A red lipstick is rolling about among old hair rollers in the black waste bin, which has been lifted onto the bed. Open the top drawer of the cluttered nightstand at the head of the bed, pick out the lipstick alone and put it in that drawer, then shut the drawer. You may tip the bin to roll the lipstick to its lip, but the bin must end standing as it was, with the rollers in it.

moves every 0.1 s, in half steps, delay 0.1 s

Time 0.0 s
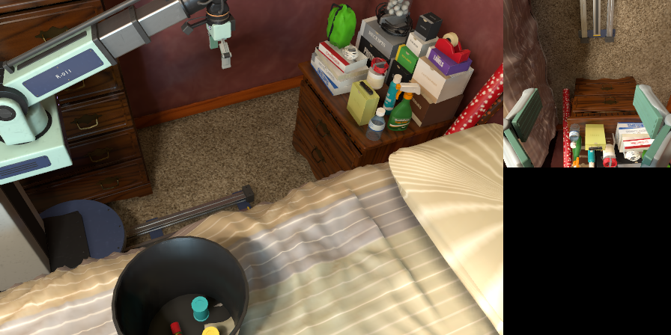C550 R478707535500600500461500592096e455659528

hold
B504500500
B514500500
B528500500
B542500500
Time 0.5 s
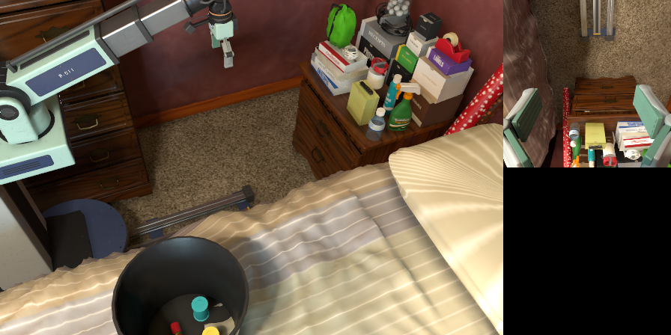C550 R481707536500600500461500592096e457659529

B552500500
B559500500
B562500500
B561500500
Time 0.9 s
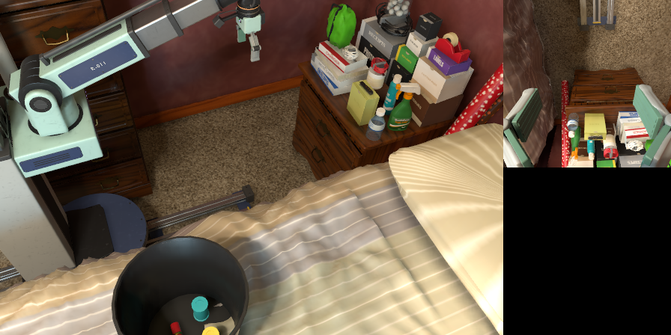C550 R506707546500600500461500592096e483659540

B557499500
B550499500
B540500500
B527501500
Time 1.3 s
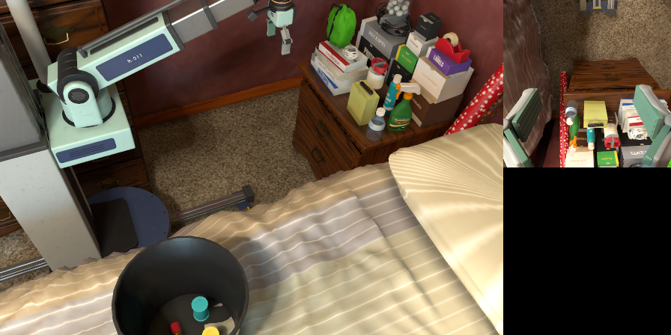C550 R526707555500600500461500592096e504659548

B513500500
hold
hold
hold
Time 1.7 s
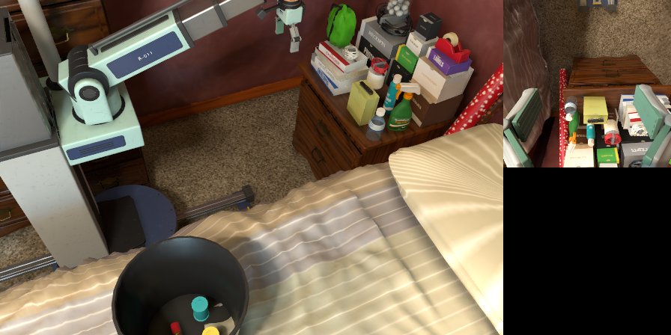C550 R529707556500600500461500592096e507659550

hold
hold
hold
R505524506500496500500
R511550515501490497497
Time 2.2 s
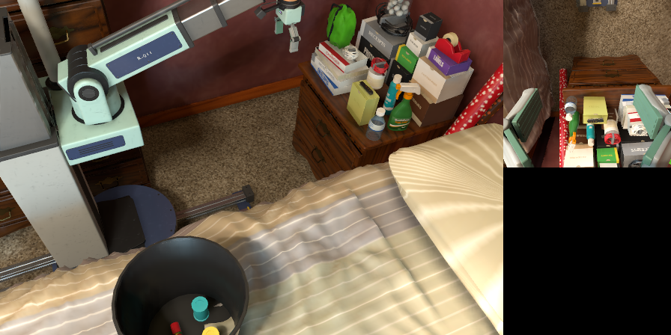C550 R529707556500600500461500592096e506659550

R520584524501484493500
R524606528502478490495
R529618533504472485500
R529624535504468480500
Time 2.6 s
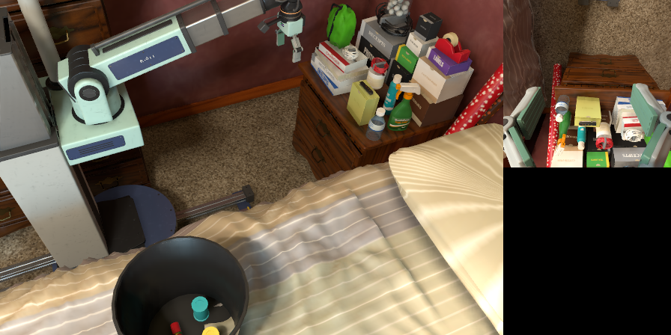C550 R533724561505600501450501587091e507674553

R529624535504466476500
R529622535503466474496
R529618535503464472500
R529614533502464471500
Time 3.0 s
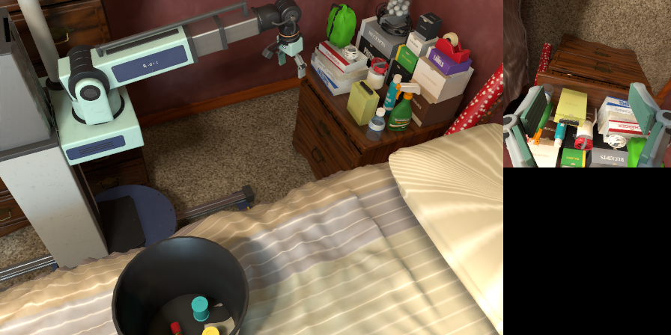C550 R538746567518598506434508575087e504693556

R526612532501464469500
R526608532501464469497
R525606530499464470500
R525604530498464468500
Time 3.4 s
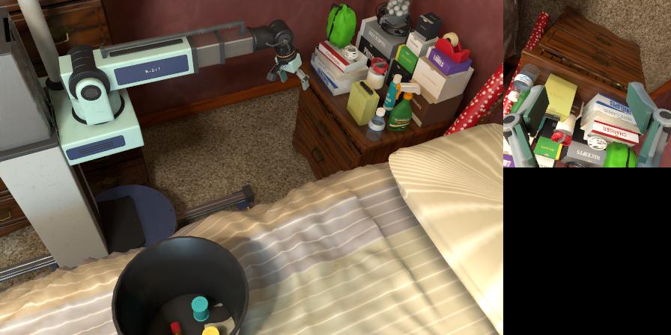C550 R543765572533594511422520559084e500711557

R525602530496466469500
R525602530496466467496
R527600529494468468500
R524602528494468468500
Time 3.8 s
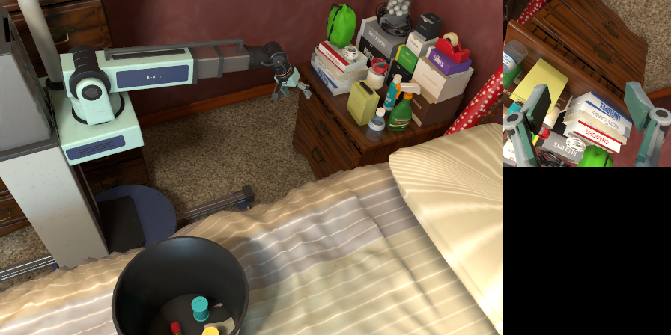C550 R547783578547586517417537542080e497729559

R524602528491468467500
R524602528491468467497
R525604530491470467500
R525604530491470467500
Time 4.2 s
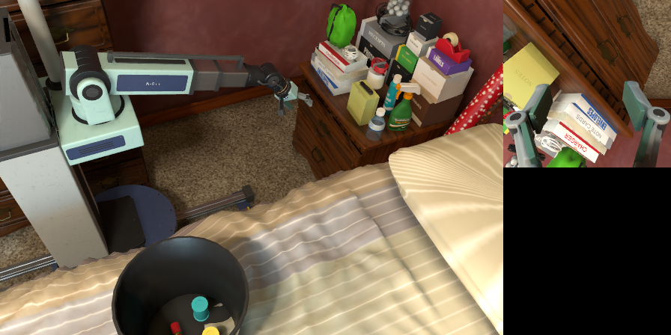C550 R552800583560577523420555525077e496749561

R526608532488472466500
R526610532488472464496
R527614534488474464500
R527618534488474464500
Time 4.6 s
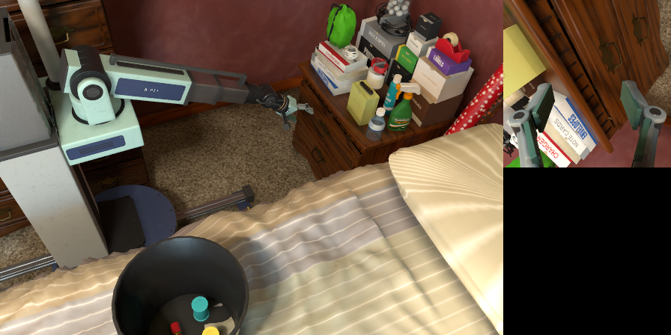C550 R556819588570565529431572508073e496771563

R529622533487476466500
R529624533487478466496
R529624535488480468500
R528620536488482470500
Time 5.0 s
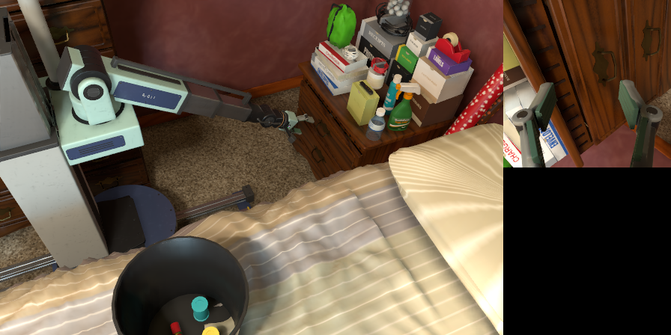C550 R561840594578552535447584493069e498796566

R524608533491486476500
R519594527492490482500
R515574522494494487500
R512556516496496491500
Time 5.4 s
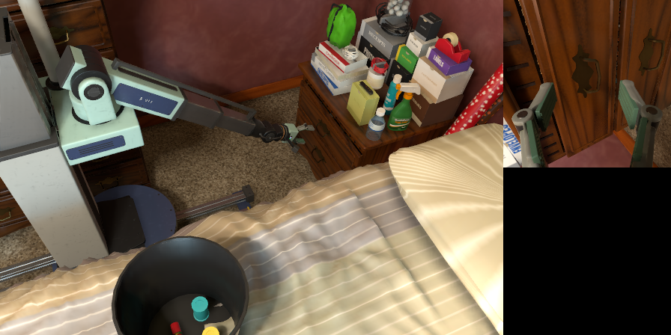C550 R565856599581544538458590486069e501813569

R507534510497496495497
R503516503499498498500
hold
hold
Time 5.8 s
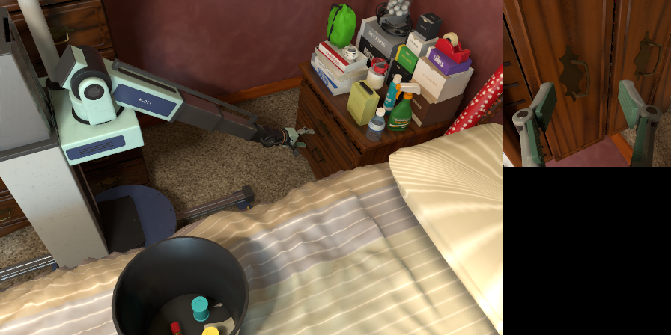C550 R566862600582542539461591484066e502821570

hold
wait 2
R508506518500498500488
R519514537500498500467
R534524559501496502500
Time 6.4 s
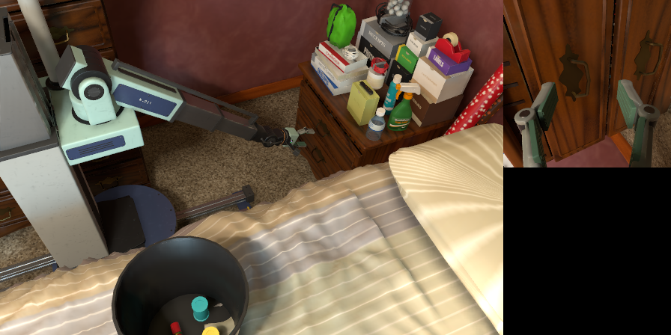C550 R567862603582542539461591483060e503822572

R545532569501496502500
R552536569502496504500
R555536561
R551530544502498499500
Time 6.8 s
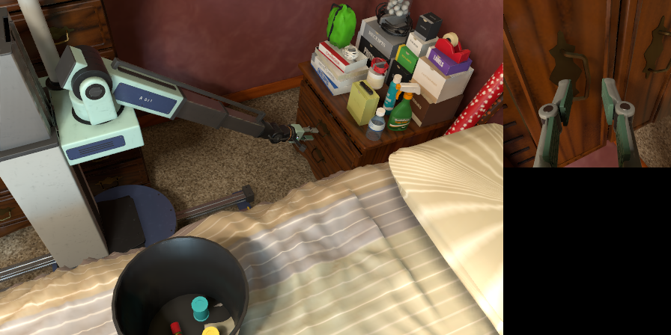C550 R574867613580543541460590483033e510826580

R546524532
R533518520
R522512514
R512506508
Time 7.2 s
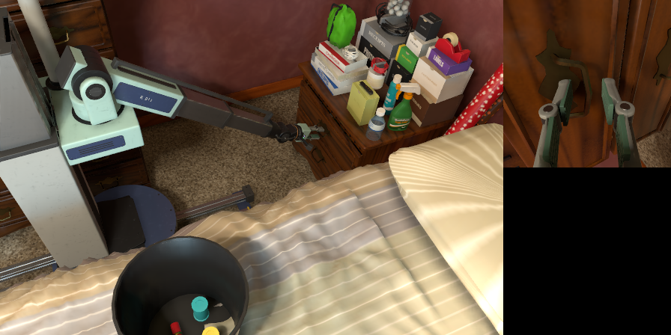C550 R582872618580542542461591483033e519832586

hold
hold
R500500500500500500467
hold
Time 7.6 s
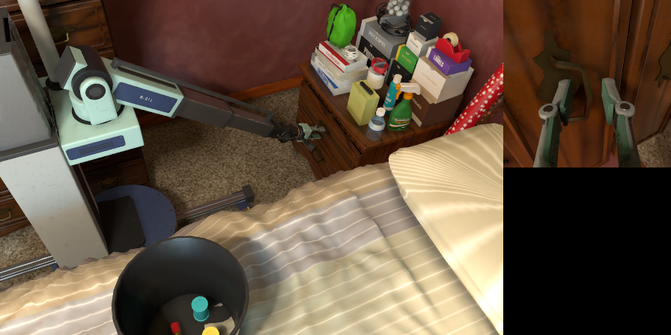C550 R583872619580542542461591483033e520832586

hold
hold
hold
hold
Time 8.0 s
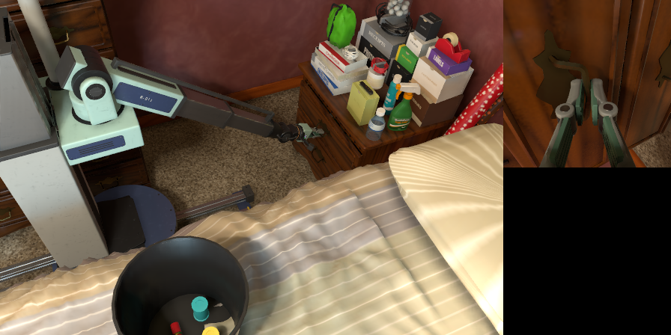C550 R583872619580542542461591484007e520832586

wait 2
R492500497
R483500492
R467500487
R451500479
R436500472
R423500467
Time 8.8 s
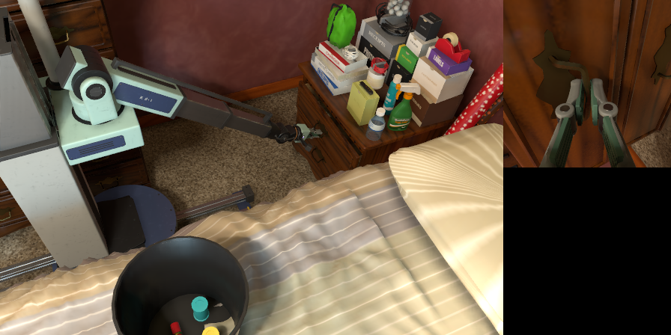C550 R578872617581542542461591484007e514832584

R412500462
R404500459501498502500
R401500458
R401500458
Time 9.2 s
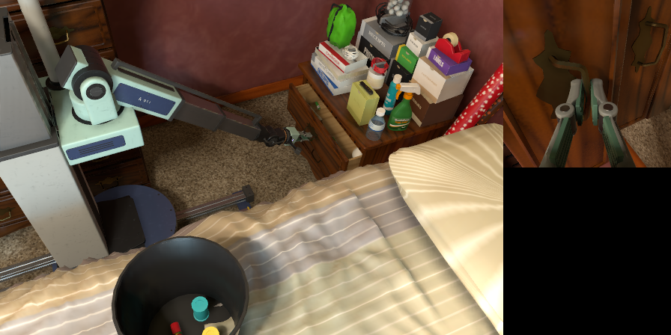C550 R565872611581542542461591484007e500831578

R409500461
R417500464
R426500468
R436500470501498502500
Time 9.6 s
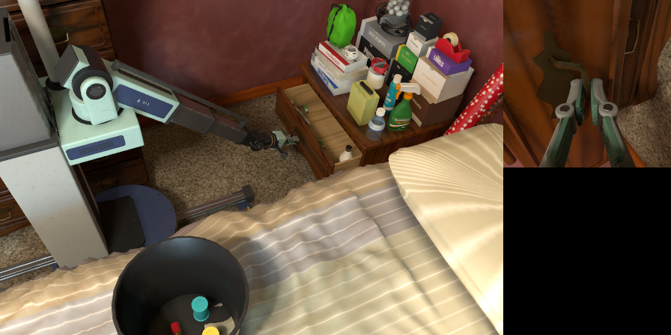C550 R550872605580542542461591484007e488830572

R444500475
R455500479
R466500485500498500500
R474500488500498500523
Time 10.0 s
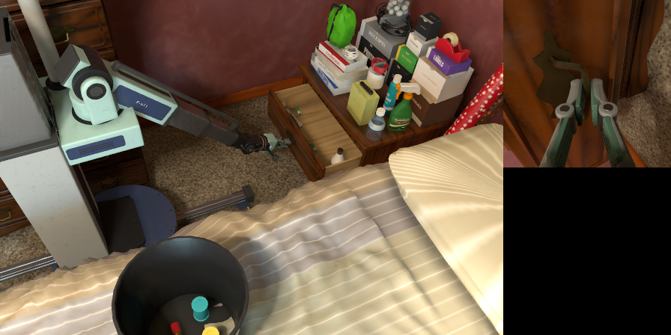C550 R542872602580542543461591484007e481830569

hold
hold
hold
R497498499
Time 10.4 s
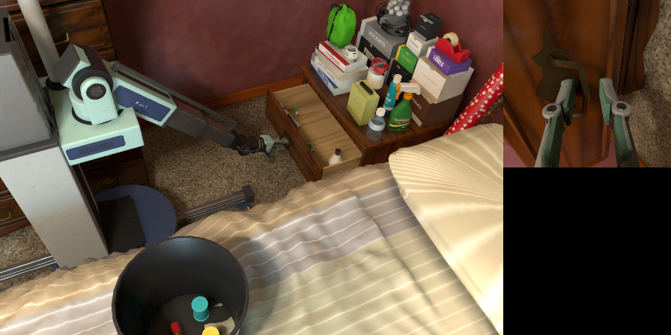C550 R540872601580542543461591484030e479830568

R489494494
R479488488
R473484484
R471484485500500500503
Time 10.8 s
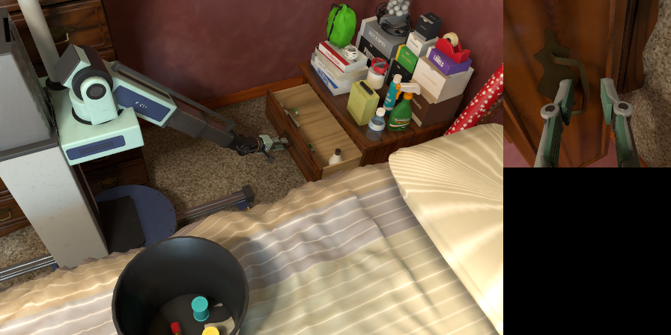C550 R537871599580542543461591484030e477828566

R479488488
R489494494
hold
hold
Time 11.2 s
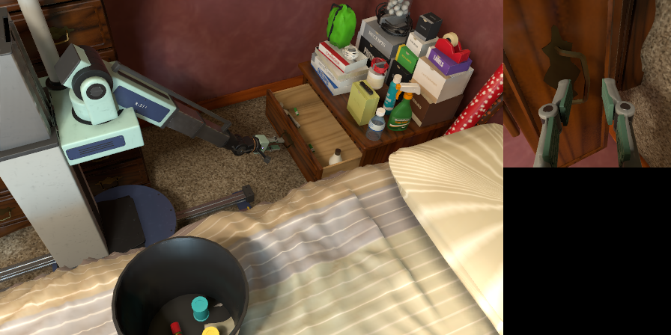C550 R534869598580542543461591484033e474826565

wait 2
R500498500
R500486500e500486500
R500470500e500468500
R500450500e500450500
R500438500e500438500
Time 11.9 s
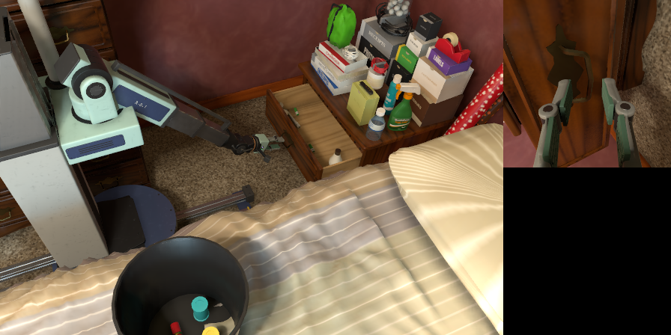C550 R534865598580542543461591484033e474822565

R500434500e500434500
R500438500e500436500
R500438500e500438500
R500442500e500442500
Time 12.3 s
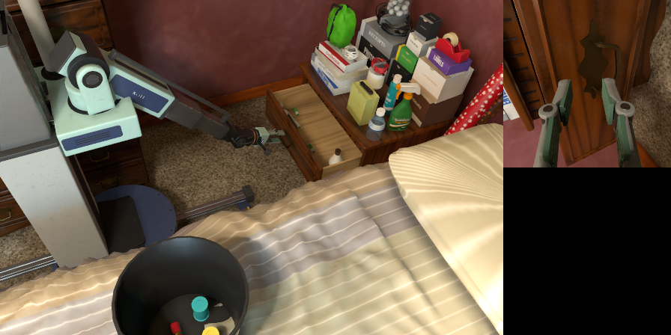C550 R534856598580542543461591484033e474813565

R500444500e500444500
R500448500e500446500
R500454500e500452500
R500468500e503466501
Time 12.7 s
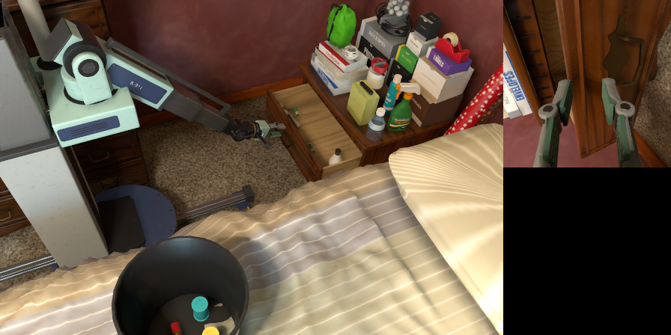C550 R534846598580542543461591484033e474803565

R500484500
hold
hold
R502480477500504500500
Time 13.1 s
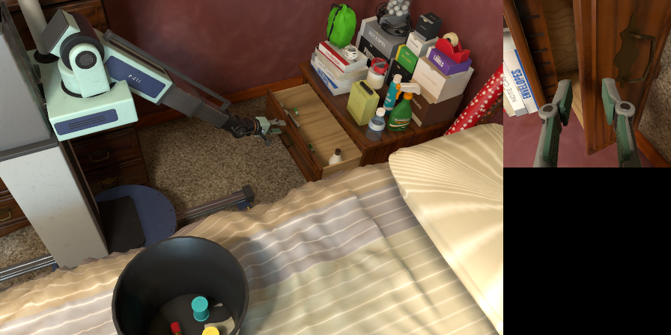C550 R534842598580542543461591484033e474800565

R506460451500508500500
R510434418503516505500
R513418395507522510500
R513408380509526515500
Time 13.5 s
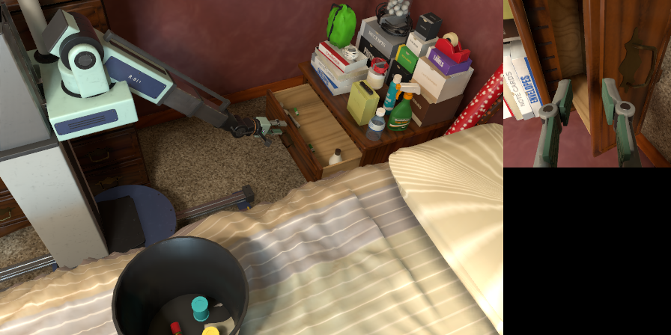C550 R535837591581543540460590485033e474794560

R512404373510528517500
R510404374511532519500
R507404373512534521500
R505406372515536524500
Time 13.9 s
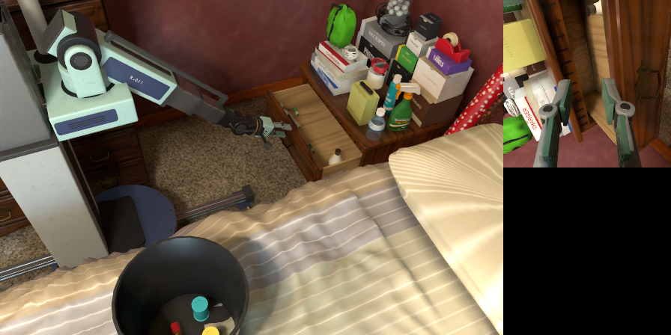C550 R537821570582549530450586498033e473776547

R502406371515538524500
R502404371517540523500
R499404370517540523503
R497406369519542522500
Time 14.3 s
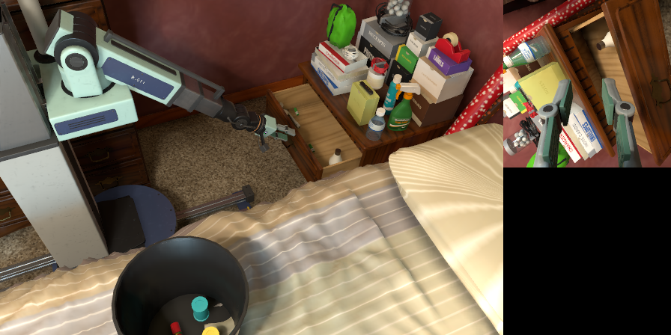C550 R537804549580558517440578518033e473756535

R495406366519544522503
R493406366521548521500
R491406367521550521500
R490408370520550519500
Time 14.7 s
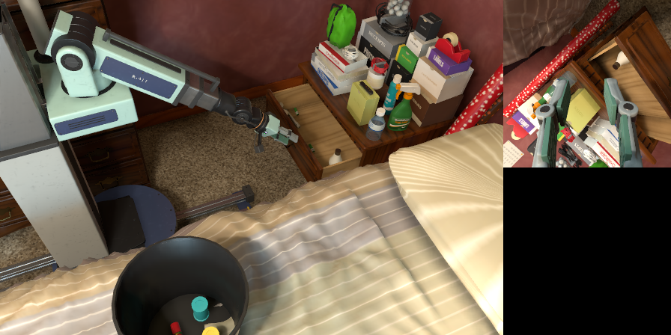C550 R536786524573568504438564545038e473733519

R489410371520550519503
R486412374521552517500
R485414377520552515500
R484414380518554516500
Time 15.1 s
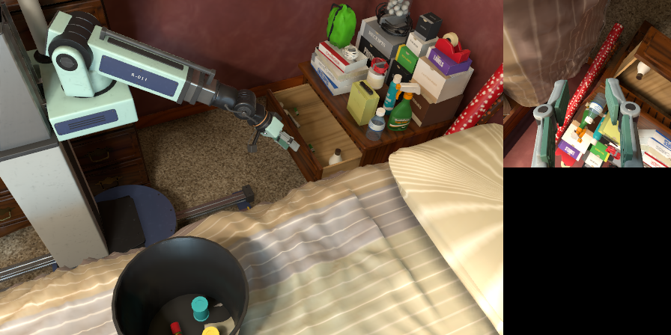C550 R534771502564576493448550570041e474716506

R484416380517554514500
R483418382517554514500
R483420382517554512504
R481422383517554512500
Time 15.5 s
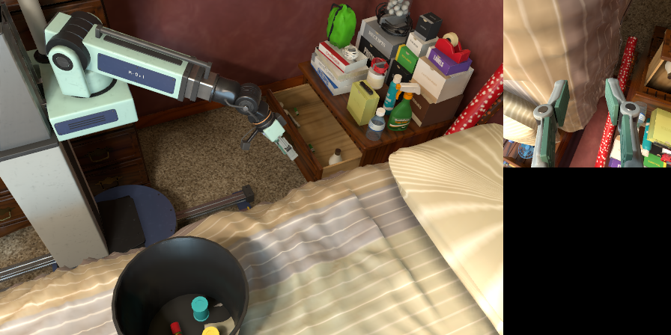C550 R531758484555582484467539586041e476705497

R481422383517554512505
R479424384517554512500
R479424384516556510500
R477426385514556511500
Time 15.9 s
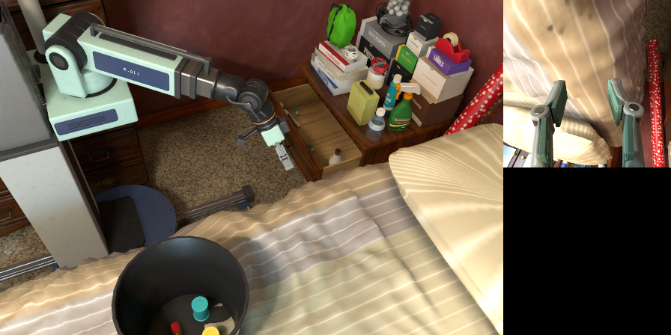C550 R527744464543588478493528596046e479692484

R477426383514556511500
R476428381513554514500
R475430379513554514503
R472432378513554514500
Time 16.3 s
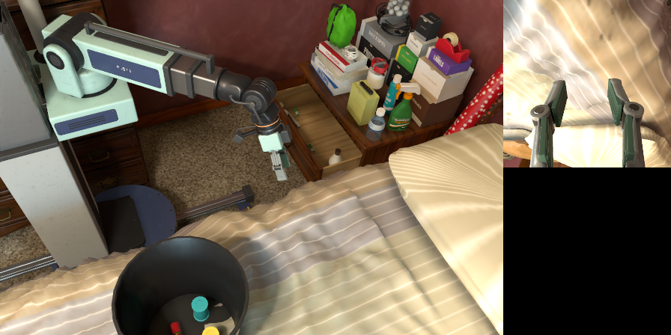C550 R523730441527593474527519595046e486677464

R471432377512556512500
R468434374512556512500
R466436370513554514500
R464440365513554514500
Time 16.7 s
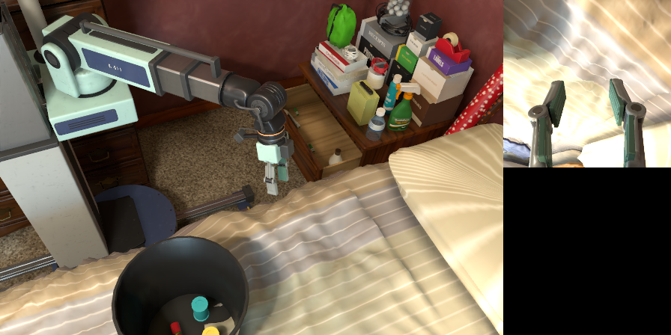C550 R518720423513596475552514584049e489668450

R460444362512554516500
R459452358512552516500
R456460357512550516500
R453472356511548515500
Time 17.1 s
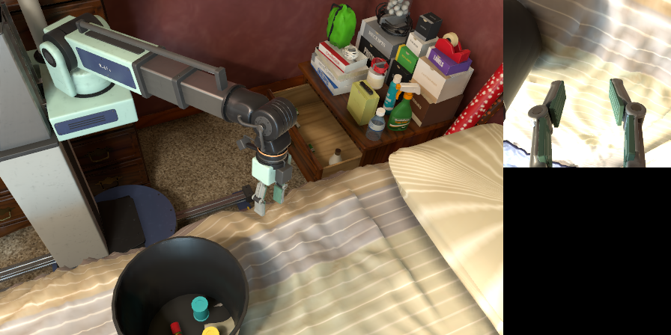C550 R511710400498598481575514565049e493658426

R451482357511544515500
R456494371508534512500
R461504388506524508500
R469510413502514504500
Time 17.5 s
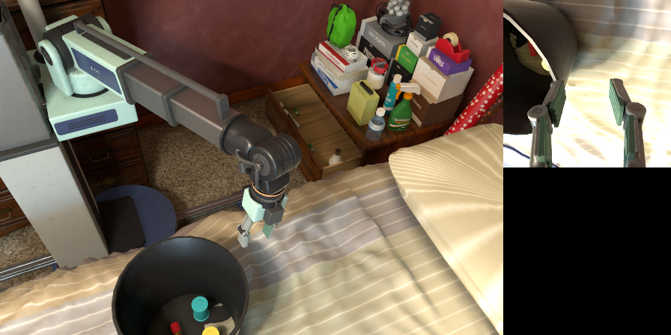C550 R503706375486599491588517545049e494655398

R475510437501510502500
R485508463
R492504484
hold
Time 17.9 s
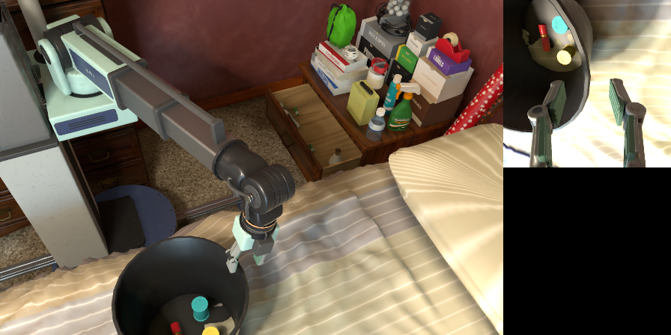C550 R499708363484598493591518538049e492656385

hold
hold
R496518500500500500496
R491538500500500500491
R486558498
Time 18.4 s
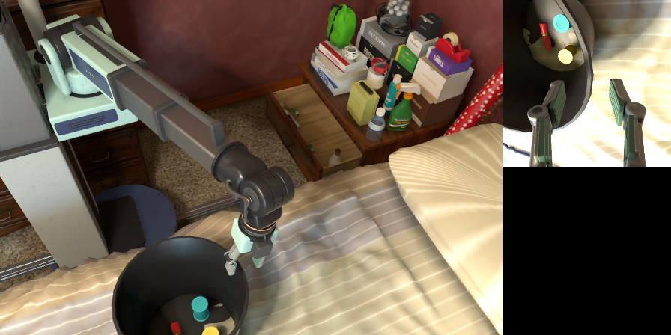C550 R498710362483598493591518538048e491658385

R486566498500500500493
R488564497
R489554496
R492540497
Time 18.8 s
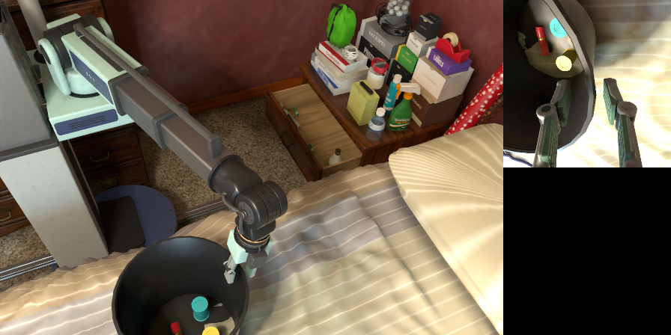C550 R496720362483598493591518538036e489668385

R495528498
hold
hold
hold
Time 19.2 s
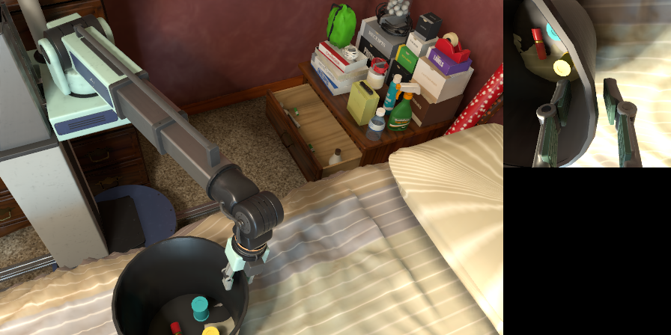C550 R495725361483598493591518538036e489671385

R500500500500500500464
hold
hold
hold
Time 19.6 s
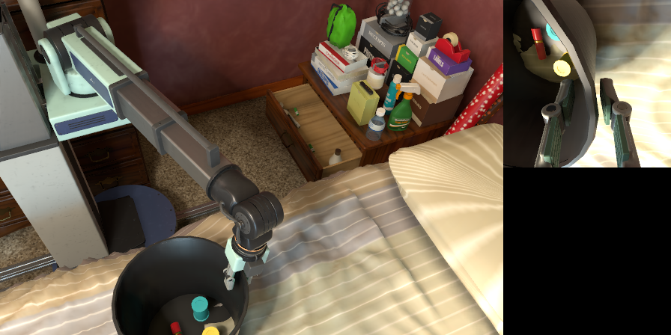C550 R495725361483598493591518538012e489671385

hold
hold
hold
hold
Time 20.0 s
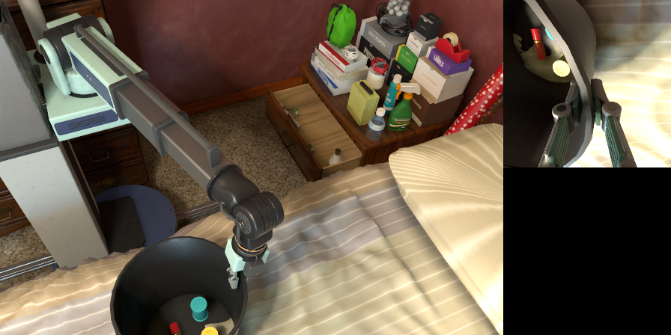C550 R495725361483598493591519538011e489671385

R499490503
R494482507
R484474518
R470474531
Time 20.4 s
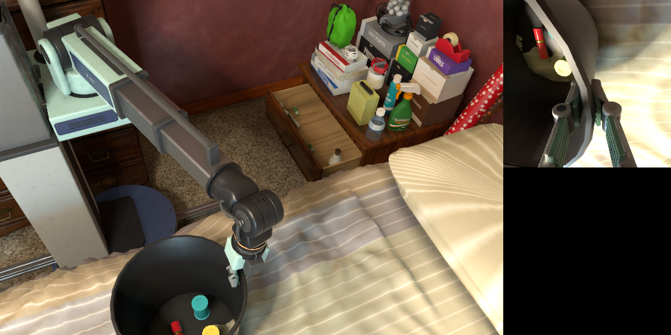C550 R494723362484598493591518538010e488669386

R456476547
R444480559
R435486570500500504500
R430492572
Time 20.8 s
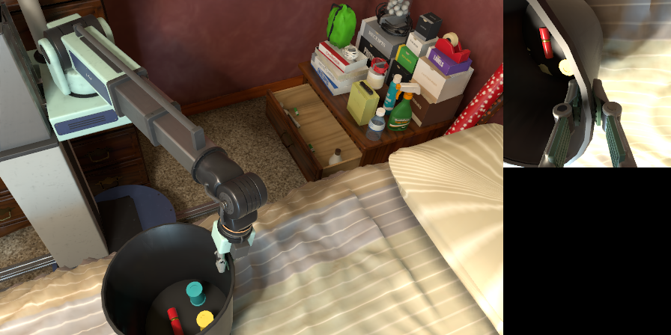C550 R486720372485599493591517538011e479666395

R432498571
R438502566
R445506558
R455510550
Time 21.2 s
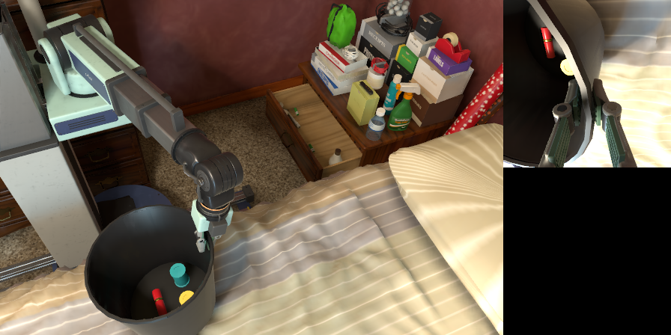C550 R475720383484598493591518538011e469667407

R464516537
R476522524
R486522513
R494520507500500500525
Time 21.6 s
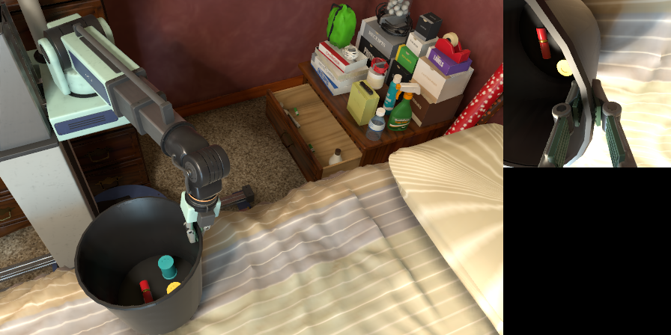C550 R470723388483598493590519538010e464670412

R499514503
hold
hold
hold
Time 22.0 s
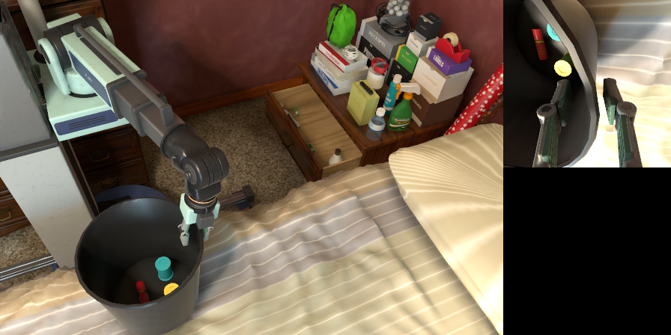C550 R469725389483598493590518538038e464671412

hold
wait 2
R505474502497500497500
R511444504492498493503
R514408507488498488500
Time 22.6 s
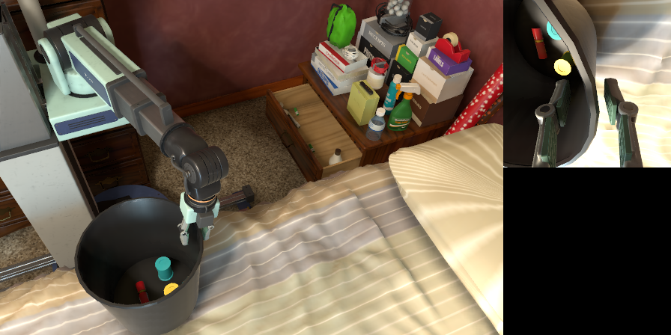C550 R470723389484598492591518538038e463670412

R511390504484496485500
R478400490487498486500
R440424475491502486500
R405458460498506490500
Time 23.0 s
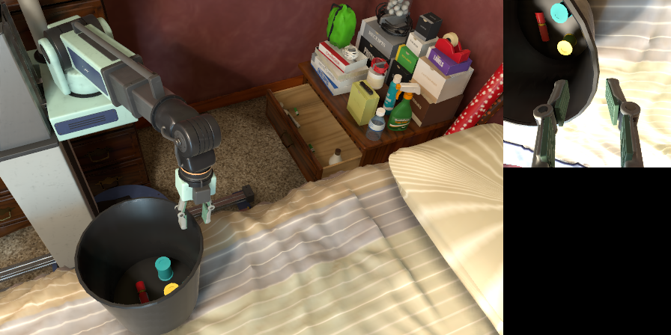C550 R468704388493598483592513538041e457654416

R387486451503506492500
R382514451508506494500
R386538454512504497503
R404568463517502499500
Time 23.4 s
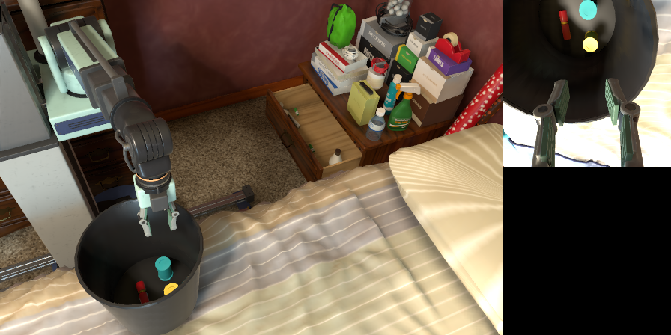C550 R448705380497599487593507535041e439654408

R425594471522498499500
R450616482525494502500
R466626489525494502500
R478630495526496503500
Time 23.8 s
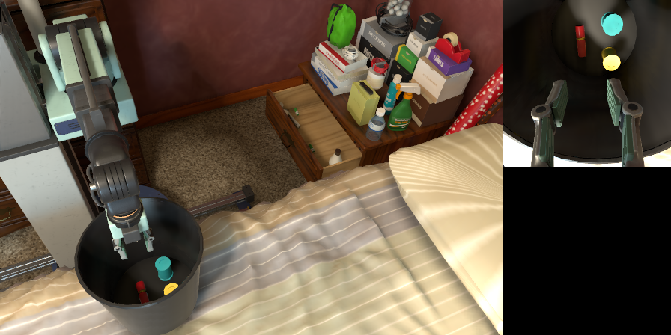C550 R438720376497600499593503538044e431664400

R483628497525498506500
R485616496523500507500
R488600497519500507500
R490578498513502505500
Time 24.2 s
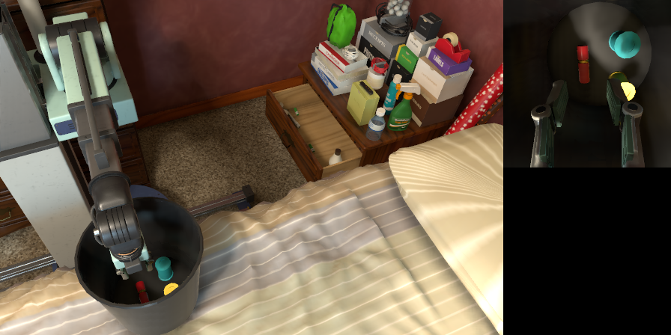C550 R435742375494599514592500539044e429683392

R493558499511502504500
R496534500
hold
R500504500500500500503
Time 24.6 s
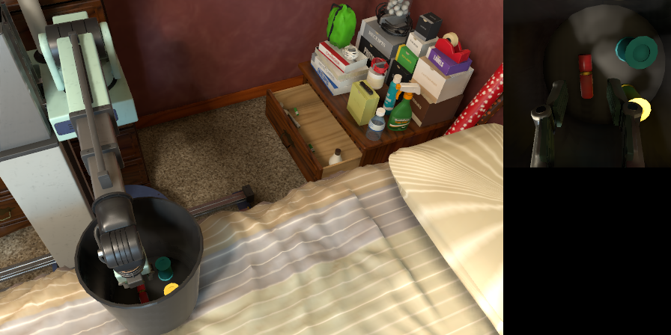C550 R434751375492598520592500538044e430693387

hold
hold
hold
hold
R500520496497498499500
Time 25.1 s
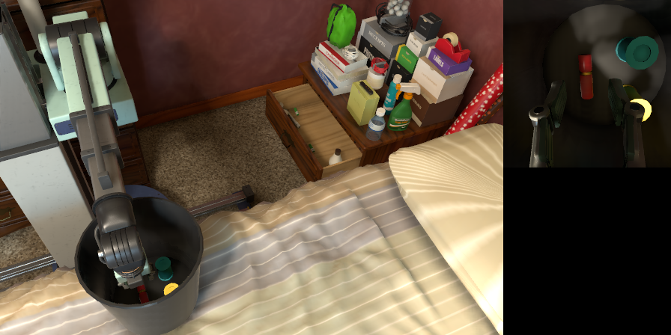C550 R434751375492598519592500538047e430694387

R500544491495498498500
R499568489493496499500
R500578491
R500574496500496500500
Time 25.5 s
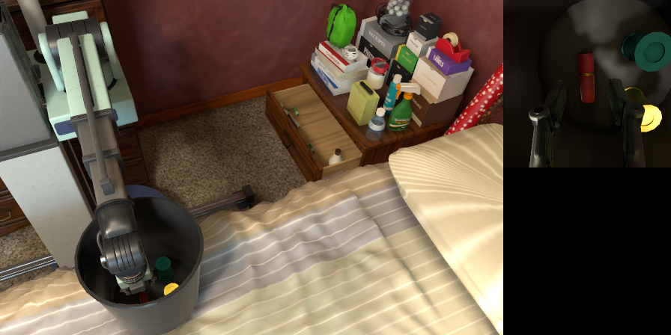C550 R434761373493598516592500540047e430701387

R502564499505498502500
R500546500
R500530500503500503500
hold
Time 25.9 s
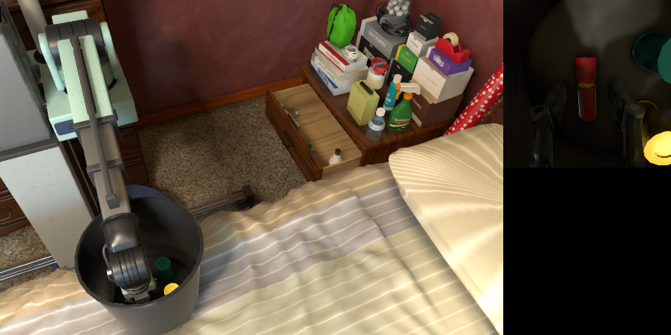C550 R434770373492598519591500541047e430710385

hold
hold
R500500500500500500460
R500500500500500500460
R500500500500500500460
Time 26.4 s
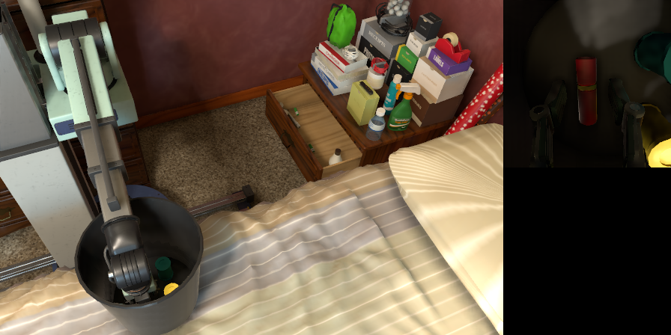C550 R434771373491598519591501541044e431710385

R500500500500500500464
hold
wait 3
R500482500497500499500
R502460499494500496500
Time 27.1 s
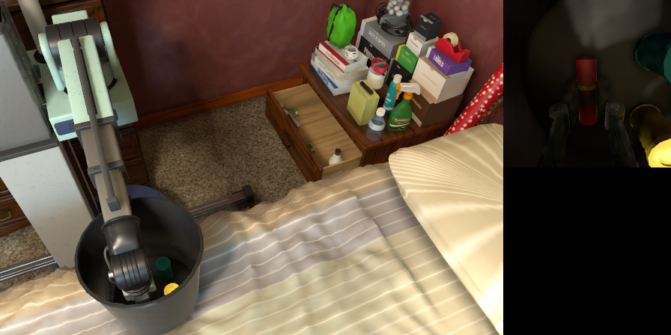C550 R434771373491598519591501541018e430710385

R503428501489500494500
R505404502484500494500
R511384504484500494500
R514372507484498494500
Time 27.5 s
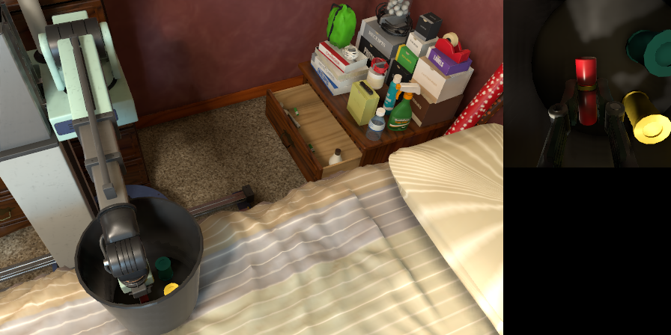C550 R434761373494599513591500540018e429701389

R520368510489500496500
R524366513
R529366515499502498500
R530368517
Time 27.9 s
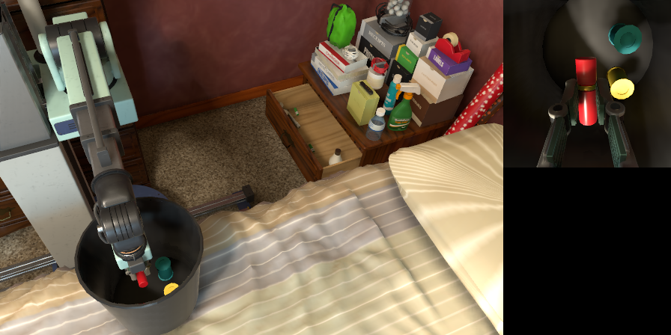C550 R438738375496600506591501541018e430682394

R533376518
R532388516
R528406513499500498500
R523424511
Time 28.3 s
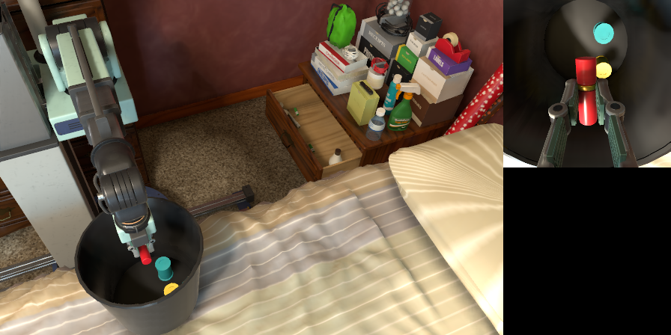C550 R443714378497600506592501540018e435660397

R515452508
hold
R503494501500500500500
hold
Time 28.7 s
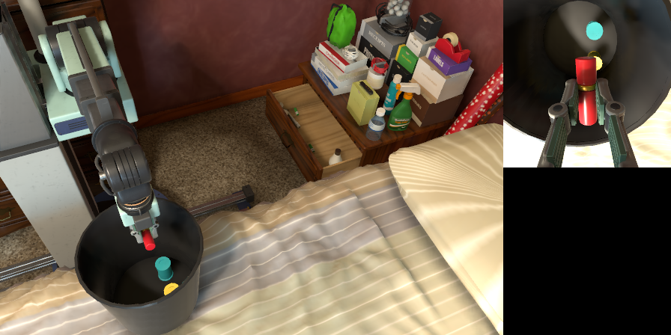C550 R446707379498600505592500540018e437655398

hold
R516492521497496499500
R535482548495490498500
R560472582491480495500
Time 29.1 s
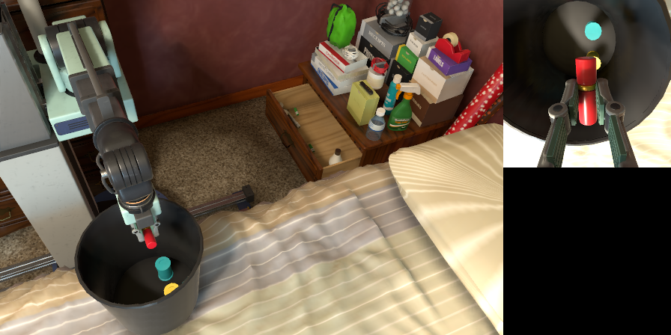C550 R448705382498600504591500542018e439654402

R576470608489472494500
R587476621489464494500
R590484628489458494500
R589500631491454495500
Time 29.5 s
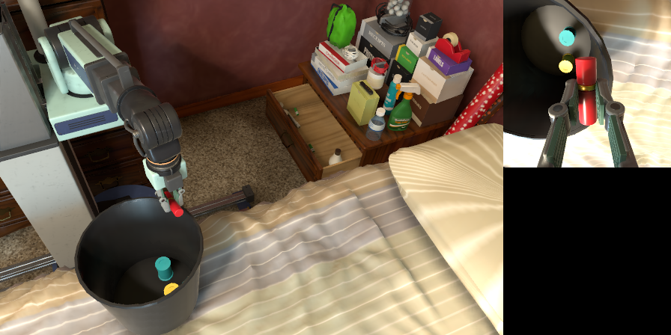C550 R460701399500600497583501556018e445651417

R586512632491452495500
R583528631494450496500
R580540630496448500500
R576552630496446502500
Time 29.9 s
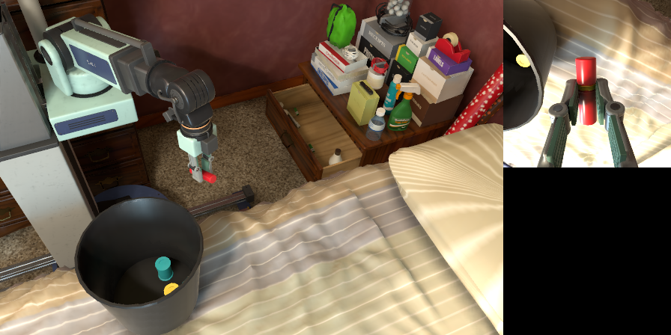C550 R475704421503600492563504577018e455653440

R572560627497446503500
R568570627498444505500
R564574624499444507500
R561578626499444507500
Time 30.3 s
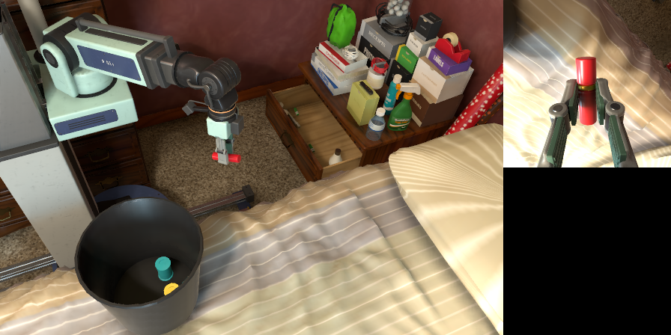C550 R487714443503600491535507593018e464661459

R556580626499444507500
R553582623499442507500
R552582621500442509500
R550582618500442509500
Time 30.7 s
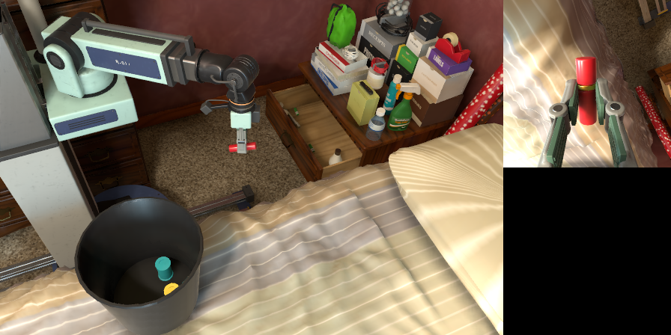C550 R498730467501600490498510599018e474675481

R548582619500442509500
R547582619499442507500
R545582620497442508500
R544582619497442508500
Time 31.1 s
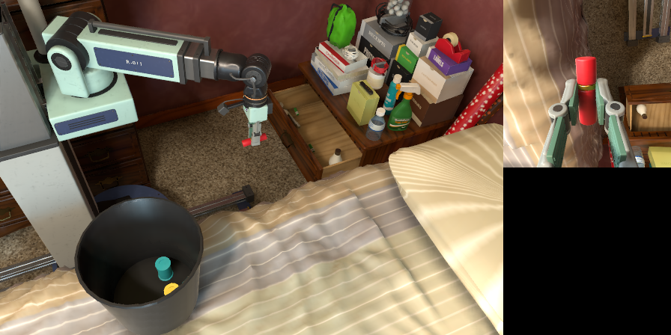C550 R505742485499599489468510594018e480683494

R542584619497442508500
R543584621499442507500
R542584624498442505500
R543584626498442505500
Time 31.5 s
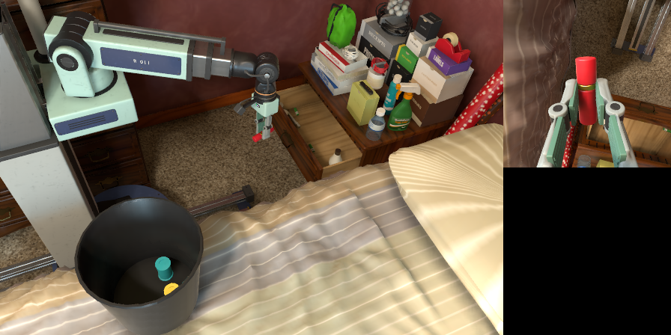C550 R513756506499599486437510577018e488695512

R543584626495444504500
R544584627495444504500
R542584628497446503500
R540584629497446503500
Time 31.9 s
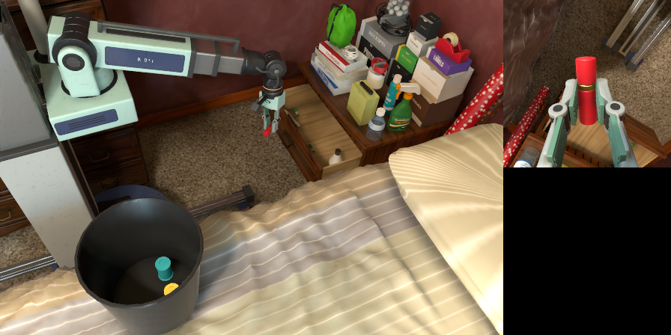C550 R521773530501598483413510548018e496711536

R540584629497448503500
R540584629496448502500
R540584629498450501500
R540582629498452501500
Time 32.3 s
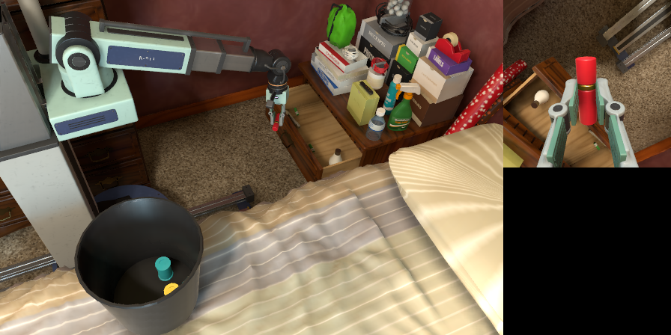C550 R527786550505598481403509522018e501721551

R538582630498454501500
R538582630498456501500
R538584630498458501500
R538582630498462501500
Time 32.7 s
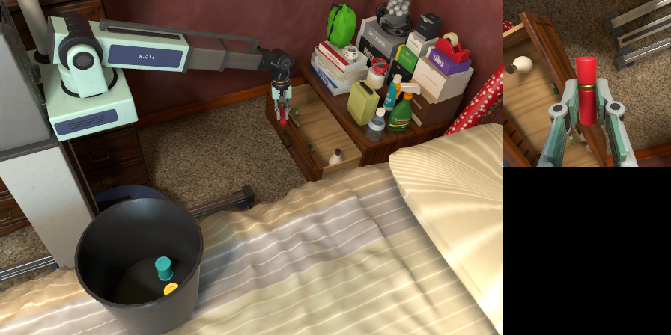C550 R535802575510598481401509492018e508737576

R538582630498464501500
R538582630498466501500
R537580628498468501500
R532572617498474501500
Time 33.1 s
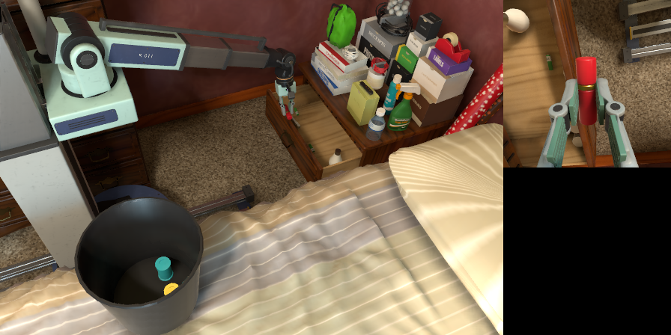C550 R540814595513598482404508473018e513747591

R528562599500480500500
R523548578500486500500
R516536559
R510522535
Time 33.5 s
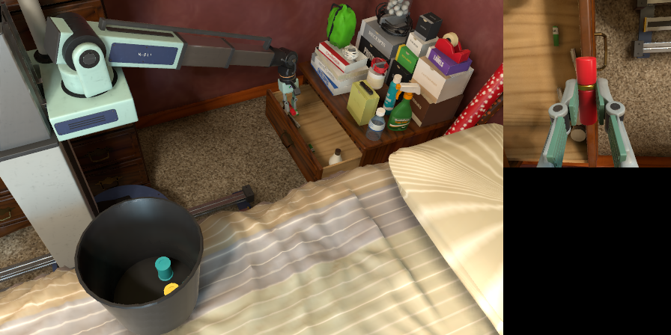C550 R545825613515597483408507462018e518759609

hold
hold
hold
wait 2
R519508509
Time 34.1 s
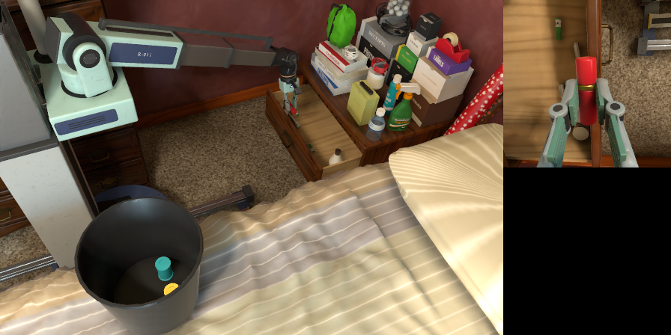C550 R546827615515597483408507462018e519761611

R542522518
R564544528
R574566532501498502500
R572584531
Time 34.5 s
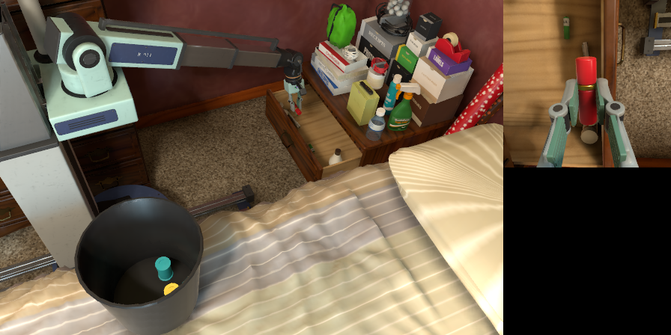C550 R555833618514597483408507461018e528767615

R561598527
R547608520
R535614514
R525618511
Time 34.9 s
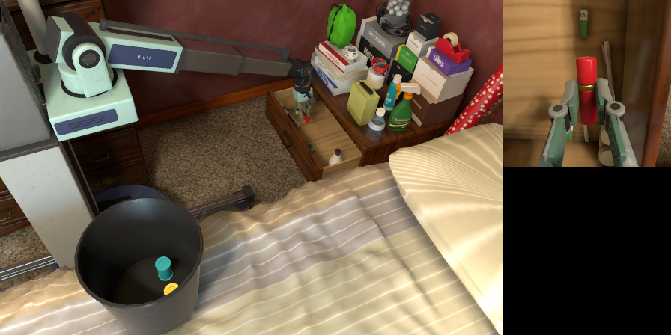C550 R563848622514598483408506461018e536779619

R518616509
R509610505
R506600504
R503582501
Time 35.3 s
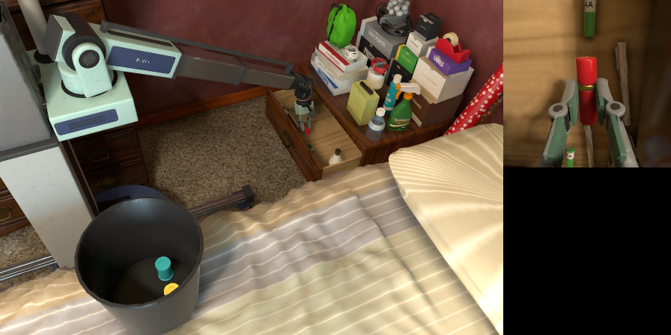C550 R566868623514598483408506461018e540797621

R503564501
R500544500
R500528500500500500516
R500514500
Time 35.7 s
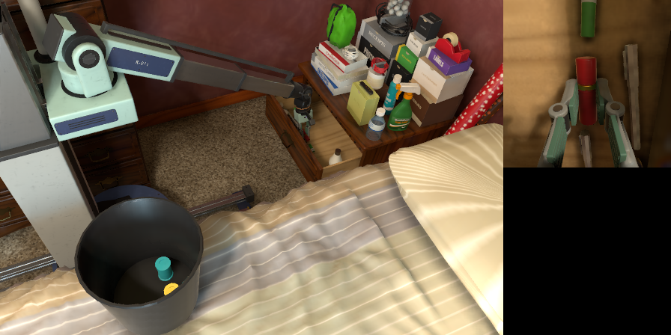C550 R567879624514598483408507461018e541810621

hold
hold
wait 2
R498476501502500499500
R497450499503500497496
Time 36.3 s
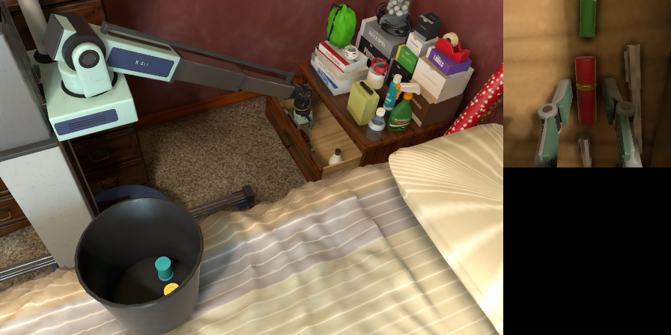C550 R567880624514598483408507461034e541810621

R497412499506500493500
R497388497511498490483
R496370500517494485500
R492364497524490480488
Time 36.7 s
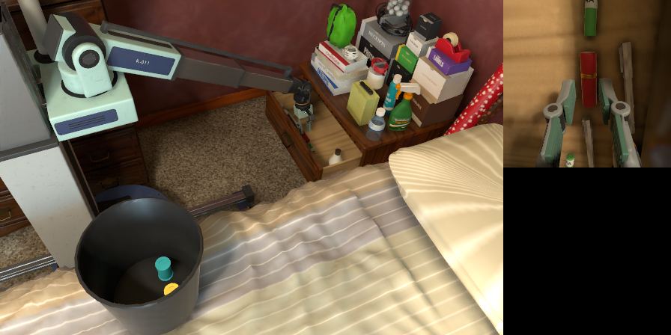C550 R566865623518598488409512461017e537794618

R480366490529488478500
R460380475530486475493
R433414456529486478500
R410450438526486479500
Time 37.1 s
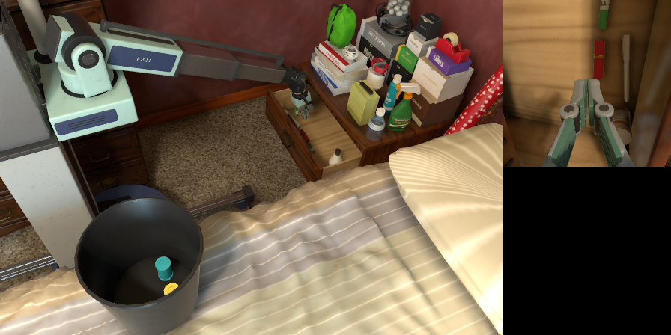C550 R563845622529596503414528458000e528779608

R393480426522488481500
R390496425520490482500
R401528434516492486500
R422560446511494490500
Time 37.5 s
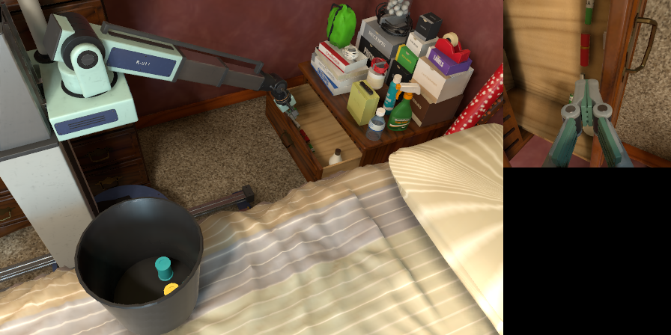C550 R544839609541589520422545457000e501776585

R459586468
R490590489504498498500
R520570506
R536544516
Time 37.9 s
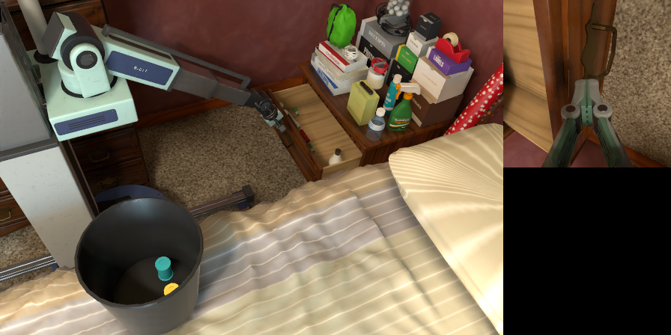C550 R537852604543587525424550457000e497789580

R549518521
R557506524500502500500
R568500528
R585500536
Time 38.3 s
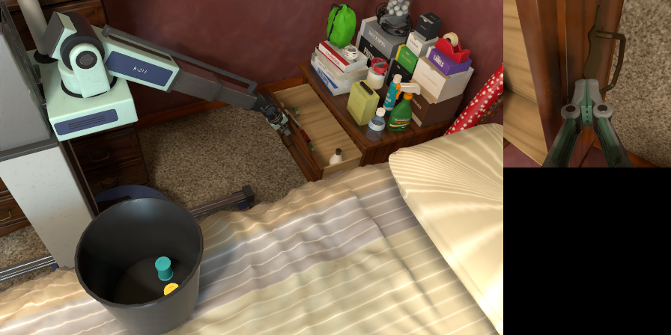C550 R545856607543587525424549458000e505791584

R595500540
R598502541
R598502540499502498500
R592502537
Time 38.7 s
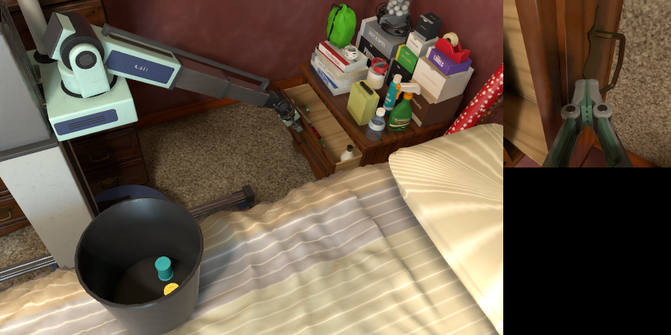C550 R558856612543587524424549458000e516792589

R581502533
R571500529
R560500525
R557500522
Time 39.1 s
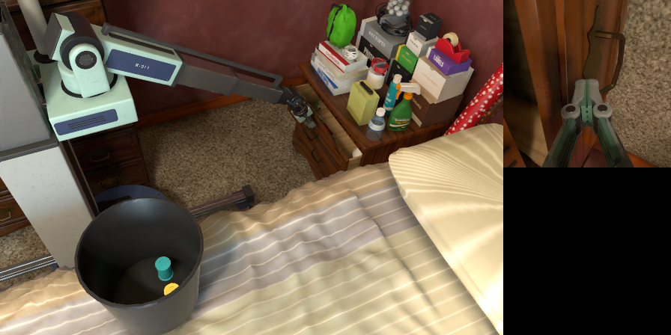C550 R572856618543587523423549458000e530793596

R551500520
R543500517502502499500
R535502514
R527502512
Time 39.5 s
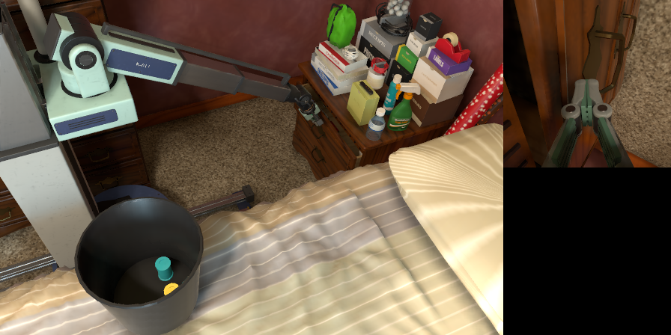C550 R579856621543587523423549459000e536793598

R521502508
R516502506
R513502505
R513502505
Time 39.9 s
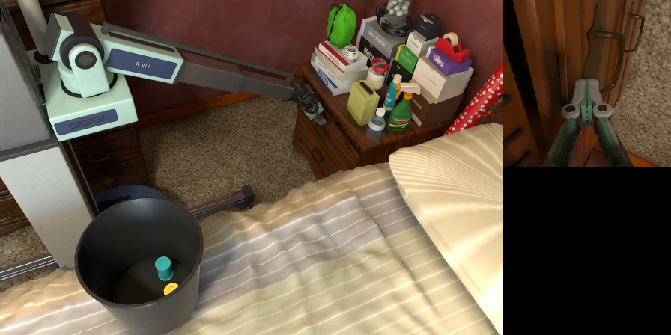C550 R582856623543587523423549459000e539794599

hold
R511502504
hold
R510502502
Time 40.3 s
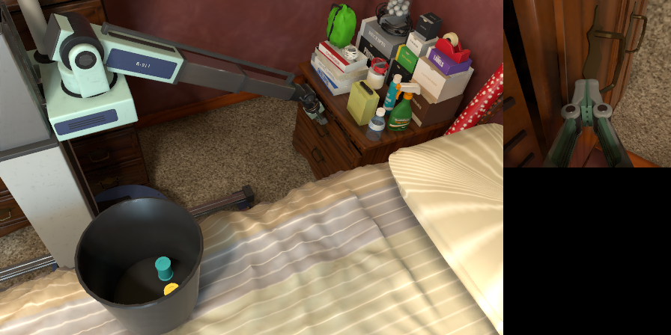C550 R583856623543587524423549459000e540794600

R508502503
R508502503
R508502503
R510502502
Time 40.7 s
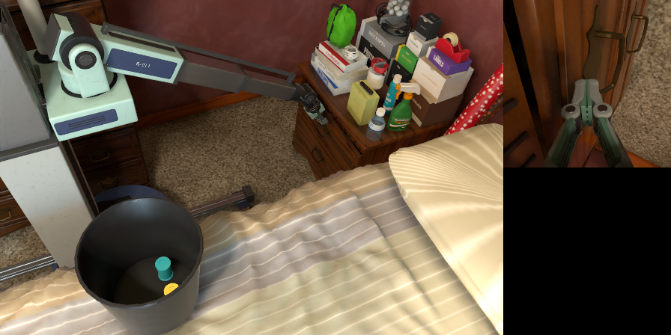C550 R584856623543587523423549459000e540794600

hold
R511502504
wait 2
R499484483501500497510
R484464461501504497508
R466438426502510499500
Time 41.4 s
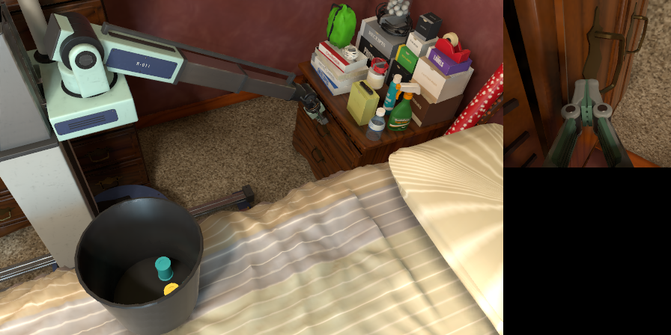C550 R584854621544587523423550460000e540792598

R446420404502516504511
R442412388502522508500
R442408384503526512509
R442408384504530514500
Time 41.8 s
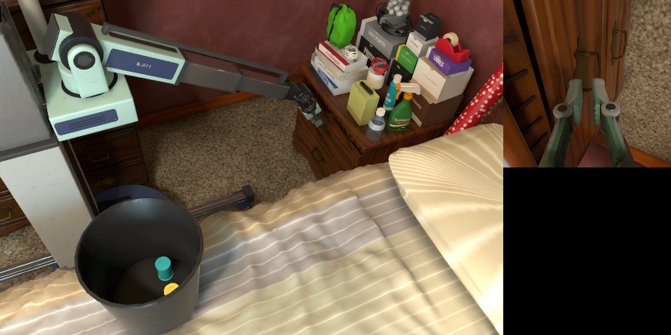C550 R574840604543588520417547470015e530777583

R443410381504532514505
R443408383504534514500
R444410380504536514500
R444410380502538514500
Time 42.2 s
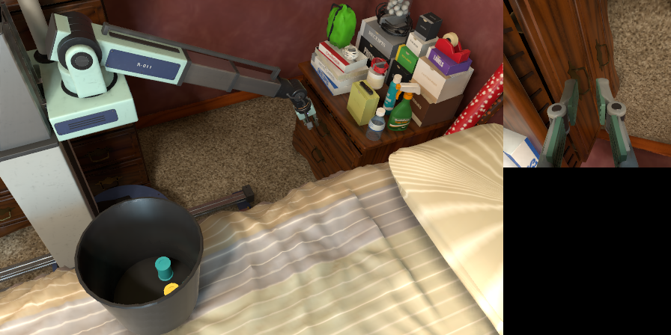C550 R564824583539591514409541488020e521761567

R444410380502540514505
R444410380502542514500
R444412380504544514500
R445410382504546514500
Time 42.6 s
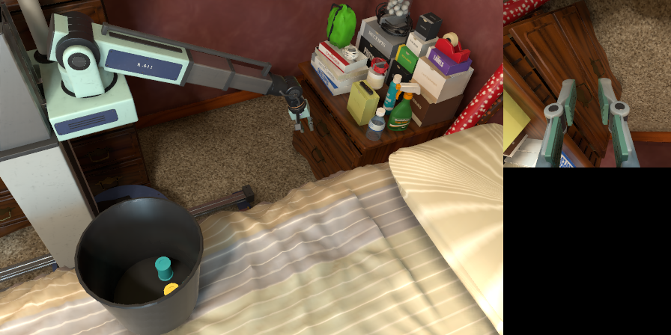C550 R555808562534594507406533512025e514745552

R444412380504548514505
R444410380504550514500
R444412380503552512503
R444410380501552513500
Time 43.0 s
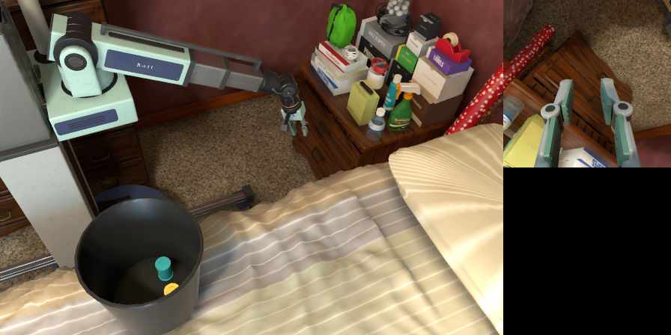C550 R545793542528596501412525540033e506730537

R444412380501554513500
R444412380502556510500
R447412381502556510505
R445414382502556508500
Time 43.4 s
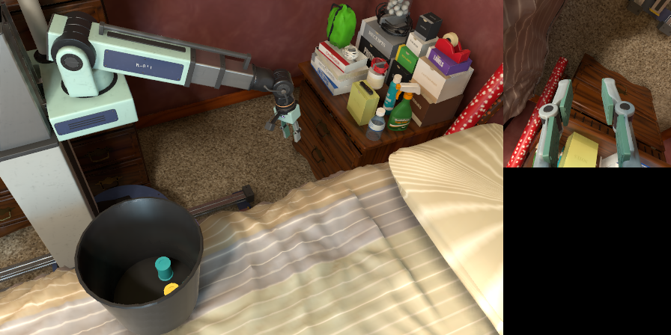C550 R537779524522598496425519564036e502719526

R446416384502558508500
R446418384501558506500
R449418385501558506505
R450418387501558506500
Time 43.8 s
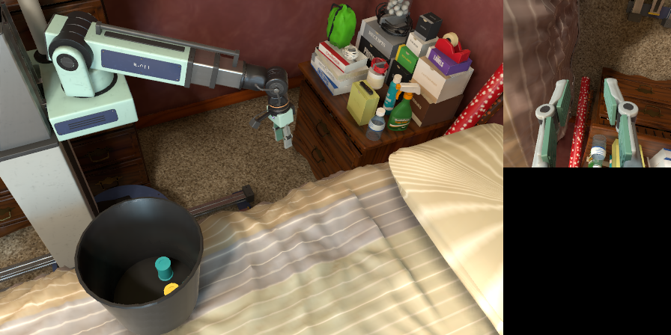C550 R528765504515598491450515585041e495705512

R451420388501558506500
R449420389498558505500
R451422388497558503505
R450422387497558503500
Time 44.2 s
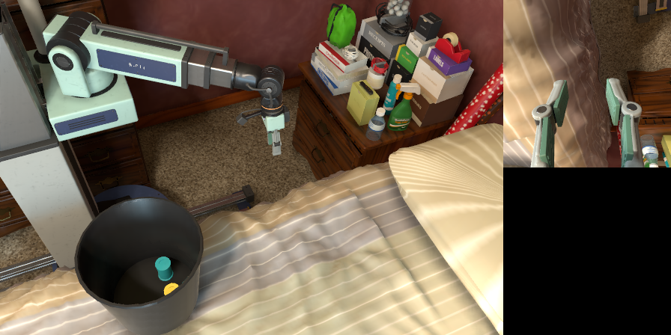C550 R519751484508599488482514597046e490694497

R450424387499558503500
R448424388499558503500
R447424386498558501500
R448422383498558501500
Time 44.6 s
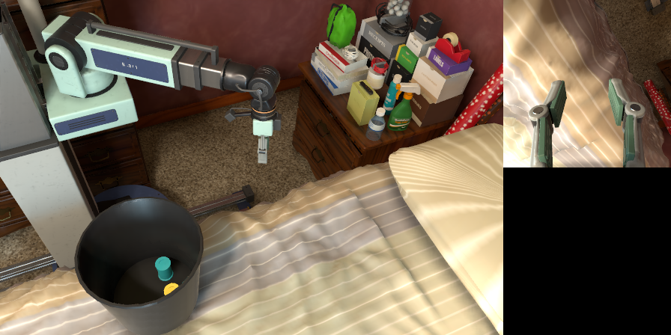C550 R509736462501599486520514597048e484680479

R447422381498558501500
R446424379496558502500
R443426377496558502500
R442426375497556503500
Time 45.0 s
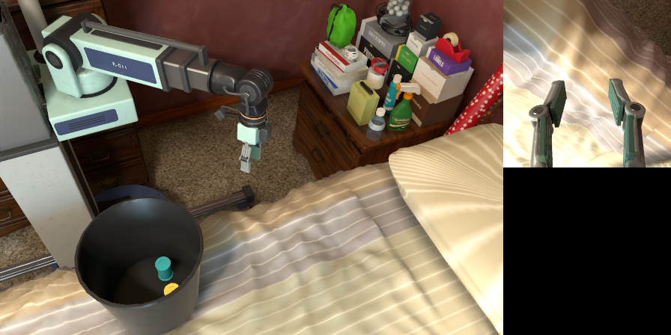C550 R501724444497599485548515586048e481672466

R440428371499556503500
R439434369499554503500
R436442367499552503500
R433456366500550504500
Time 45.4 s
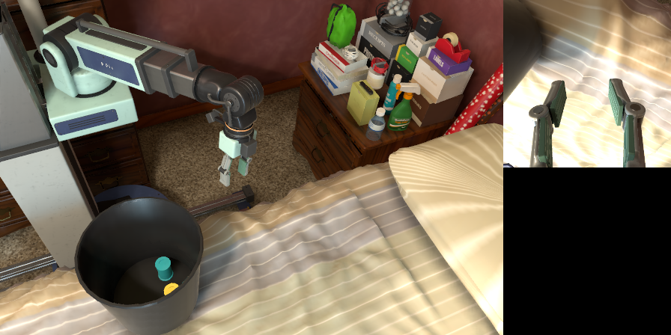C550 R489711419490599487576515563048e475659442

R432470368501546506500
R437488379501538506500
R443500396503528505500
R453508418502518504500
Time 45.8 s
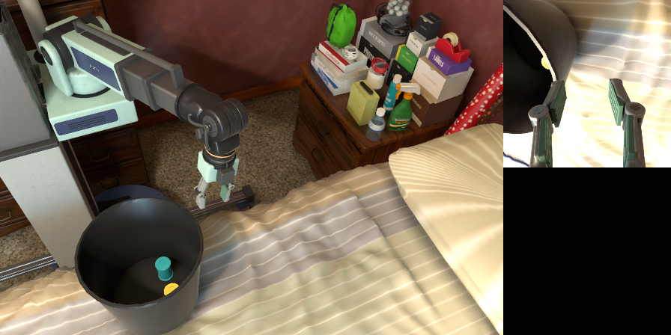C550 R478707398485599492589517543048e470656421

R465510439502512504500
R479506464
hold
hold
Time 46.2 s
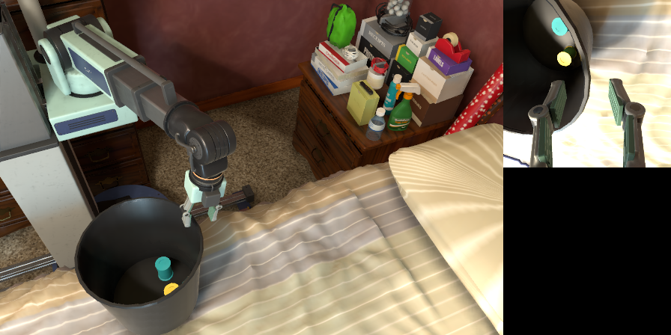C550 R473708390483598494591518538048e467657413

hold
hold
R497518497500502500497
R493538494500502500493
R490558492
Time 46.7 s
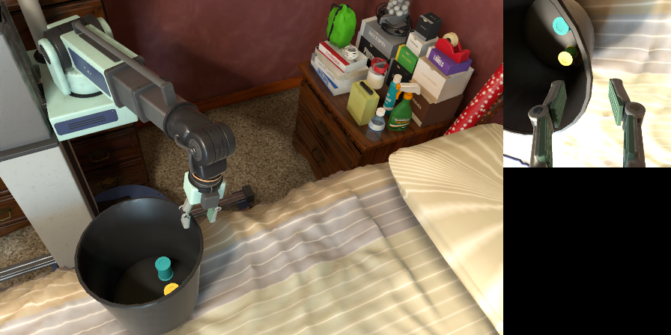C550 R472711390483598494591518538042e467659412

R488566492497500499495
R489564494
R489554496
R494540496
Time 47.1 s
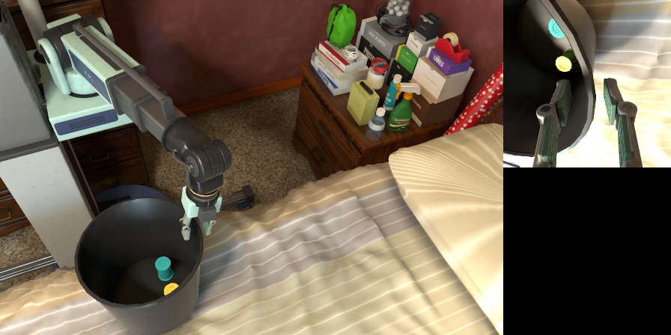C550 R471721389483598493591518538037e465666412

R495526498
R497514499
R500506500500500500497
hold
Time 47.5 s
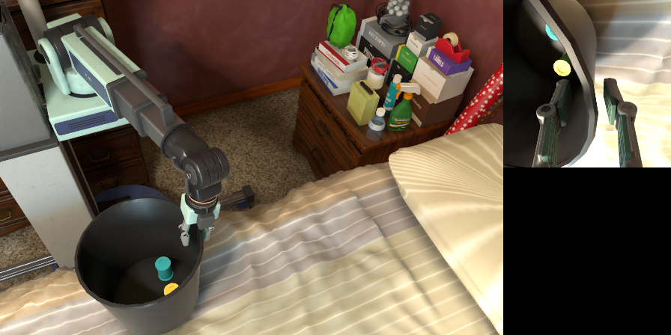C550 R470725388483598493591518538036e464671412

R500500500500500500464
R500500500
hold
hold
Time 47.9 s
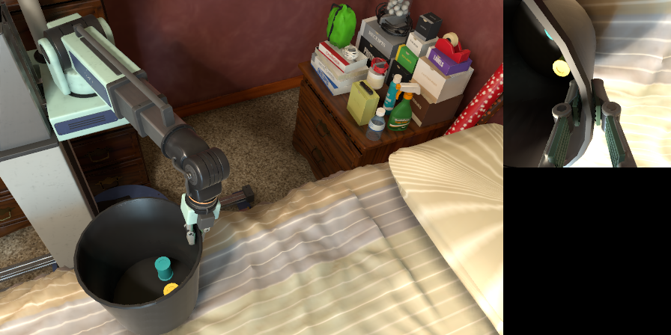C550 R470725388483598493591518538011e464671412

hold
hold
R502490499
R506480495
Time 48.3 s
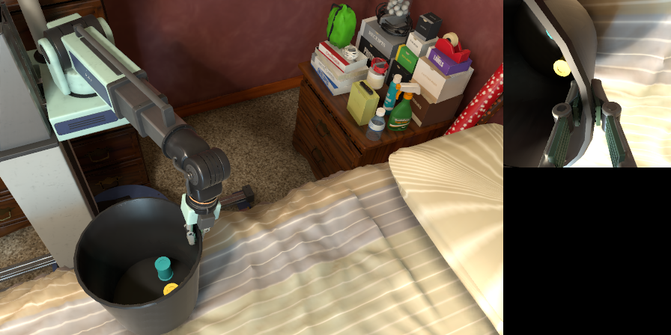C550 R470725388482598492591519538011e464671412

R517474483
R528474470
R540478453
R552480441
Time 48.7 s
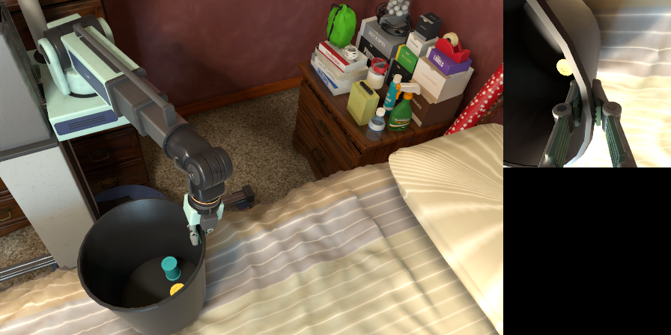C550 R473721385484599493591517538011e466668409

R560486430
R565492426
R564498429
R560502435
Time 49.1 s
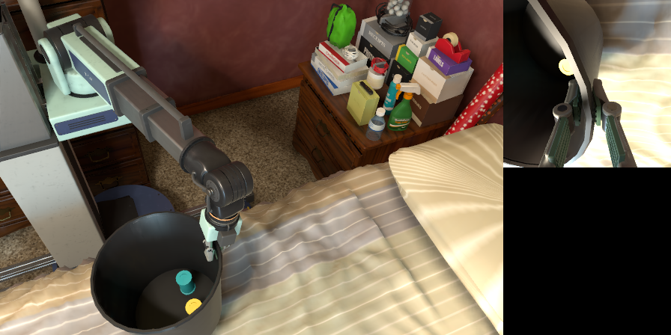C550 R485720372484599493591517538011e478666395

R551506443
R544510451
R532516463
R523522474
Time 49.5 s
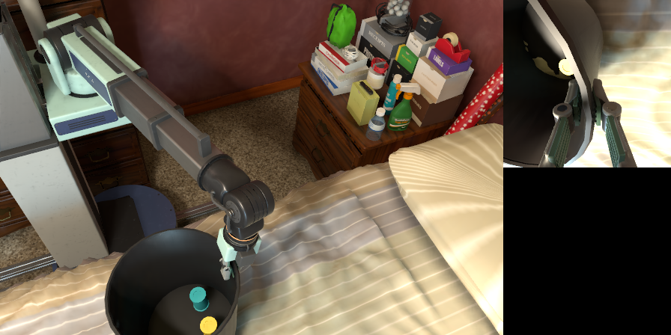C550 R493721363484598493591518537011e486668386

R513522485
R506518493500500500526
R502512499
hold
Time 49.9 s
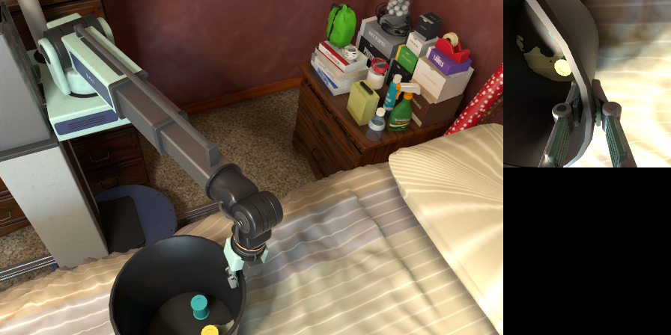C550 R494725361483598493591519537010e488670384

hold
hold
hold
hold
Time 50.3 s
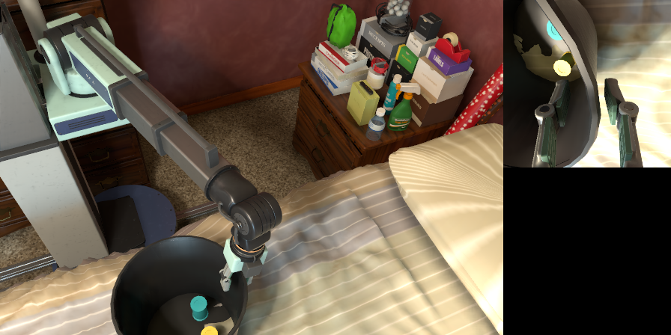C550 R494725361483598493591518537039e488671384

hold
R503478501
R508452503500500500503
R513420509
R518400516500500500520
R520392528
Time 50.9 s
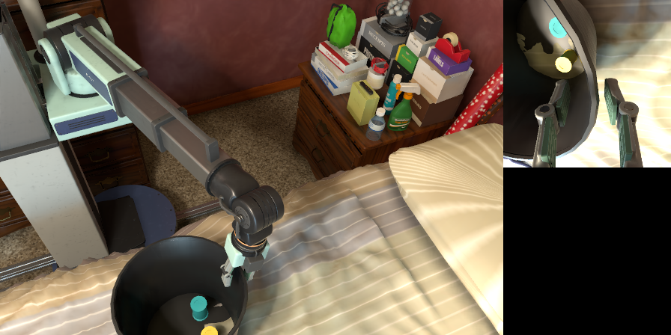C550 R495718362484598493591518538039e489665385

R519394540500500500519
R517412552
R515432557500500500508
R511454552
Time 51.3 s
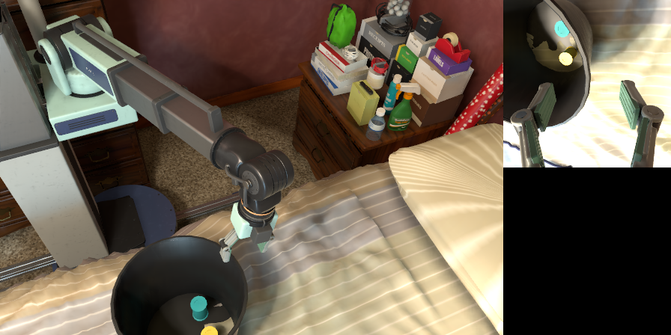C550 R499699369484598493591518538074e492647392

R507470543
R504484527
hold
hold
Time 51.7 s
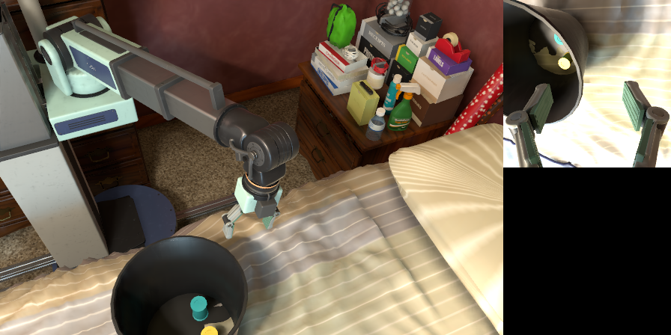C550 R500694376484598493591518537076e493644398

hold
hold
hold
hold
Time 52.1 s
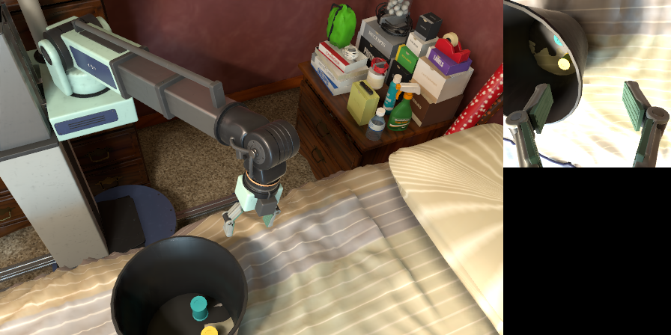C550 R500694376484598493591518537076e493644397

hold
hold
hold
hold
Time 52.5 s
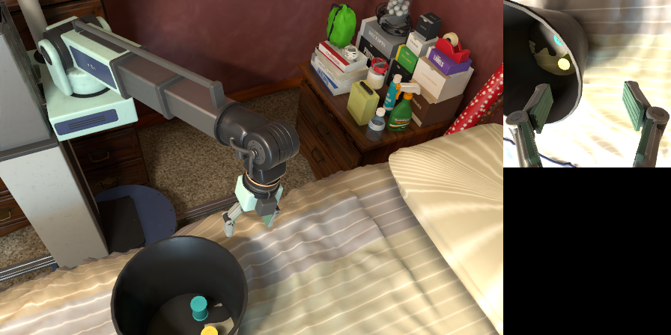C550 R500694376484598493591518537076e493644397

done
